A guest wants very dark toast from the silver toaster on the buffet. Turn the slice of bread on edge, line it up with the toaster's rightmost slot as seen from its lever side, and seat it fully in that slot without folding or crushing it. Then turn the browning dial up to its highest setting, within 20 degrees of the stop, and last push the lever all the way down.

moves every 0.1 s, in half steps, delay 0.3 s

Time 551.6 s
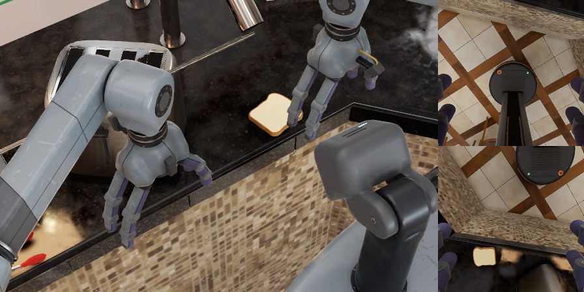C551 R549757488500600500428500430151t522413676i522587676m478587676r478413676e650695456 L470753429500600500572500570151t522588676i522412676m478412676r478588676e417703338

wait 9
R498502502 Lt500499500i500501500m500501500r500499500
R492510512500500506500 Lt500491500i500509500m500509500r500491500
R481520525498500512500 Lt500488500i500512500m500512500r500488500
R466532541495500518500 Lt500489500i500511500m500511500r500489500
R456546552493498524500 Lt500493500i500511500m500511500r500489500
R448554560491498530500 Lt500495500i500511500m500511500r500489500
R444558558491498534500 Lt500495500i500511500m500511500r500489500
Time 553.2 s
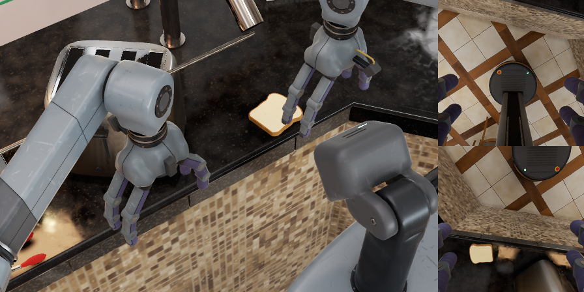C551 R544761492492600498429493430151t522413676i522587676m478587676r478413676e650698459 L470753428500600500572500570132t522576676i522424676m478424676r478576676e417703338

R444560552489496534500 Lt500494500i500511500m500511500r500489500
R448556544489496534500 Lt500493500i500511500m500511500r500489500
R450554540489498534500 Lt500492500i500511500m500511500r500489500
R450550538489498536500 Lt500491500i500511500m500511500r500488500
R452548538491498536500 Lt500491500i500512497m500512497r500488497
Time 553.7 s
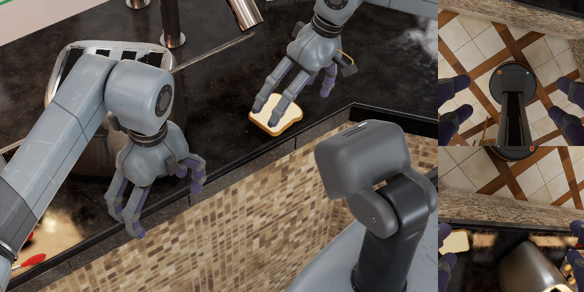C551 R529777507465592486437465430151t522413676i522587676m478587676r478413676e647713468 L470753429500600500572500570105t522566676i522441676m478441676r478559676e417703338

R456546540493502536500 Lt500491500i500512491m500512491r500488491
R460544542493504536500 Lt500491500i500512485m500512485r500488484
R462542545495506536500 Lt500491499i500512483m500512483r500488483
R464542551499510536500 Lt500489491i500511489m500511489r500490489
R468542555501512536500 Lt500488486i500510495m500510495r500490496
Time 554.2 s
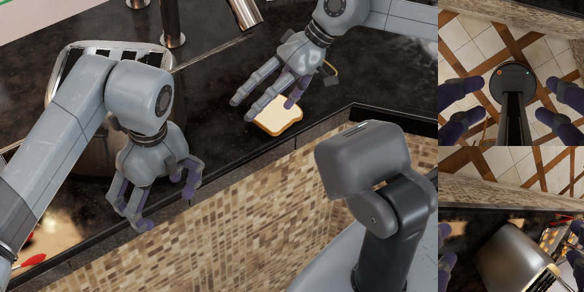C551 R515790518435573477454439435151t522413676i522587676m478587676r478413676e644725473 L470753429500600500572500570068t522550676i522463664m478463664r478537664e417703338

R472544557503514534500 Lt500488482r500497499
R474548559503518532500 Lt500489488r500496499
R472550557505522530500 Lt500492494
R470552553507524528500t500501500i500499500m500499500r500501500 Lt500493499
R466554543507526528500 Lt500504502i500504498m500504498r500497499
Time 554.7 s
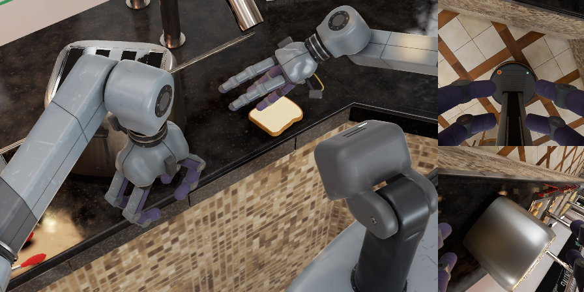C551 R507801532416551484467427439151t522413676i522587676m478587676r478413676e640737475 L470753429500600500572500570038t522532658i522474656m478474656r478527656e417703338

R463552531507526526500 Lt500498498i500509496m500509496r500491497
R463544521507530522500 Lt500498498i500502499m500502499r500499499
R469536515503532520500i500501500m500501500r500499500 Lt500492497i500504499m500504499r500496499
R480528511501534516500 Lt500497500i500495502m500495502r500504502
R492516512500536512500 Lt500499501
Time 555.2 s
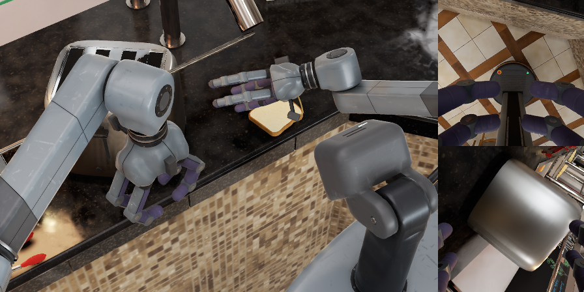C551 R497814543405529507472423442151t522414676i522586676m478586676r478414676e636755474 L470753429500600500572500570027t522527655i522481654m478481654r478520654e417703338

R505508514496536508500
R517504519494536504500t500501500i500499500m500499500r500501500 Li500498501m500498501
R523500521492536500500t500500499
R527498521488536498500t500499500
R525496517486536495500t500499500
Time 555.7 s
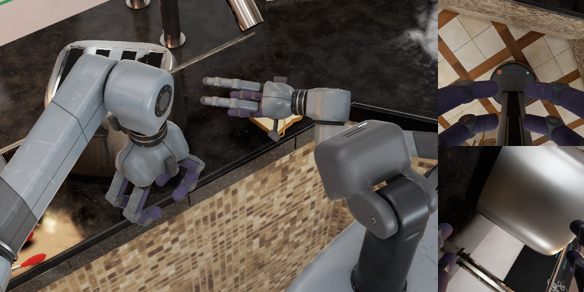C551 R496818548409521535463419454151t522414676i522587676m478587676r478413676e637775460 L470753429500600500572500570029t522524656i522476656m478476656r478524656e417703338

R524496513486534493500
R520496509484532491500
R514496505482530491500e475542465
R510494500482530491500
R508496496480528489500
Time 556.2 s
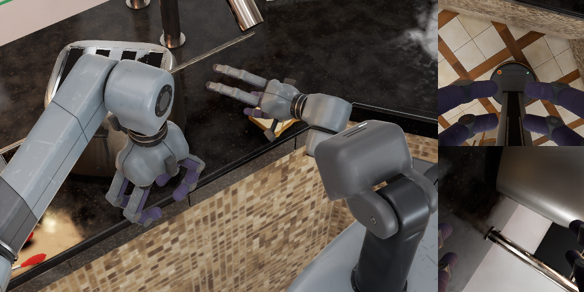C551 R504819553425532558448417479151t522413676i522586676m478586676r478414676e636788446 L470753429500600500572500570029t522524656i522476656m478476656r478524656e417703338

R510498494480528489500
R510498494480528491500
R510500494478528489500
R512502494478526489500
R516504493478526489500
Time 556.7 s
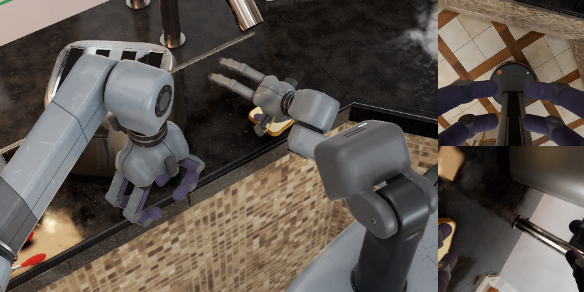C551 R508819552448552568439422512151t522413676i522586676m478586676r478414676e628797442 L470753429500600500572500570029t522524656i522476656m478476656r478524656e417703338

R520510493476524487500
R524512497475522485500
R526518499472520487500
R528522501470516487500
R530526505470512487500
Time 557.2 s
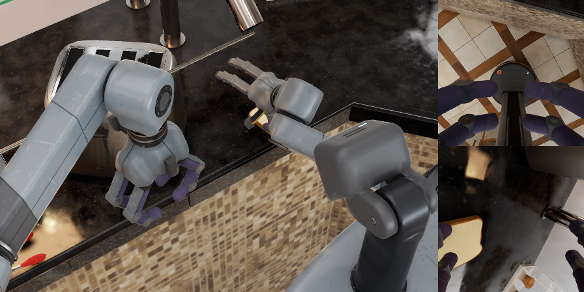C551 R514822551468569565436434540151t522413676i522586676m478586676r478414676e619799446 L470753429500600500572500570029t522524656i522476656m478476656r478524656e417703338

R532532509468508489500
R534538511464504493500
R532542513464502497500
R529544517466500501500
R525544517468498507500
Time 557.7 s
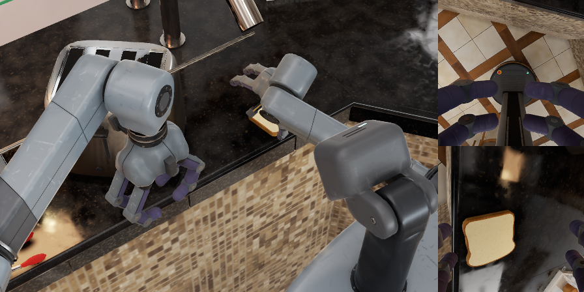C551 R522831552482588544436456562151t522413676i522586676m478586676r478414676e613798453 L470753429500600500572500570029t522524656i522476656m478476656r478524656e417703338

R521540517472496509500
R514530511480496507500
R510516508488498504500
R504508502494500502500
hold
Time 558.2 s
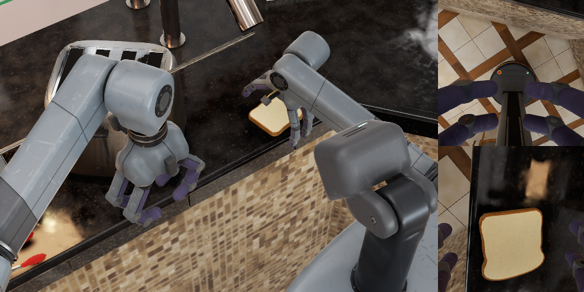C551 R529843555477596517436472571151t522413676i522586676m478586676r478414676e608796458 L470753429500600500572500570029t522524656i522476656m478476656r478524656e417703338

hold
hold
R502500500
R502506500502500498500
R500510498502500494500
R500510498502500492500
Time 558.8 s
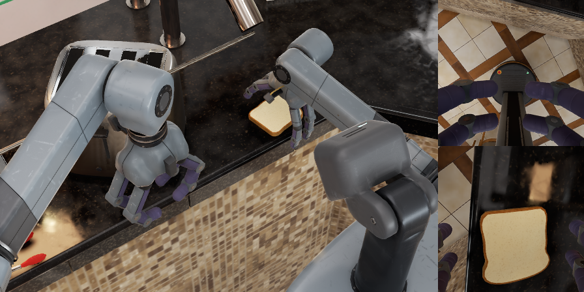C551 R529843555476596515436473572151t522413676i522586676m478586676r478414676e608796459 L470753429500600500572500570029t522524656i522476656m478476656r478524656e417703338

R500508498502500494500
R500510498502500494500
R500512498502500494500
R500512498500502496500
R502512498
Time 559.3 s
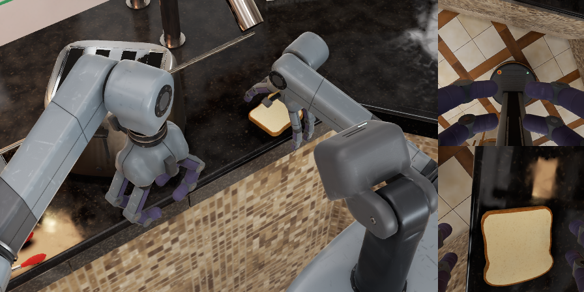C551 R529846555482597517434475571151t522413676i522586676m478586676r478414676e607796459 L470753429500600500572500570029t522524656i522476656m478476656r478524656e417703338

R500512500
R500512500
R500510500
R500510498
R500512498
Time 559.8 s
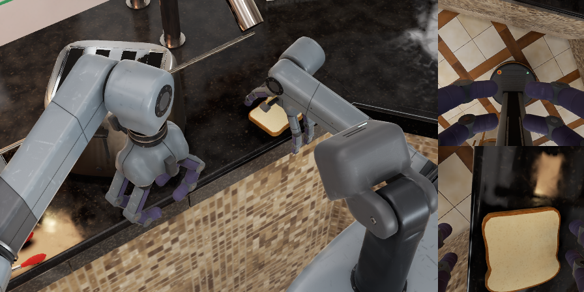C551 R529850555484597518435476572151t522413676i522586676m478586676r478414676e607796459 L470753429500600500572500570029t522524656i522476656m478476656r478524656e417703338

R500512500
R500510500
R500512500
R500500500500500500500
hold
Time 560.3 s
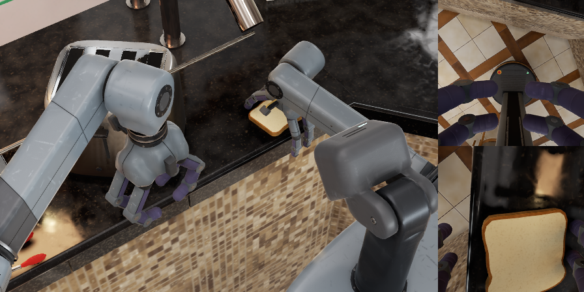C551 R529852555483597518435475571151t522413676i522587676m478587676r478414676e607797458 L470753428500600500572500570029t522524656i522476656m478476656r478524656e417703338

hold
hold
hold
hold
R500500500t500501500i500499500m500499500
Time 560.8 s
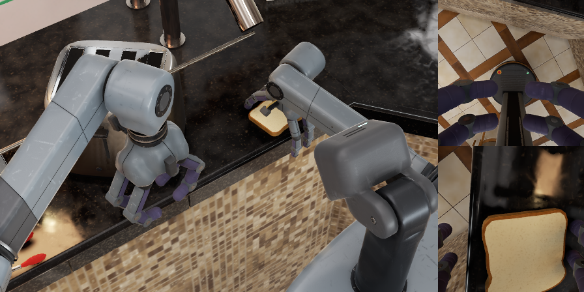C551 R529852555483597518435475571151t522413676i522586676m478586676r478414676e607797458 L470753429500600500572500570029t522524656i522476656m478476656r478524656e417703338

R502498500498498498500t500503501i500497501m500497501r500503501
R504494498i500496501m500496501
R506494494r500503501
R506498492500502498500t500501500
R504498490500506498500t500501500r500502500
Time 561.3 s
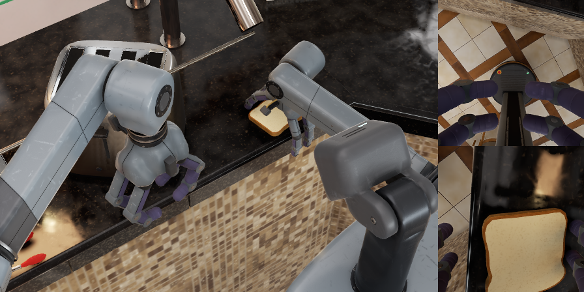C551 R530851555484597517434476571149t522416677i522584677m478584677r478416677e607796458 L470753429500600500572500570029t522524656i522476656m478476656r478524656e417703338

R502498488500508500500
R505498486500510500500t500501500i500498500m500498500
R507498486500510500500r500501500
R505498486500510500500t500503499i500497499m500495499r500502499
R505498486500512500500t500507499i500494499m500493499r500506499
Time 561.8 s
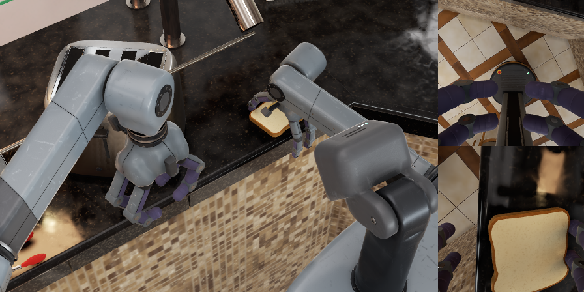C551 R531851552485597519439476575145t522418677i522582677m478582677r478418677e608797456 L470753429500600500572500570029t522524656i522476656m478476656r478524656e417703338

R505498486500510500500t500503500i500499500m500499500r500500499
R504498488500510500500t500501501i500498501m500499501r500502501
R504500490500510500500t500504500i500496500m500496500r500504500
R504500490500508500500t500510499i500492499m500491499r500509499
R504498492t500507499i500495499m500495499r500505499
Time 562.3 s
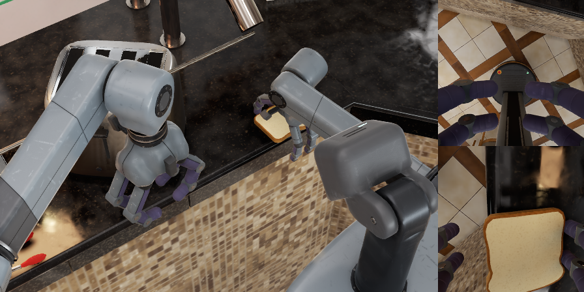C551 R533850549487597520446476580137t522422677i522578677m478578676r478421676e610799453 L470753429500600500572500570029t522524656i522476656m478476656r478524656e417703338

R504498496500502500500t500499500i500499500m500499500r500501500
R502498498t500497500i500497500m500497500r500503500
Rt500501500
Rt500504500m500497500
Ri500497500m500496500r500503500
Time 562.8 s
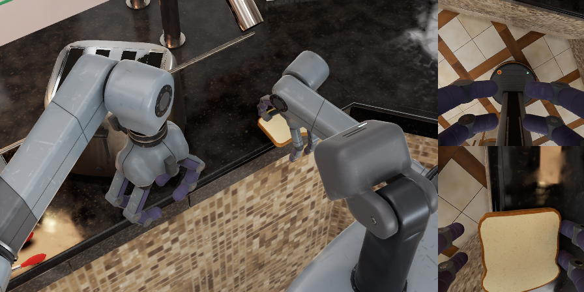C551 R534850547488597521449476583124t522428676i522571676m478571676r478429676e610800451 L470753429500600500572500570029t522524656i522476656m478476656r478524656e417703338

Rt500502500i500497500r500503500
Rt500499500m500498500
Rt500502500i500496500m500497500r500504500
R500498500504500502500t500504500i500498500m500499500r500501500
R498496502508500504500t500503500i500496500m500496500r500504500
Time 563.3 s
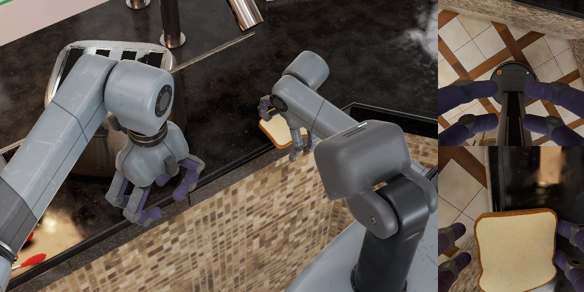C551 R534850547488597520449476583115t522432676i522566676m478566676r478434676e610800451 L470753429500600500572500570029t522524656i522476656m478476656r478524656e417703338

R500492502512500506500t500502500i500496500m500496500r500504500
R500488502516500511500i500498500m500498500r500502500
R502490498518498511500t500503500i500497500m500497500r500503500
R508494492518498511500t500504500i500497500m500497500r500503500
R510498490516498511500t500505500i500495500m500495500r500505500
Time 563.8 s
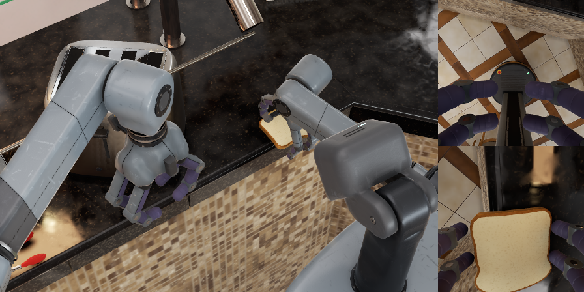C551 R533848548483594528450467580107t522435676i522562676m478562676r478439676e614801447 L470753429500600500572500570029t522524656i522476656m478476656r478524656e417703338

R510498490514500509500t500504500i500496500m500496500r500504500
R510498490514500509500t500504500i500495500m500495500r500505500
R510498490516498509500t500504500i500496500m500496500r500504500
R510500490516498509500i500495500m500495500r500505500
R510498490516500511500t500504500i500495500m500495500r500505500
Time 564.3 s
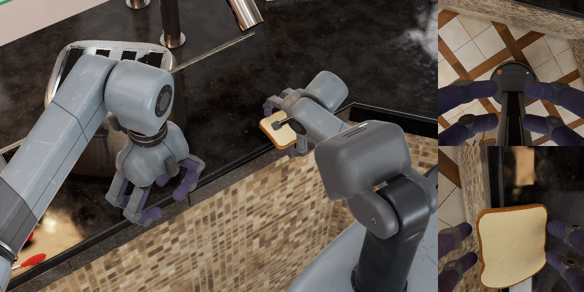C551 R535847546474587541453451574096t522441676i522556676m478556676r478444676e621802437 L470753429500600500572500570029t522524656i522476656m478476656r478524656e417703338

R508500488514500511500i500495500m500495500r500505500
R508502490514500509500t500504500i500495500m500495500r500504500
R506504492514500509500t500505500i500495500m500495500r500505500
R506506492514500509500t500505500i500496500m500496500r500505500
R506506492514500509500t500505500i500495500m500495500r500505500
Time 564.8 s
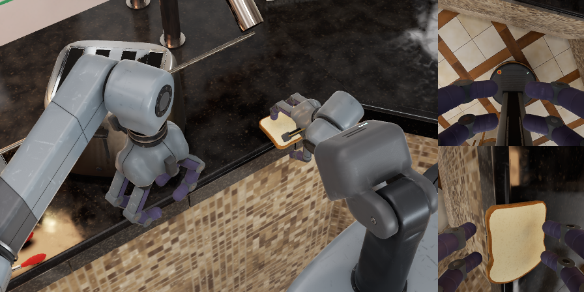C551 R538846544466578553458438566083t522447676i522549676m478549676r478451676e627803425 L470753429500600500572500570029t522524656i522476656m478476656r478524656e417703338

R504508492514500509500t500505500i500496500m500496500r500504500
R504508492514500509500t500505500i500495500m500495500r500505500
R504508490514500509500t500505500i500495500m500495500r500505500
R504508492514500509500t500505500i500495500m500495500r500505500
R504508494514500509500t500505500i500495500m500495500r500505500
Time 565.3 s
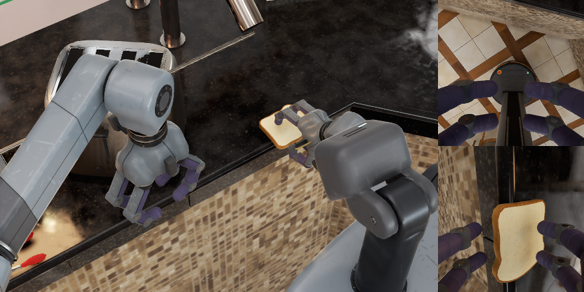C551 R539848542460568562463427557069t522455676i522543676m478543676r478457676e628804414 L470753429500600500572500570029t522524656i522476656m478476656r478524656e417703338

R500506502512500506500t500505500i500496500m500496500r500504500
R494506512510500506500t500501500i500499500m500499500r500501500
R489496518506500504500t500503499i500496499m500496499r500504499
R487480518t500504500i500498500m500498500r500502500
R491468514t500503500i500497500m500497500r500503500
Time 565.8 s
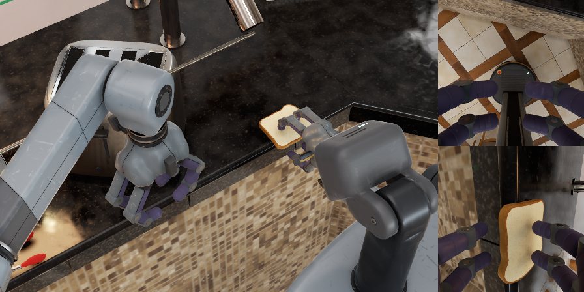C551 R539849542456558569468418548056t522462676i522537676m478537676r478463676e626806407 L470753428500600500572500570029t522524656i522476656m478476656r478524656e417703338

R496464506t500502500i500497500m500498500r500502500
R498466502t500507500i500493500m500493500r500507500
R498474502498500498500t500512500i500489500m500489500r500501500
R498484504494500496500t500512500i500489500m500489500r500498500
R496484506494500496500t500512500i500489500m500489500
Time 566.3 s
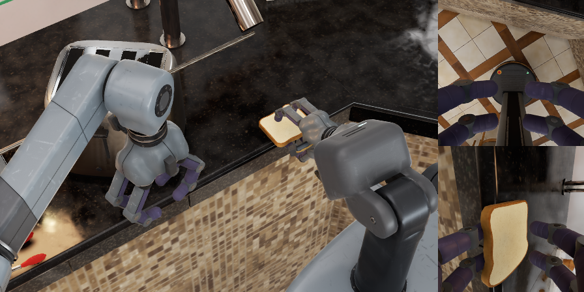C551 R537842545456557569469418548046t522467676i522532676m478532676r478467676e626806410 L470753429500600500572500570029t522524656i522476656m478476656r478524656e417703338

R496486506494500496500t500501500i500499500m500499500r500502500
R498488504494500496500t500501499i500498499m500498499r500508499
R498490502494500498500t500501499i500498499m500498499r500509499
R498492502496500498500
R498492504496500498500
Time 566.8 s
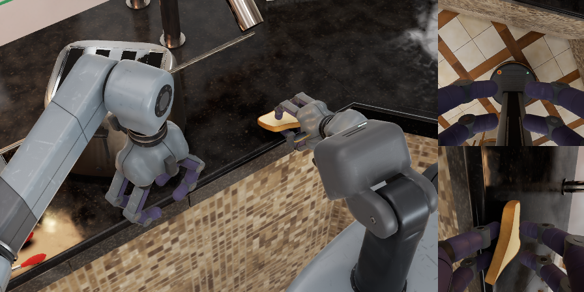C551 R536838546458562566466422552023t522479676i522521676m478521675r478468676e627805416 L470753429500600500572500570029t522524656i522476656m478476656r478524656e417703338

R498492504e505494516
R498494502498500498500
R498496502496500498500
R498494502496500498500
R500494502
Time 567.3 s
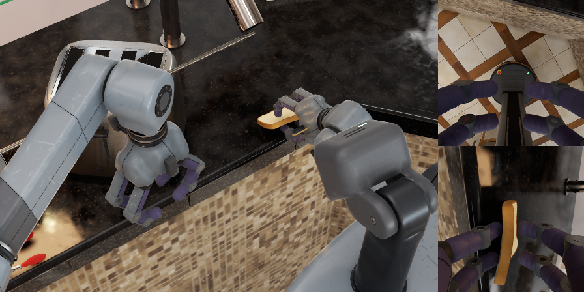C551 R535836547459565564464424555018t522481675i522519675m478519675r478474675e628804420 L470753429500600500572500570029t522524656i522476656m478476656r478524656e417703338

R498494502498500498500
R498494504496500498500
R498494504496500498500
R500494502496500498500
R498494502496500498500
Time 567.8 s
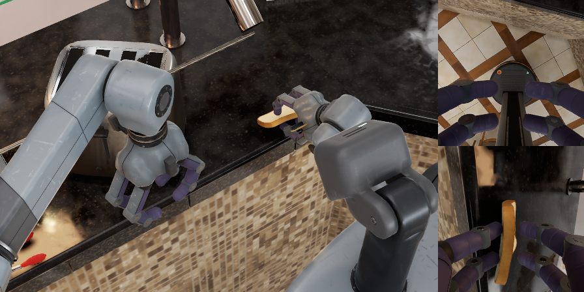C551 R535835548460568562463426557018t522481675i522519675m478519675r478474675e628803423 L470753429500600500572500570029t522524656i522476656m478476656r478524656e417703338

R498494502
R498496502498500498500
R500498500
hold
Rr500501500
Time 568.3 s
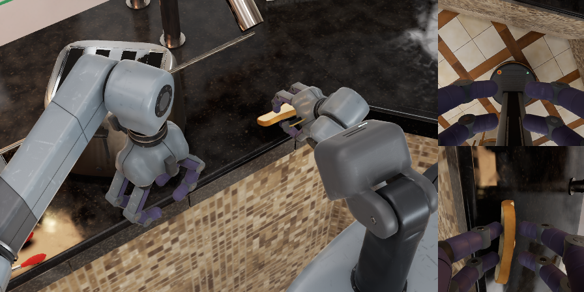C551 R535834548462570560462429559018t522481675i522519675m478519675r478474675e627803426 L470753429500600500572500570029t522524656i522476656m478476656r478524656e417703338

hold
hold
hold
hold
Rt500501500i500499500m500499500r500501500
Ri500498500m500498500r500502500
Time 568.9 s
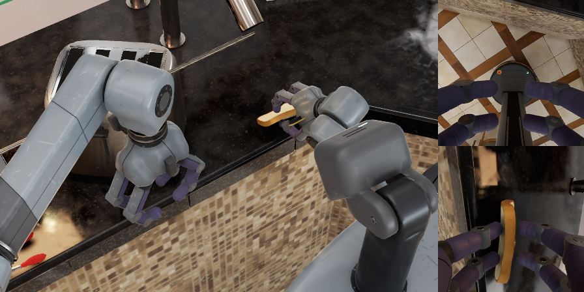C551 R535834548462570560462429559018t522481675i522518675m478519675r478475675e627803426 L470753429500600500572500570029t522524656i522476656m478476656r478524656e417703338

Rt500502500
Ri500498500m500498500r500502500
Rt500502500i500498500m500498500r500502500
Rr500502500
Rt500502499i500497499m500497499r500503499
Rt500503499i500497499m500497499r500504499
Ri500497499m500497499
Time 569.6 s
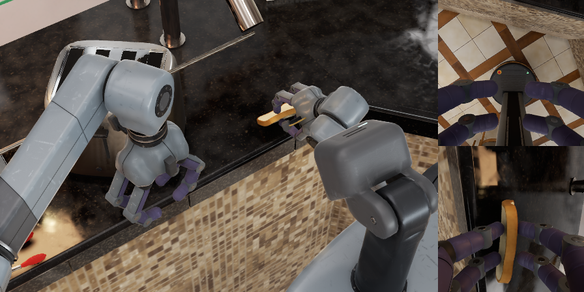C551 R535834548462570560462429559013t522484675i522516675m478516675r478478675e627803426 L470753429500600500572500570029t522524656i522476656m478476656r478524656e417703338

hold
Ri500498500
Rm500499500
Rt500502500i500498500r500501500
R498498500m500499500
R496494504492500496500m500499500r500502500
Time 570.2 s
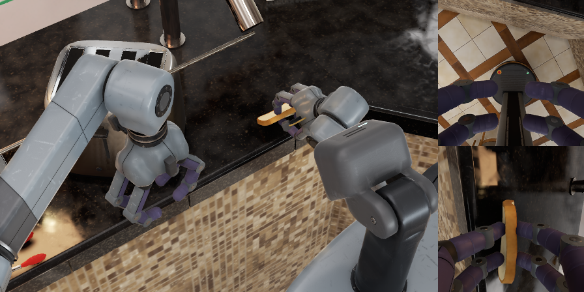C551 R535834548462570560462429559008t522486674i522513674m478513674r478481674e627803426 L470753429500600500572500570029t522524656i522476656m478476656r478524656e417703338

R494492510484500491500t500502500i500498499m500498500
R491488516480500487500r500502500
R489488518477500485500i500497500
R487486520475500485500t500502500i500497500m500498500r500502500
R487486518475500483500t500503499
R487486518477500483500i500497499m500498500r500503499
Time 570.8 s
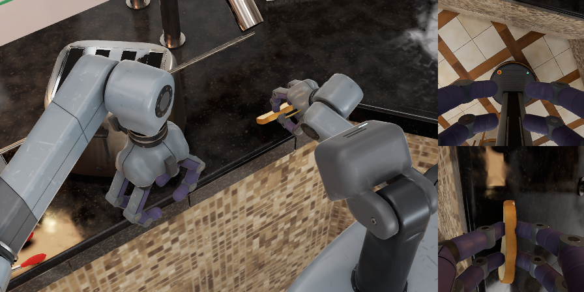C551 R533832550467579552457439566005t522487675i522512674m478511674r478482675e624800438 L470753429500600500572500570029t522524656i522476656m478476656r478524656e417703338

R487486520477500485500
R487488520475500485500t500502500i500498500m500500501r500501500
R487492520475500485500t500501500i500499500m500501500r500499500
R489494518480500487500m500501500
R491494514486500491500m500501500r500499500
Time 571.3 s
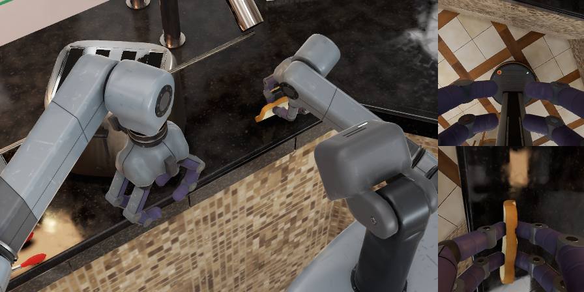C551 R530829555480593532450462578003t522488675i522511675m478510674r478484674e612795458 L470753429500600500572500570029t522524656i522476656m478476656r478524656e417703338

R496496506492500496500i500500501r500500501
Rm500501501r500500501
Rt500500501
R500500500500500500500i500500499
R500500500t500501500i500499499
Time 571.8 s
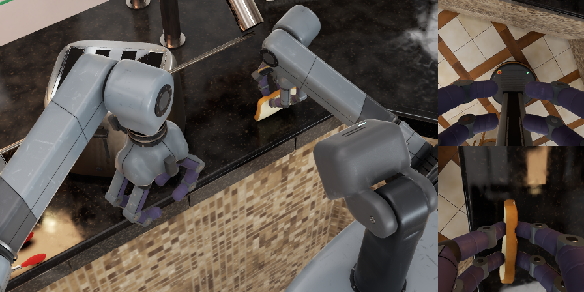C551 R529828558488598518447478582005t522488675i522512676m478512675r478482676e604791466 L470753429500600500572500570029t522524656i522476656m478476656r478524656e417703338

Rm500499500
R500496500
R500490500
R500486500
R500486498
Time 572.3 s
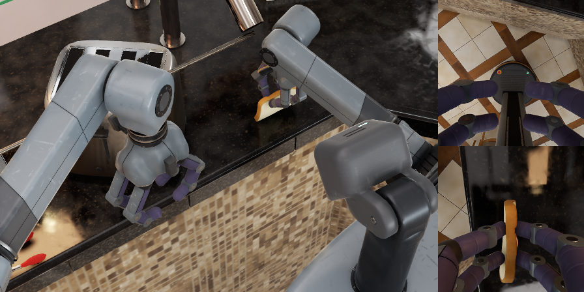C551 R529828558489598518447478582005t522488676i522512676m478512676r478482676e604791466 L470753429500600500572500570029t522524656i522476656m478476656r478524656e417703338

R500490498
R500496500
hold
hold
hold
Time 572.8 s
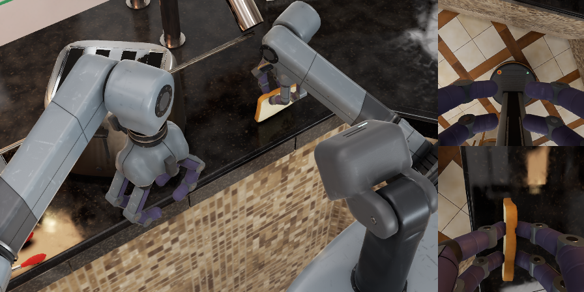C551 R529826558488598518447478582005t522488676i522512676m478512676r478482676e604790467 L470753429500600500572500570029t522524656i522476656m478476656r478524656e417703338

R500502500t500500499i500501500m500501500
R500504500t500496500i500504500m500504500r500499500
R500506500t500493500i500507500m500508500r500498500
R500506500t500493500i500507500m500508500
R498508500
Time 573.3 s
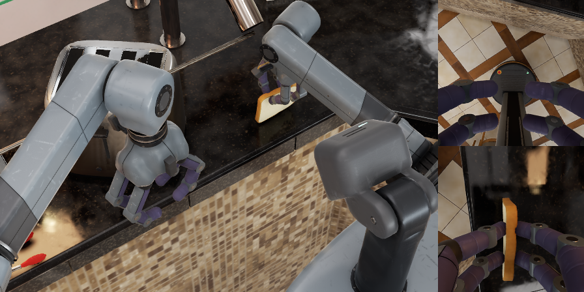C551 R529826558488598518447478582007t522487676i522513676m478513676r478482676e604790467 L470753429500600500572500570029t522524656i522476656m478476656r478524656e417703338

R498510500t500498500
R498512502
R498514502
R498516502
R500516500t500504500i500496500m500496500r500504500
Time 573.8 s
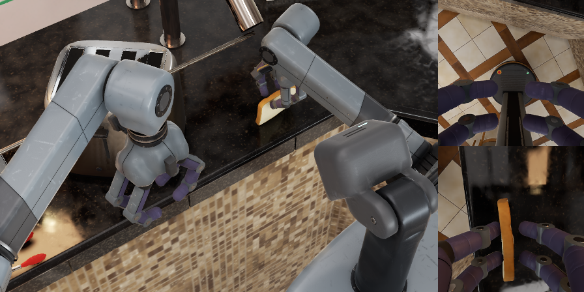C551 R528828558488598518447478582021t522480676i522520676m478520676r478480676e604791466 L470753429500600500572500570029t522524656i522476656m478476656r478524656e417703338

R500512500r500505500
R498508500t500504500i500496500m500496500
R498504502i500498499m500498499r500502499
Rt500502499i500497499m500497499r500503499
R500500500
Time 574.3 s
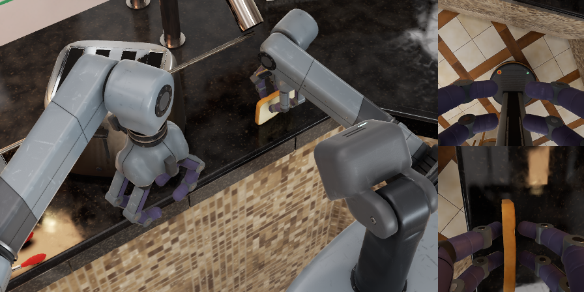C551 R528832558489598518447478582013t522484676i522517676m478517676r478484676e603791466 L470753429500600500572500570029t522524656i522476656m478476656r478524656e417703338

hold
hold
R500498498
hold
R500498500
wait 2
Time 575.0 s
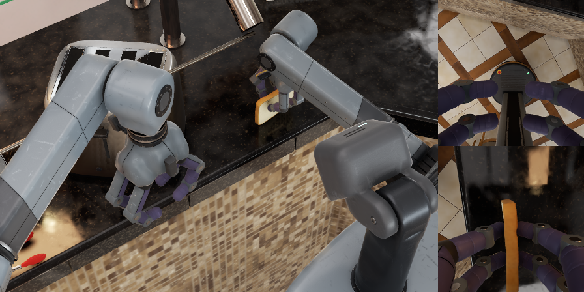C551 R528832558488598518447478582009t522486675i522514675m478515675r478486675e603791466 L470753429500600500572500570029t522524656i522476656m478476656r478524656e417703338

hold
R500494498506498498500t500501500i500499500m500499500
R496488496512494496500r500501500
R492480494518490495500
R488476494522488493500i500498500m500498500
R482472491526488489500t500501500r500502500
R478470491529486487500
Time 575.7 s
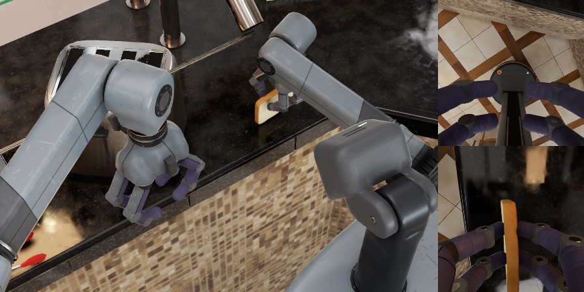C551 R527830558490596526443473578009t522486675i522514675m478515675r478486675e606791465 L470753429500600500572500570029t522524656i522476656m478476656r478524656e417703338

R474470491531486487500r500502499
R472468493531486487500t500502499i500498499m500498499r500502499
R468468493531486487500t500502500
R466468493531484487500t500501500i500499500m500499500r500501500
R466470491529486487500t500501500i500499500m500499500
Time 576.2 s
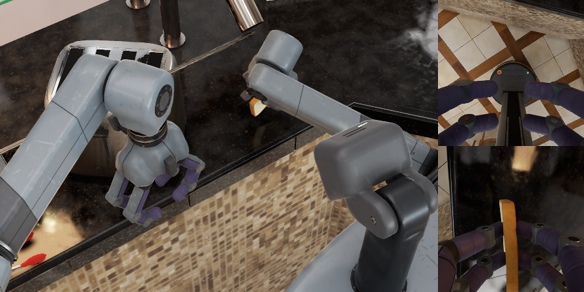C551 R520821557496585552429461559007t522487675i522513675m478513675r478488675e610790464 L470753429500600500572500570029t522524656i522476656m478476656r478524656e417703338

R464470491529486485500
R464470493531486485500i500499500m500499500
R464470493531486485500
R466470491529486485500i500501500m500500501r500500501
R466472491529486485500
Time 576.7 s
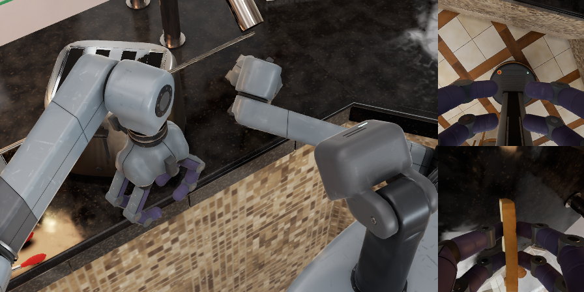C551 R511812555498568573417458537006t522487675i522513675m478513675r478487675e609789466 L470753429500600500572500570029t522524656i522476656m478476656r478524656e417703338

R466470491531486487500
R468472489531486487500i500499500m500500499r500501499
R468472489531484487500
R468472489531484487500i500499500
R472470489531486485500
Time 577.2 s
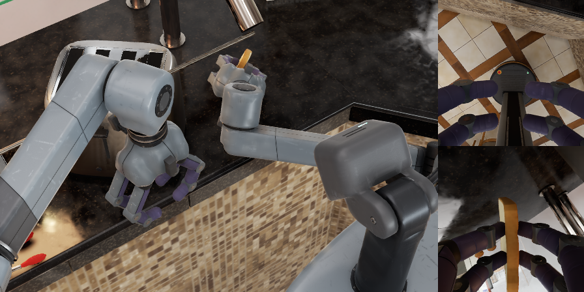C551 R502804554496548588409462516007t522487675i522514675m478514676r478487676e607788468 L470753429500600500572500570029t522524656i522476656m478476656r478524656e417703338

R472470487531486485500e502488512
R472470487531486487500
R472470487531486487500
R472470487531486487500
R473468485531486487500
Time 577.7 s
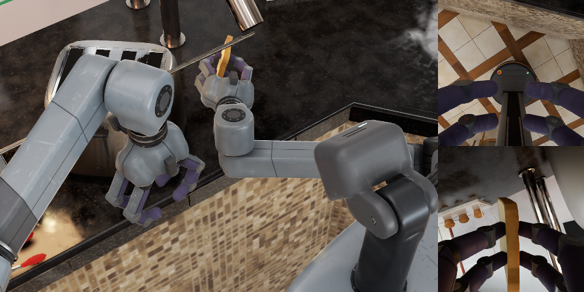C551 R494795551488522597404474494007t522487675i522514676m478514675r478487675e607785471 L470753429500600500572500570029t522524656i522476656m478476656r478524656e417703338

R473468483531486487500
R475468485529486487500
R476472487527488487500
R480476487522490489500
R486484489516492493500
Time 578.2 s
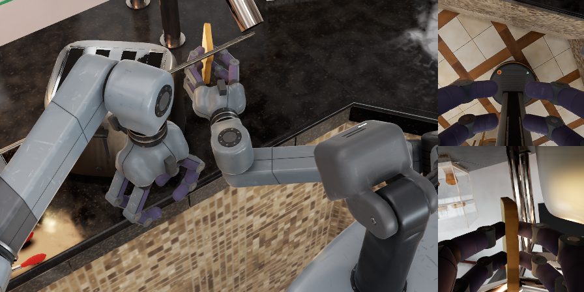C551 R486785547477497597403490477007t522487675i522514676m478514675r478487675e607783473 L470753429500600500572500570029t522524656i522476656m478476656r478524656e417703338

R492488494510494496500
R496492498506496498500
hold
hold
hold
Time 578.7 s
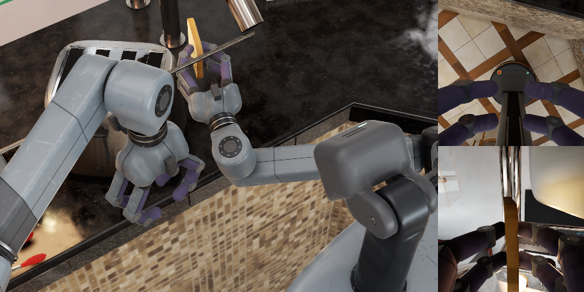C551 R482781544470486594405500470007t522487675i522514676m478514675r478487675e608781474 L470753429500600500572500570029t522524656i522476656m478476656r478524656e417703338

R488496492500504498500
R475494483500508496500
R467492479502510496500
R467492479502512496500e446518496
R467492479500514496500
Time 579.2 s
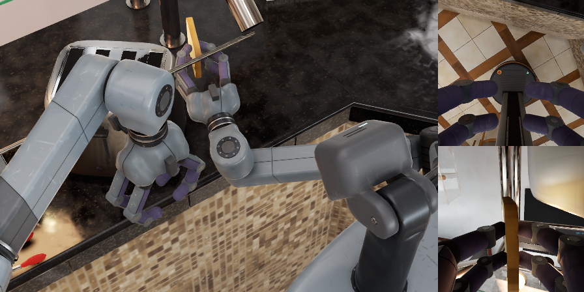C551 R480780543472486595404502472007t522487675i522514676m478514675r478487675e604783473 L470753429500600500572500570029t522524656i522476656m478476656r478524656e417703338

R469494481500514496500
R469494479500514496500
R467492479500516496500
R469492481500518498500
R471494483502520500500
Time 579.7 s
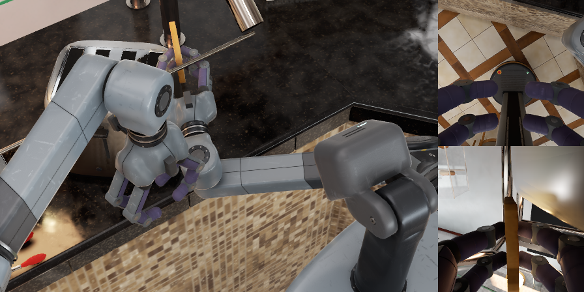C551 R471778537484486598401506484007t522488675i522514676m478514675r478487675e588789471 L470753429500600500572500570029t522524656i522476656m478476656r478524656e417703338

R471494485502520502500
R471496485502518502500
R469496483504518504500
R467496481506516504500r500501500
R467496483510510504500
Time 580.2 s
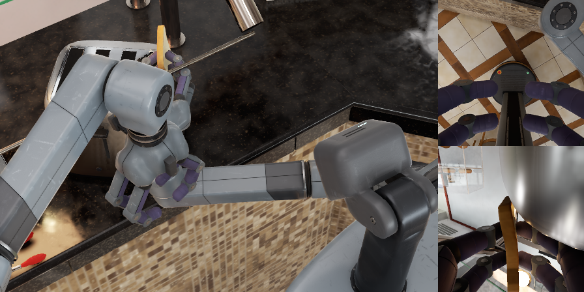C551 R463777533503484599400505504007t522488675i522514676m478514675r478486676e569792466 L470753429500600500572500570029t522524656i522476656m478476656r478524656e417703338

R467498485512504504500
R472500489510496502500
R482500493508490500500
R494500498
hold
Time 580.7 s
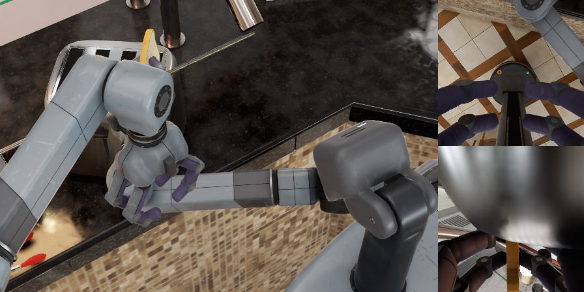C551 R455776529509476597400501509007t522488675i522514676m478514675r478487676e555790462 L470753428500600500572500570029t522524656i522476656m478476656r478524656e417703338

hold
hold
hold
hold
hold
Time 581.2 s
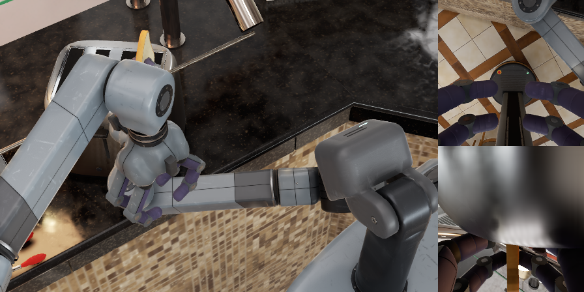C551 R454776528506474596400501506007t522488675i522514676m478514675r478487676e556790462 L470753429500600500572500570029t522524656i522476656m478476656r478524656e417703338

R502502500496500502500
R504506500490500502500
R502508498486500501500
R500508498486500501500
R500510500486500501500
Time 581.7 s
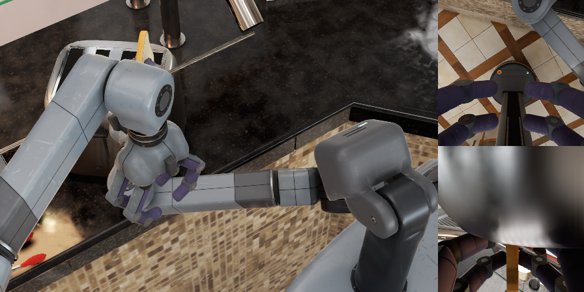C551 R454777529506478597400500506007t522488675i522514676m478514675r478487676e557791462 L470753429500600500572500570029t522524656i522476656m478476656r478524656e417703338

R502510500486500501500
R502508500486500501500
R500508500486500501500
R500508500486500501500e498500500
R500508500488500500500
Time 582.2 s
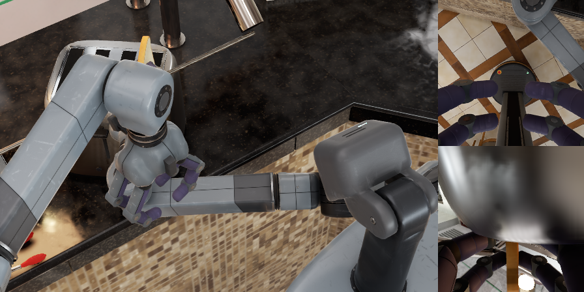C551 R455780529506491599400500506007t522488675i522514676m478514675r478487676e557792460 L470753429500600500572500570029t522524656i522476656m478476656r478524656e417703338

R500504500494500500500
hold
hold
hold
Rt500499500i500501500r500499500
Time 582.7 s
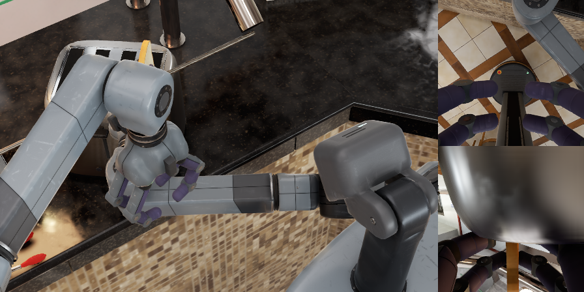C551 R454782529506499600400500506007t522488675i522514676m478514675r478487676e556793460 L470753429500600500572500570029t522524656i522476656m478476656r478524656e417703338

Rt500495500i500504500m500504500r500495500
R500498500t500491500i500508500m500508500r500491500
Rt500491500i500509500m500509500r500491500
hold
hold
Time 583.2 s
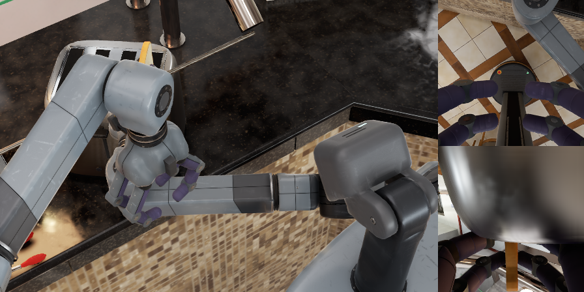C551 R454782529506499600400500506019t522481675i522519676m478519675r478481676e556793460 L470753429500600500572500570029t522524656i522476656m478476656r478524656e417703338

hold
hold
R502498500
hold
R500498500
R500498500
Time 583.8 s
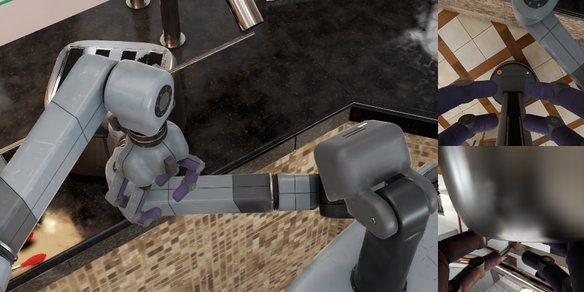C551 R454782529506499600400500506027t522477675i522524676m478524675r478477676e556793460 L470753429500600500572500570029t522524656i522476656m478476656r478524656e417703338

R500496494502498500500
R501494484506496500500
R501494470512490502500
R504494456516484503500
R516498447514478503500
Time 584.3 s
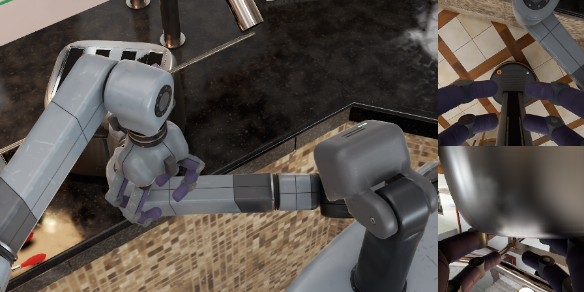C551 R454780526504496600400499504027t522477675i522524676m478524675r478477676e557793460 L470753429500600500572500570029t522524656i522476656m478476656r478524656e417703338

R532502445512472504500
R552508458506468506500
R575508479498468506500
R590502504496472502500e645466536
R593492524496478500500e639446537
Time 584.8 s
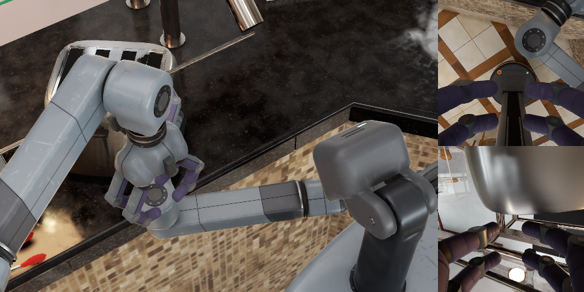C551 R460780514482487598402496482027t522477675i522524676m478524675r478477676e577796463 L470753428500600500572500570029t522524656i522476656m478476656r478524656e417703338

R593488536496484500500e629434529
R590490544498488498500e619426523
R588498545498490496500e609416518
R586508547496492494500e600406514
R582522545496492494500
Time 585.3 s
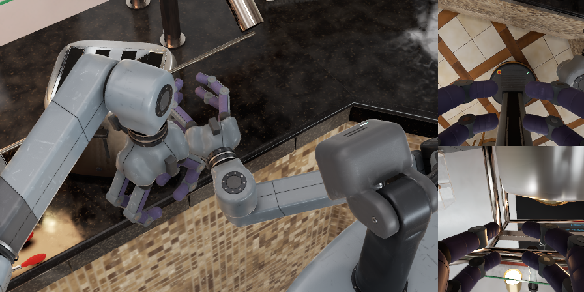C551 R486779521462491592408495461027t522477675i522524676m478524675r478477676e614781471 L470753429500600500572500570029t522524656i522476656m478476656r478524656e417703338

R576540541494492494500
R565550535492494492500
R549550526492496492500
R533544517494496494500
R522534511496498496500
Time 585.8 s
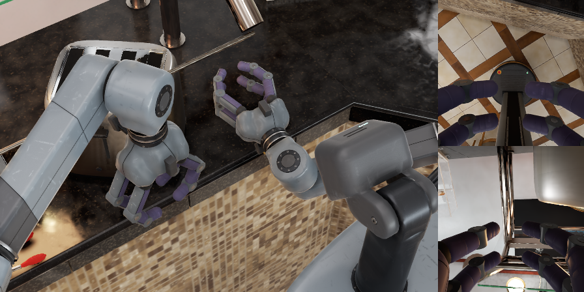C551 R505787531455498589411498455027t522477675i522524676m478524675r478477676e636756473 L470753429500600500572500570029t522524656i522476656m478476656r478524656e417703338

R512522506496500496500
R504508502498500498500
R502500500
hold
hold
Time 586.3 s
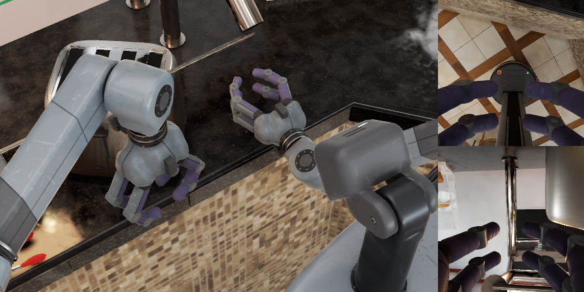C551 R511795534453503588412500453027t522477675i522524676m478524675r478477676e639751473 L470753429500600500572500570029t522524656i522476656m478476656r478524656e417703338

L494512506506502500500
L485528515514502503500
L477548523520504503500
L471562529528506505500
L465572535532508505500
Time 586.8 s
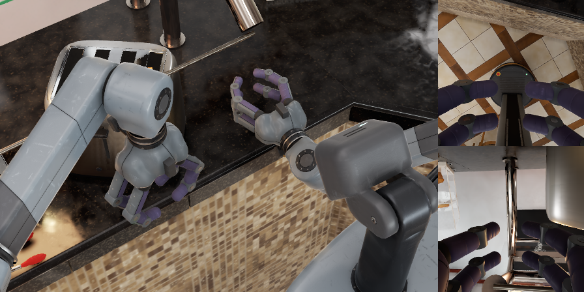C551 R511795534453503588412500453027t522477675i522524676m478524675r478477676e639751473 L468757431499600507572496569029t522524656i522476656m478476656r478524656e417705336

L462574539534508505500
L462576541536508505500
L462578541538508505500e496542450
L462578539538508505500e498538448
L462576539536508507500
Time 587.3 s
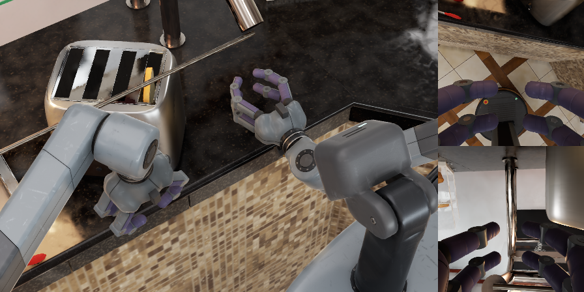C551 R511795534453503588412500453027t522477675i522524676m478524675r478477676e639751473 L459775441496595532577482561029t522524656i522476656m478476656r478524656e414716326

L460578538536508507500
L460580540538508505500
L460580540538508505500
L462580539536508505500
L465574537534506505500
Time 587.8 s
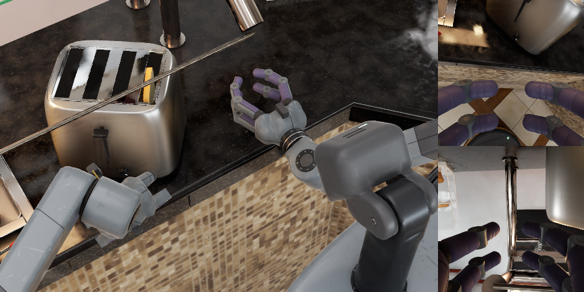C551 R511795534453503588412500453027t522477675i522524676m478524675r478477676e639751473 L448798455495577564583468545029t522524656i522476656m478476656r478524656e414727316

L469566533530506505500
L477548523522504505500e504532504
L485532515516502503500e502520502
L494514508
L498506502
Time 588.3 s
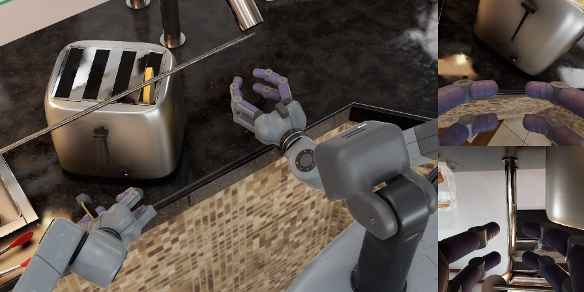C551 R511795534453503588412500453027t522477675i522524676m478524675r478477676e639751473 L440814463496559581587462532029t522524656i522476656m478476656r478524656e414738314

hold
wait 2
L500500502502502500500
L500504510
L499510520504504498500
L499514530508506498500e501520520
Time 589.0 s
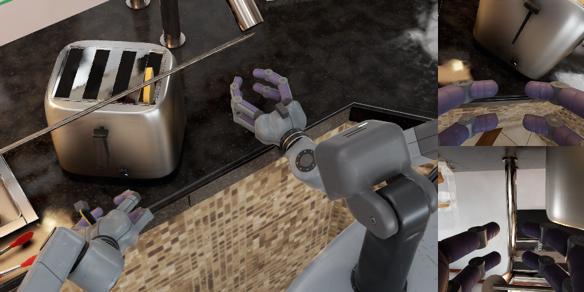C551 R511795534453503588412500453027t522477675i522524676m478524675r478477676e639751473 L439815465496556583587461530029t522524656i522476656m478476656r478524656e415740315

L496518540510508498500e503528528
L496522548514510499500e503528534
L494522552518510499500e505532538
L494526554520510499500e508540540
L494526556522508501500
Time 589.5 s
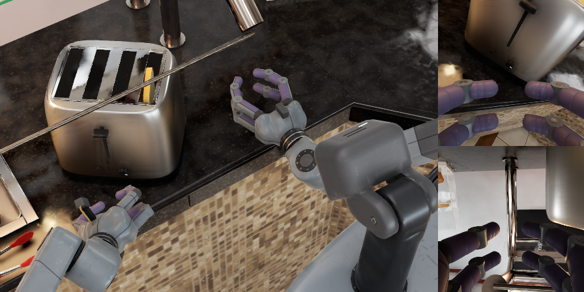C551 R511795534453503588412500453027t522477675i522524676m478524675r478477676e639751473 L439819474503549587588458521029t522524656i522476656m478476656r478524656e415745322

L490526556524508501500
L490526552526506501500e518548545
L490526548528504503500e522556541
L490528542526500505500e526556539
L489524534526498505500e527552535
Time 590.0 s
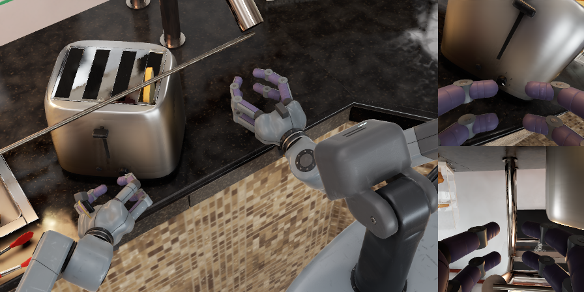C551 R511795534453503588412500453027t522477675i522524676m478524675r478477676e639750473 L438825488510533594589455506029t522524656i522476656m478476656r478524656e418755334

L491520528524498505500e527548531
L491520520522496505500e527544527
L493516516520494505500e527538523
L496514510514496505500e521530519
L496510506510496504500e516520513
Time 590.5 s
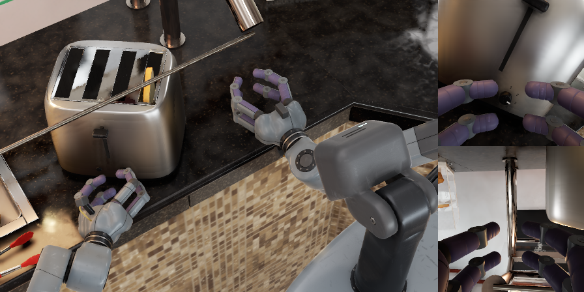C551 R511795534453503588412500453027t522477675i522524676m478524675r478477676e639751473 L435831498510511599591459496029t522524656i522476656m478476656r478524656e425767344

L496506502508496502500
hold
hold
hold
L500500502
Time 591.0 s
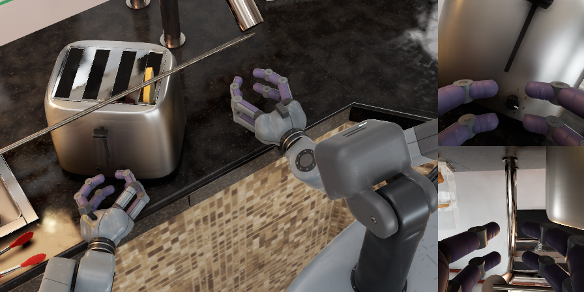C551 R511795534453503588412500453027t522477675i522524676m478524675r478477676e639751473 L434833501506500600592462494029t522524656i522476656m478476656r478524656e428772348

L502502512498500496500
L503502524498500492500
L503502530500500490500
L505502532500502490500
L503502524498500492500
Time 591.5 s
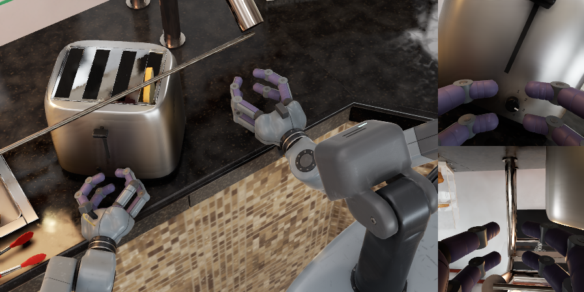C551 R511795534453503588412500453027t522477675i522524676m478524675r478477676e639751473 L434834503506500600591460495029t522524656i522476656m478476656r478524656e429773350

L501500518
L502500512498500498500
L502498510500500498500
L502500508500500498500
hold
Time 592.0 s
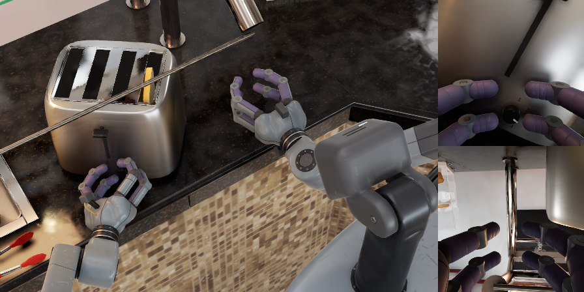C551 R511795534453503588412500453027t522477675i522524676m478524675r478477676e639751473 L435834509506500600589454494029t522524656i522476656m478476656r478524656e432772357

hold
L500500498
hold
hold
Lt500491500i500508500m500508500r500492500
L500500502500500498500t500498499i500502499m500502499r500498499
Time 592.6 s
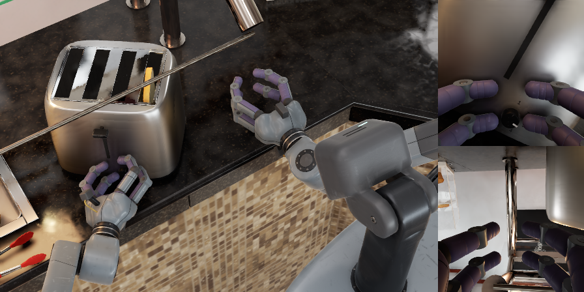C551 R511795534453503588412500453027t522477675i522524676m478524675r478477676e639751473 L435834511506500600588453494029t522524656i522476656m478476656r478524656e432773358

Lt500497499i500505498m500505498r500495498
L500500500500500502500t500498500i500505500m500505500r500495500
L500500498500500504500t500497501i500504501m500504501r500496501
L502498498500500506500t500497501i500504501m500498501r500502501
L502498500501500516500t500497501i500503501
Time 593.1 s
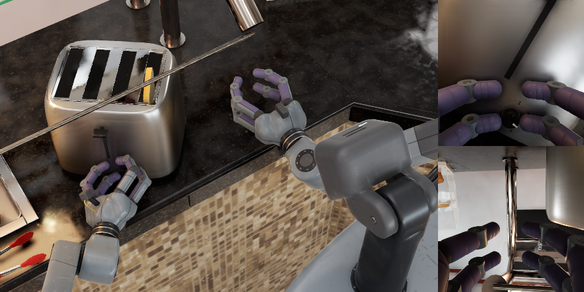C551 R511795534453503588412500453027t522477675i522524676m478524675r478477676e639751473 L435834511506500600588454494017t522519655i522482655m478481656r478519656e432773358

L504498502503500528500t500496500i500503500
L510498500504500544500t500499499i500504498m500507498r500494498
L512496498504500560500t500497497i500507496m500512496r500488496
L512498498503500570500t500495496i500510494m500514494r500486494
L514498499505500572500t500496497
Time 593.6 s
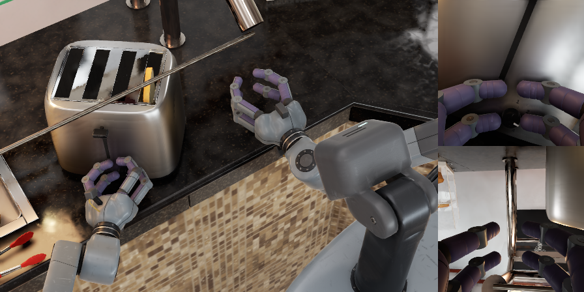C551 R511795534453503588412500453027t522477675i522524676m478524675r478477676e639751473 L436834511506500600596474494008t522514656i522487656m478480656r478520656e433774357

L514500499505500566500i500504498
L512500498504500558500t500501501i500499501m500510495r500491496
L510500498502500544500t500504502i500494503m500505498r500497499
L508500498501500528500t500505502i500493503m500504498
L506498498501502514500t500505502i500492503m500502499r500499499
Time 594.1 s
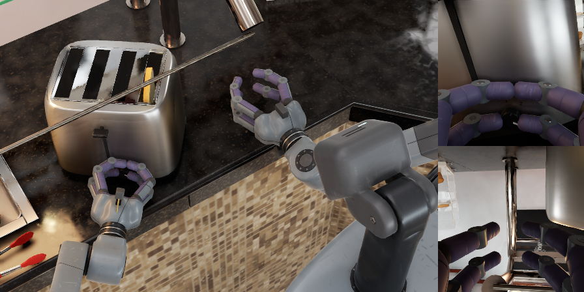C551 R511795534453503588412500453027t522477675i522524676m478524675r478477676e639751473 L439834510506500600593536494000t522511653i522494651m478482656r478517655e434777354

Lt500507501i500489502m500498499r500503499
L500498500t500508501i500488502m500495500r500506500
L500498500500500498500t500507501m500494500r500506500
hold
Li500498500m500498500r500502500
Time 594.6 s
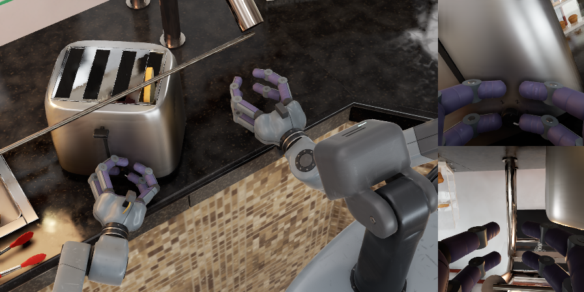C551 R511795534453503588412500453027t522477675i522524676m478524675r478477676e639751473 L440834510507500600588548494024t522522655i522479656m478478656r478522656e434778354

hold
hold
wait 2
L500500498498500494500
L498498498499500482500
L492496500497498462500
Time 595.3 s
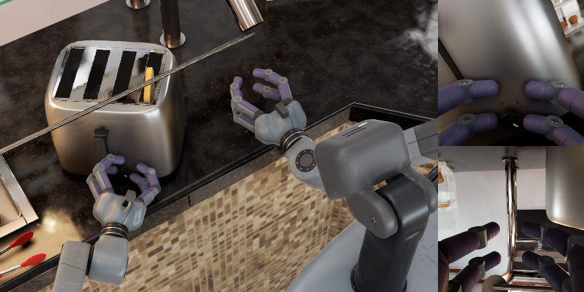C551 R511795534453503588412500453027t522477675i522524676m478524675r478477676e639751473 L440834510507500600588547494030t522525656i522476656m478475656r478525656e434778354

L488498502496498442500
L484498501495500424500
L484498501495500416500
L486500501495500422500
L488504500497500434500
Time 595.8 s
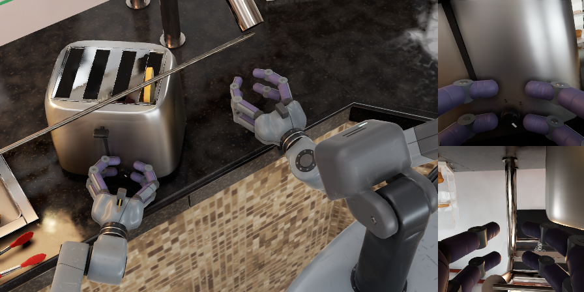C551 R511795534453503588412500453027t522477675i522524676m478524675r478477676e639751473 L438834510506500600599514494030t522525656i522476656m478475656r478525656e433775355

L492502500498500454500
L496500500497500474500t500494500i500504500m500505500r500496500
L498500500498500488500i500511500m500511500r500489500
Lt500495500i500507500
Lt500497500i500505500m500506500r500499500
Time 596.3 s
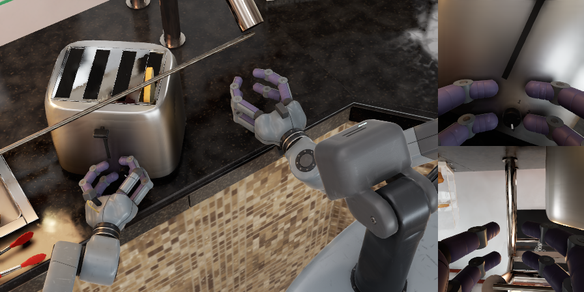C551 R511795534453503588412500453027t522477675i522524676m478524675r478477676e639751473 L435834511506500600589456494029t522525656i522476656m478475656r478525656e432772358

L500500500500500502500i500503500m500500499r500501499
L500500502500500504500t500497500
L502500502500500506500t500496500r500500499
L504498500501500516500t500500499i500502499m500504498r500497499
L506498498503500528500t500499498i500505497m500508497r500493497
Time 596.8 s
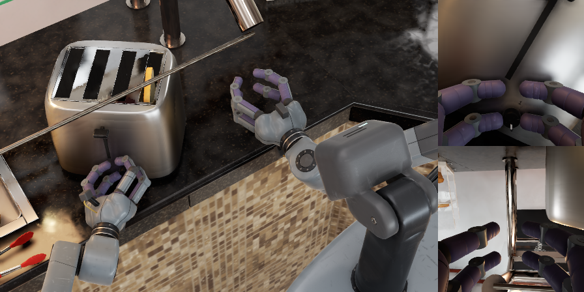C551 R511795534453503588412500453027t522477675i522524676m478524675r478477676e639751473 L435834510507500600588453494013t522517656i522485656m478482657r478521657e432772358

L508498498504500546500t500497497i500508495m500512495r500489495
L512498498504500560500t500495496i500509494m500513493r500488494
L514498499503500568500t500496498i500506497m500512494
L516500499505500572500
L514502497505500568500
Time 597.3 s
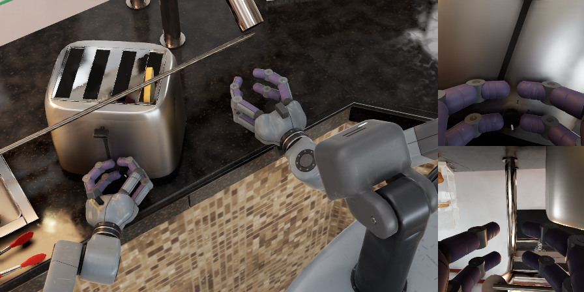C551 R511795534453503588412500453027t522477675i522524676m478524675r478477676e639751473 L436834511506500600598480494002t522513654i522492652m478483656r478520656e433774356

L512504498504500558500t500503501i500496502m500507496r500494497
L510504498502500542500t500505502i500493503m500503498r500498499
L506502498501502526500i500494503
L504502498499502514500t500505502i500493503m500502499r500500499
Lt500506501i500490502m500497499r500503500
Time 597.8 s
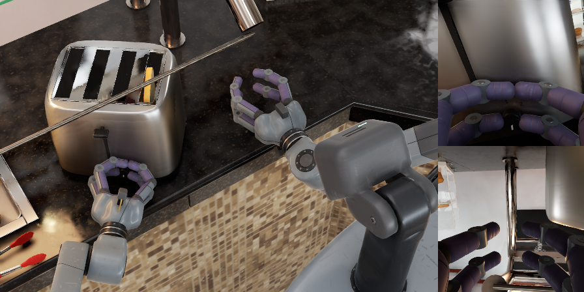C551 R511795534453503588412500453027t522477675i522524676m478524675r478477676e639751473 L439834510506500600591542495003t522514654i522492653m478482656r478519656e434778354

Lt500508501i500488501m500494499r500505500
L500500500500500496500i500490501m500494500
L498498500500498492500m500496500
L496496500501498484500
L492498500497500462500
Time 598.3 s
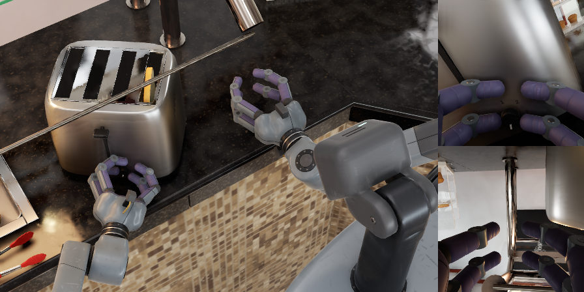C551 R511795534453503588412500453027t522477675i522524676m478524675r478477676e639751473 L440834510507501600588547494026t522524656i522478656m478477656r478523656e434778354

L488496500496500442500m500501500
L484496501495500424500m500501500
L484500501495500416500
L486500501495500422500
L488502502495500434500
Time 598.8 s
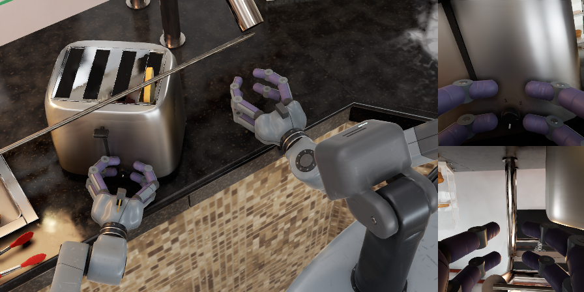C551 R511795534453503588412500453027t522477675i522524676m478524675r478477676e639751473 L438834510506500600600506494030t522525656i522475656m478475656r478524656e433775355

L492500502498500454500
L496502500499500474500t500496500i500504500m500504500r500496500
L498504498498500488500t500489500i500511500m500511500r500489500
Lt500498499i500503499m500503499r500497499
Lt500498498i500505497m500505497r500495497
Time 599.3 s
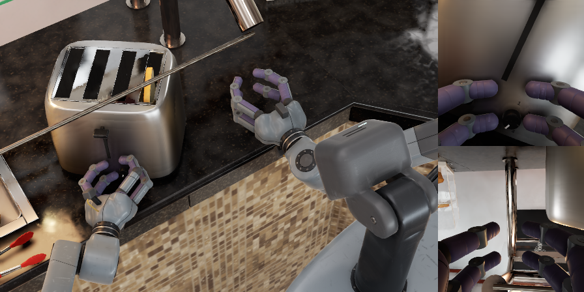C551 R511795534453503588412500453027t522477675i522524676m478524675r478477676e639751473 L435834511507500600589456494030t522525656i522475656m478476656r478524656e432772358

Lt500498497i500507495m500507495r500492495
L500500500500500504500t500495498m500508496r500491495
L500498498500500506500t500495498i500507497m500510496r500489495
L502498498501500516500i500504499
L504498498503500528500
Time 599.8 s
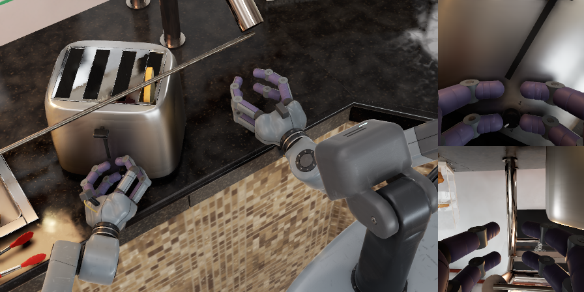C551 R511795534453503588412500453027t522477675i522524676m478524675r478477676e639751473 L435834511507500600588454494009t522516653i522487652m478482654r478520655e432772358

L508496498504500546500t500499500
L512498498504500560500
L514498499503500568500
L514500499505500572500
L514502499505500568500
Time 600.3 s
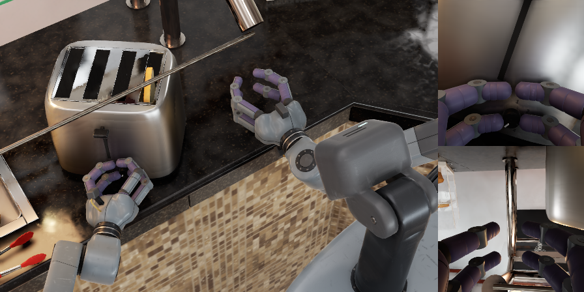C551 R511795534453503588412500453027t522477675i522524676m478524675r478477676e639751473 L436834510506500600598480494002t522513652i522491651m478482655r478520655e433774356

L512504498504500560500
L508504498502500542500
L506502498501502526500
L504500500499502514500t500503501i500496502m500506497r500493497
L502500500500500506500t500508503i500490504m500499499r500500499
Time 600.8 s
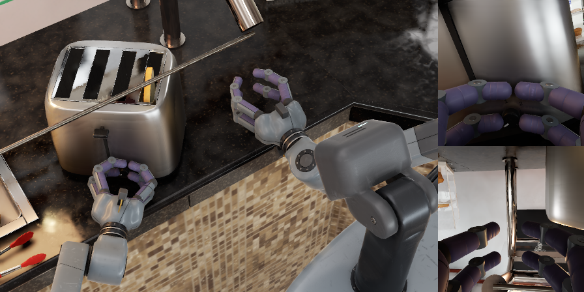C551 R511795534453503588412500453027t522477675i522524676m478524675r478477676e639751473 L439834510506500600592540495002t522513652i522491651m478482655r478519655e434778354

Lt500511504i500486505m500494501r500505501
L500500500500500498500i500488504m500493501r500506501
L500498500i500493502m500494501
Li500497500m500498500
hold
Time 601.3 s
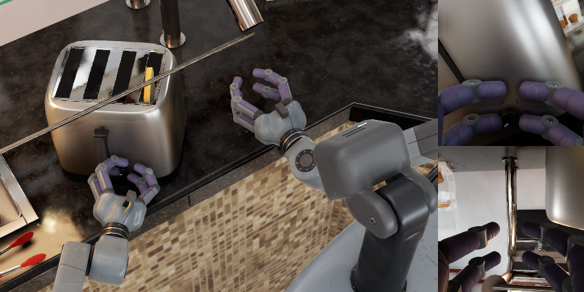C551 R511795534453503588412500453027t522477675i522524676m478524675r478477676e639751473 L440834510506500600588548494022t522522656i522480655m478479656r478521655e434778354

hold
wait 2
L497500482500500494500
L493498466500500488500t500497500i500503500m500504500r500497500
L484490461499502480500t500497499i500503499m500503499r500497499
L477480471499504472500t500496500i500503500m500503500r500497500
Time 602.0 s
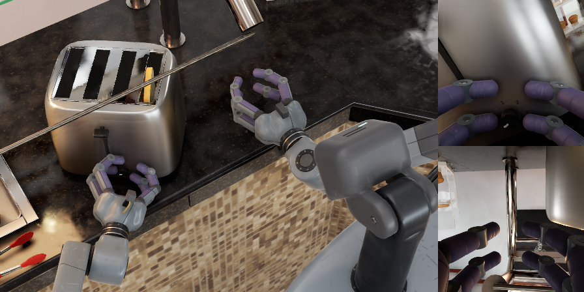C551 R511795534453503588412500453027t522477675i522524676m478524675r478477676e639751473 L440834509506500600589546494029t522524656i522476656m478475656r478525656e434778353

L471476479501504466500t500496500i500505500m500505500r500495500
L473478483501504464500
L471476485499504464500t500497500i500505500m500505500r500495500
L471468485501504466500t500497500i500505500m500505500r500495500
L477446485507504474500t500497500i500505500m500505500r500495500
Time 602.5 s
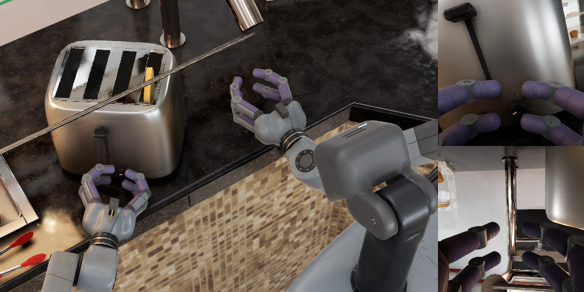C551 R511795534453503588412500453027t522477675i522524676m478524675r478477676e639751473 L434829501509498600598521492018t522519656i522481656m478481656r478519656e428772346

L486420489513502482500t500496500m500504500r500496500
L494402494516502491500t500496500
L500398498518502497500t500499499i500503499m500503499r500497499
L500398500520500499500t500499499i500501500m500501500r500499500
L500404502518500499500t500498498i500504498m500504498r500496498
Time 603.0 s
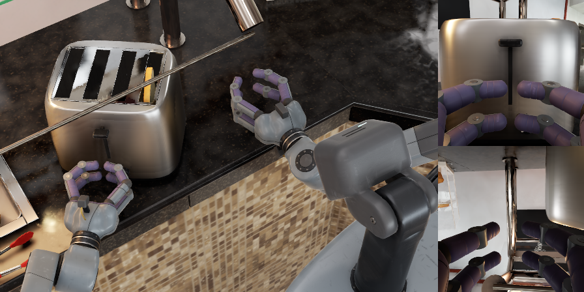C551 R511795534453503588412500453027t522477675i522524676m478524675r478477676e639751473 L429815498510490599599500490008t522514656i522487656m478487656r478513656e423765341

L501428514514500499500t500501500i500499500m500500501r500500501
L503452530510500498500t500500501i500499501m500499501r500501501
L504480542r500502501
L506498546502500500500
L505518532
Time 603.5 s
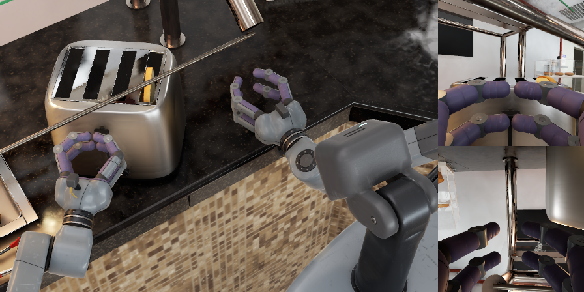C551 R511795534453503588412500453027t522477675i522524676m478524675r478477676e639751473 L429790501510475596599500489005t522513655i522489655m478489656r478511656e422763340

L501530514498500500500
L498538502494500502500
L500540500492500502500
L500546500488498502500
L500548502486498501500
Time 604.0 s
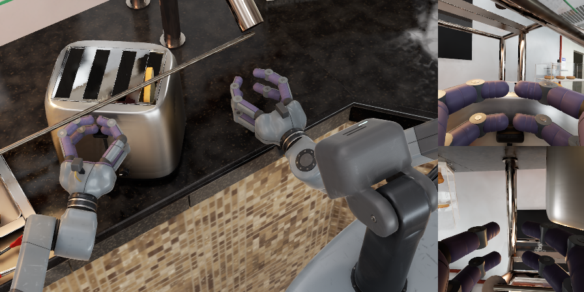C551 R511795534453503588412500453027t522477675i522524676m478524675r478477676e639751473 L430794508511476597599500489005t522513656i522488656m478488656r478512656e424764348

L500548502488500502500
L500548500488500502500
L500550500486500501500
L500548500488500500500
L498542498490500500500m500500499
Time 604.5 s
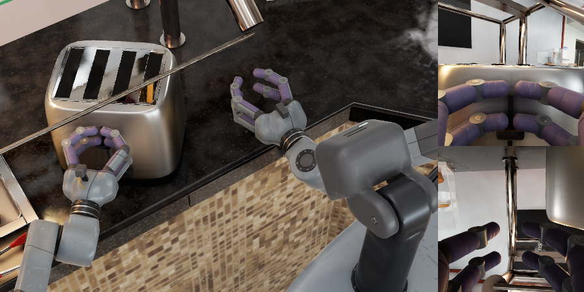C551 R511795534453503588412500453027t522477675i522524676m478524675r478477676e639751473 L430804509511485598599501489005t522513656i522488656m478488656r478512656e425765350

L498536498
L500530498r500499499
L500524498
L500516498
L500518498
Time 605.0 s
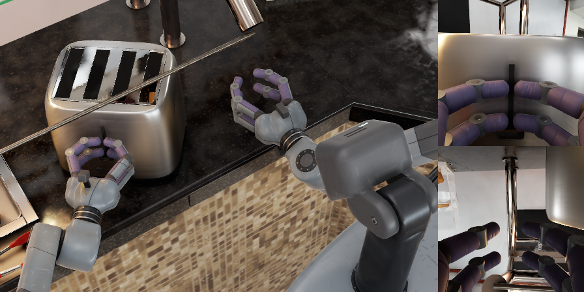C551 R511795534453503588412500453027t522477675i522524676m478524675r478477676e639751473 L430815509511493599599500489005t522513656i522488656m478488656r478512656e426766352

L498518498
L498518498m500500501
hold
hold
L498504498498500500500r500501500
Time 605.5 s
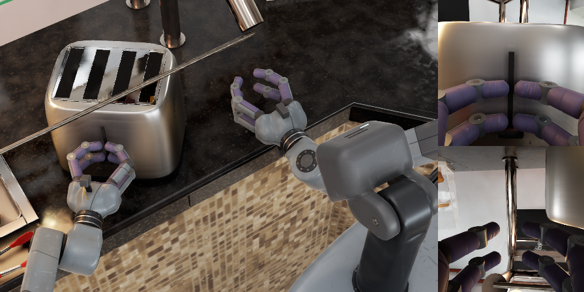C551 R511795534453503588412500453027t522477675i522524676m478524675r478477676e639751473 L430816509511492599599500489005t522513656i522488656m478488656r478512656e427767353

L498490496i500499500m500499500
L498476490498500500500r500501500
L497466480t500504500i500496500m500495500r500505500
L496462460500500500500i500496500
L494464440498500500500r500503500
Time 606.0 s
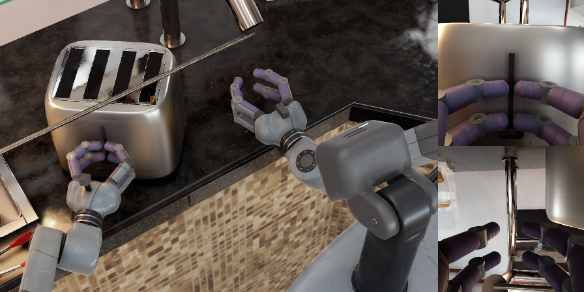C551 R511796534453503588412500453027t522477675i522524676m478524675r478477676e639751473 L430814508511494599599500489006t522513656i522487656m478487656r478513656e425765350

L491468426496500502500t500506500i500493500m500494500r500506500
L491474418494502502500t500503500i500496500m500497500r500503500
L493480422494502500500t500508500i500492500m500492500r500508500
L493482432496502500500t500503500i500497500m500497500r500503500
L496486450t500506500i500494500m500494500r500506500
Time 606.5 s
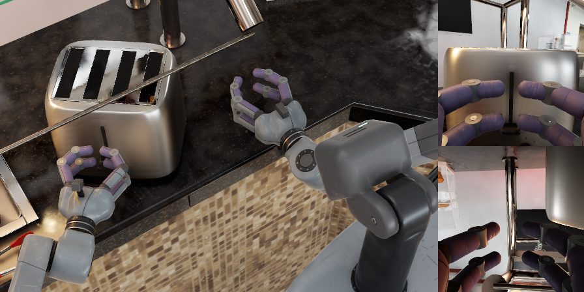C551 R511795534453503588412500453027t522477675i522524676m478524675r478477676e639751473 L428806492510498599599500490020t522520656i522480656m478480656r478520656e419758332

L497492468498502500500
L501498486
L498498498500500500500
L500500502
L500500500
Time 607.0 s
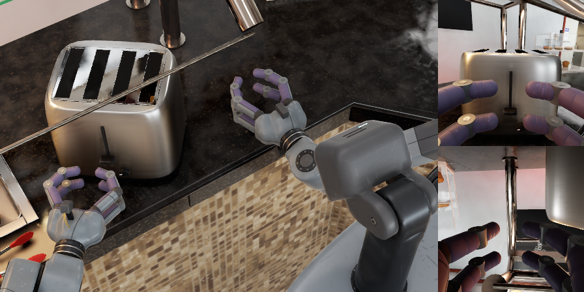C551 R511795534453503588412500453027t522477675i522524676m478524675r478477676e639751473 L427803480511500599599500489033t522527656i522474656m478474656r478526656e417753320

hold
hold
hold
hold
hold
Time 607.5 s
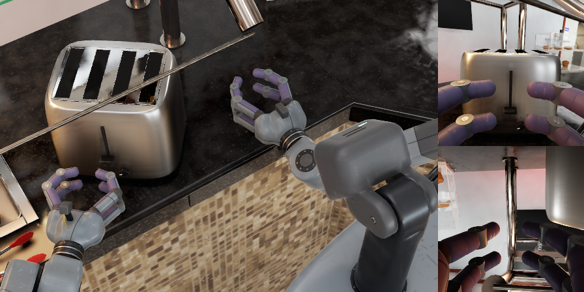C551 R511795534453503588412500453027t522477675i522524676m478524675r478477676e639751473 L427803480511500599599500489034t522527656i522473656m478473656r478527656e417753320

hold
hold
hold
hold
hold
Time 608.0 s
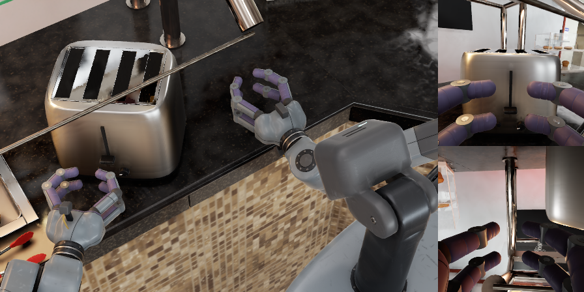C551 R511795534453503588412500453027t522477675i522524676m478524675r478477676e639751473 L427803480511500599599500489034t522527656i522473656m478473656r478527656e417753320

hold
hold
hold
hold
hold
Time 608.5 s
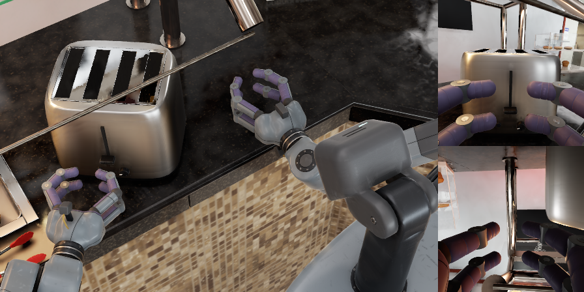C551 R511795534453503588412500453027t522477675i522524676m478524675r478477676e639751473 L427803480511500599599500489034t522527656i522473656m478473656r478527656e417753320

done
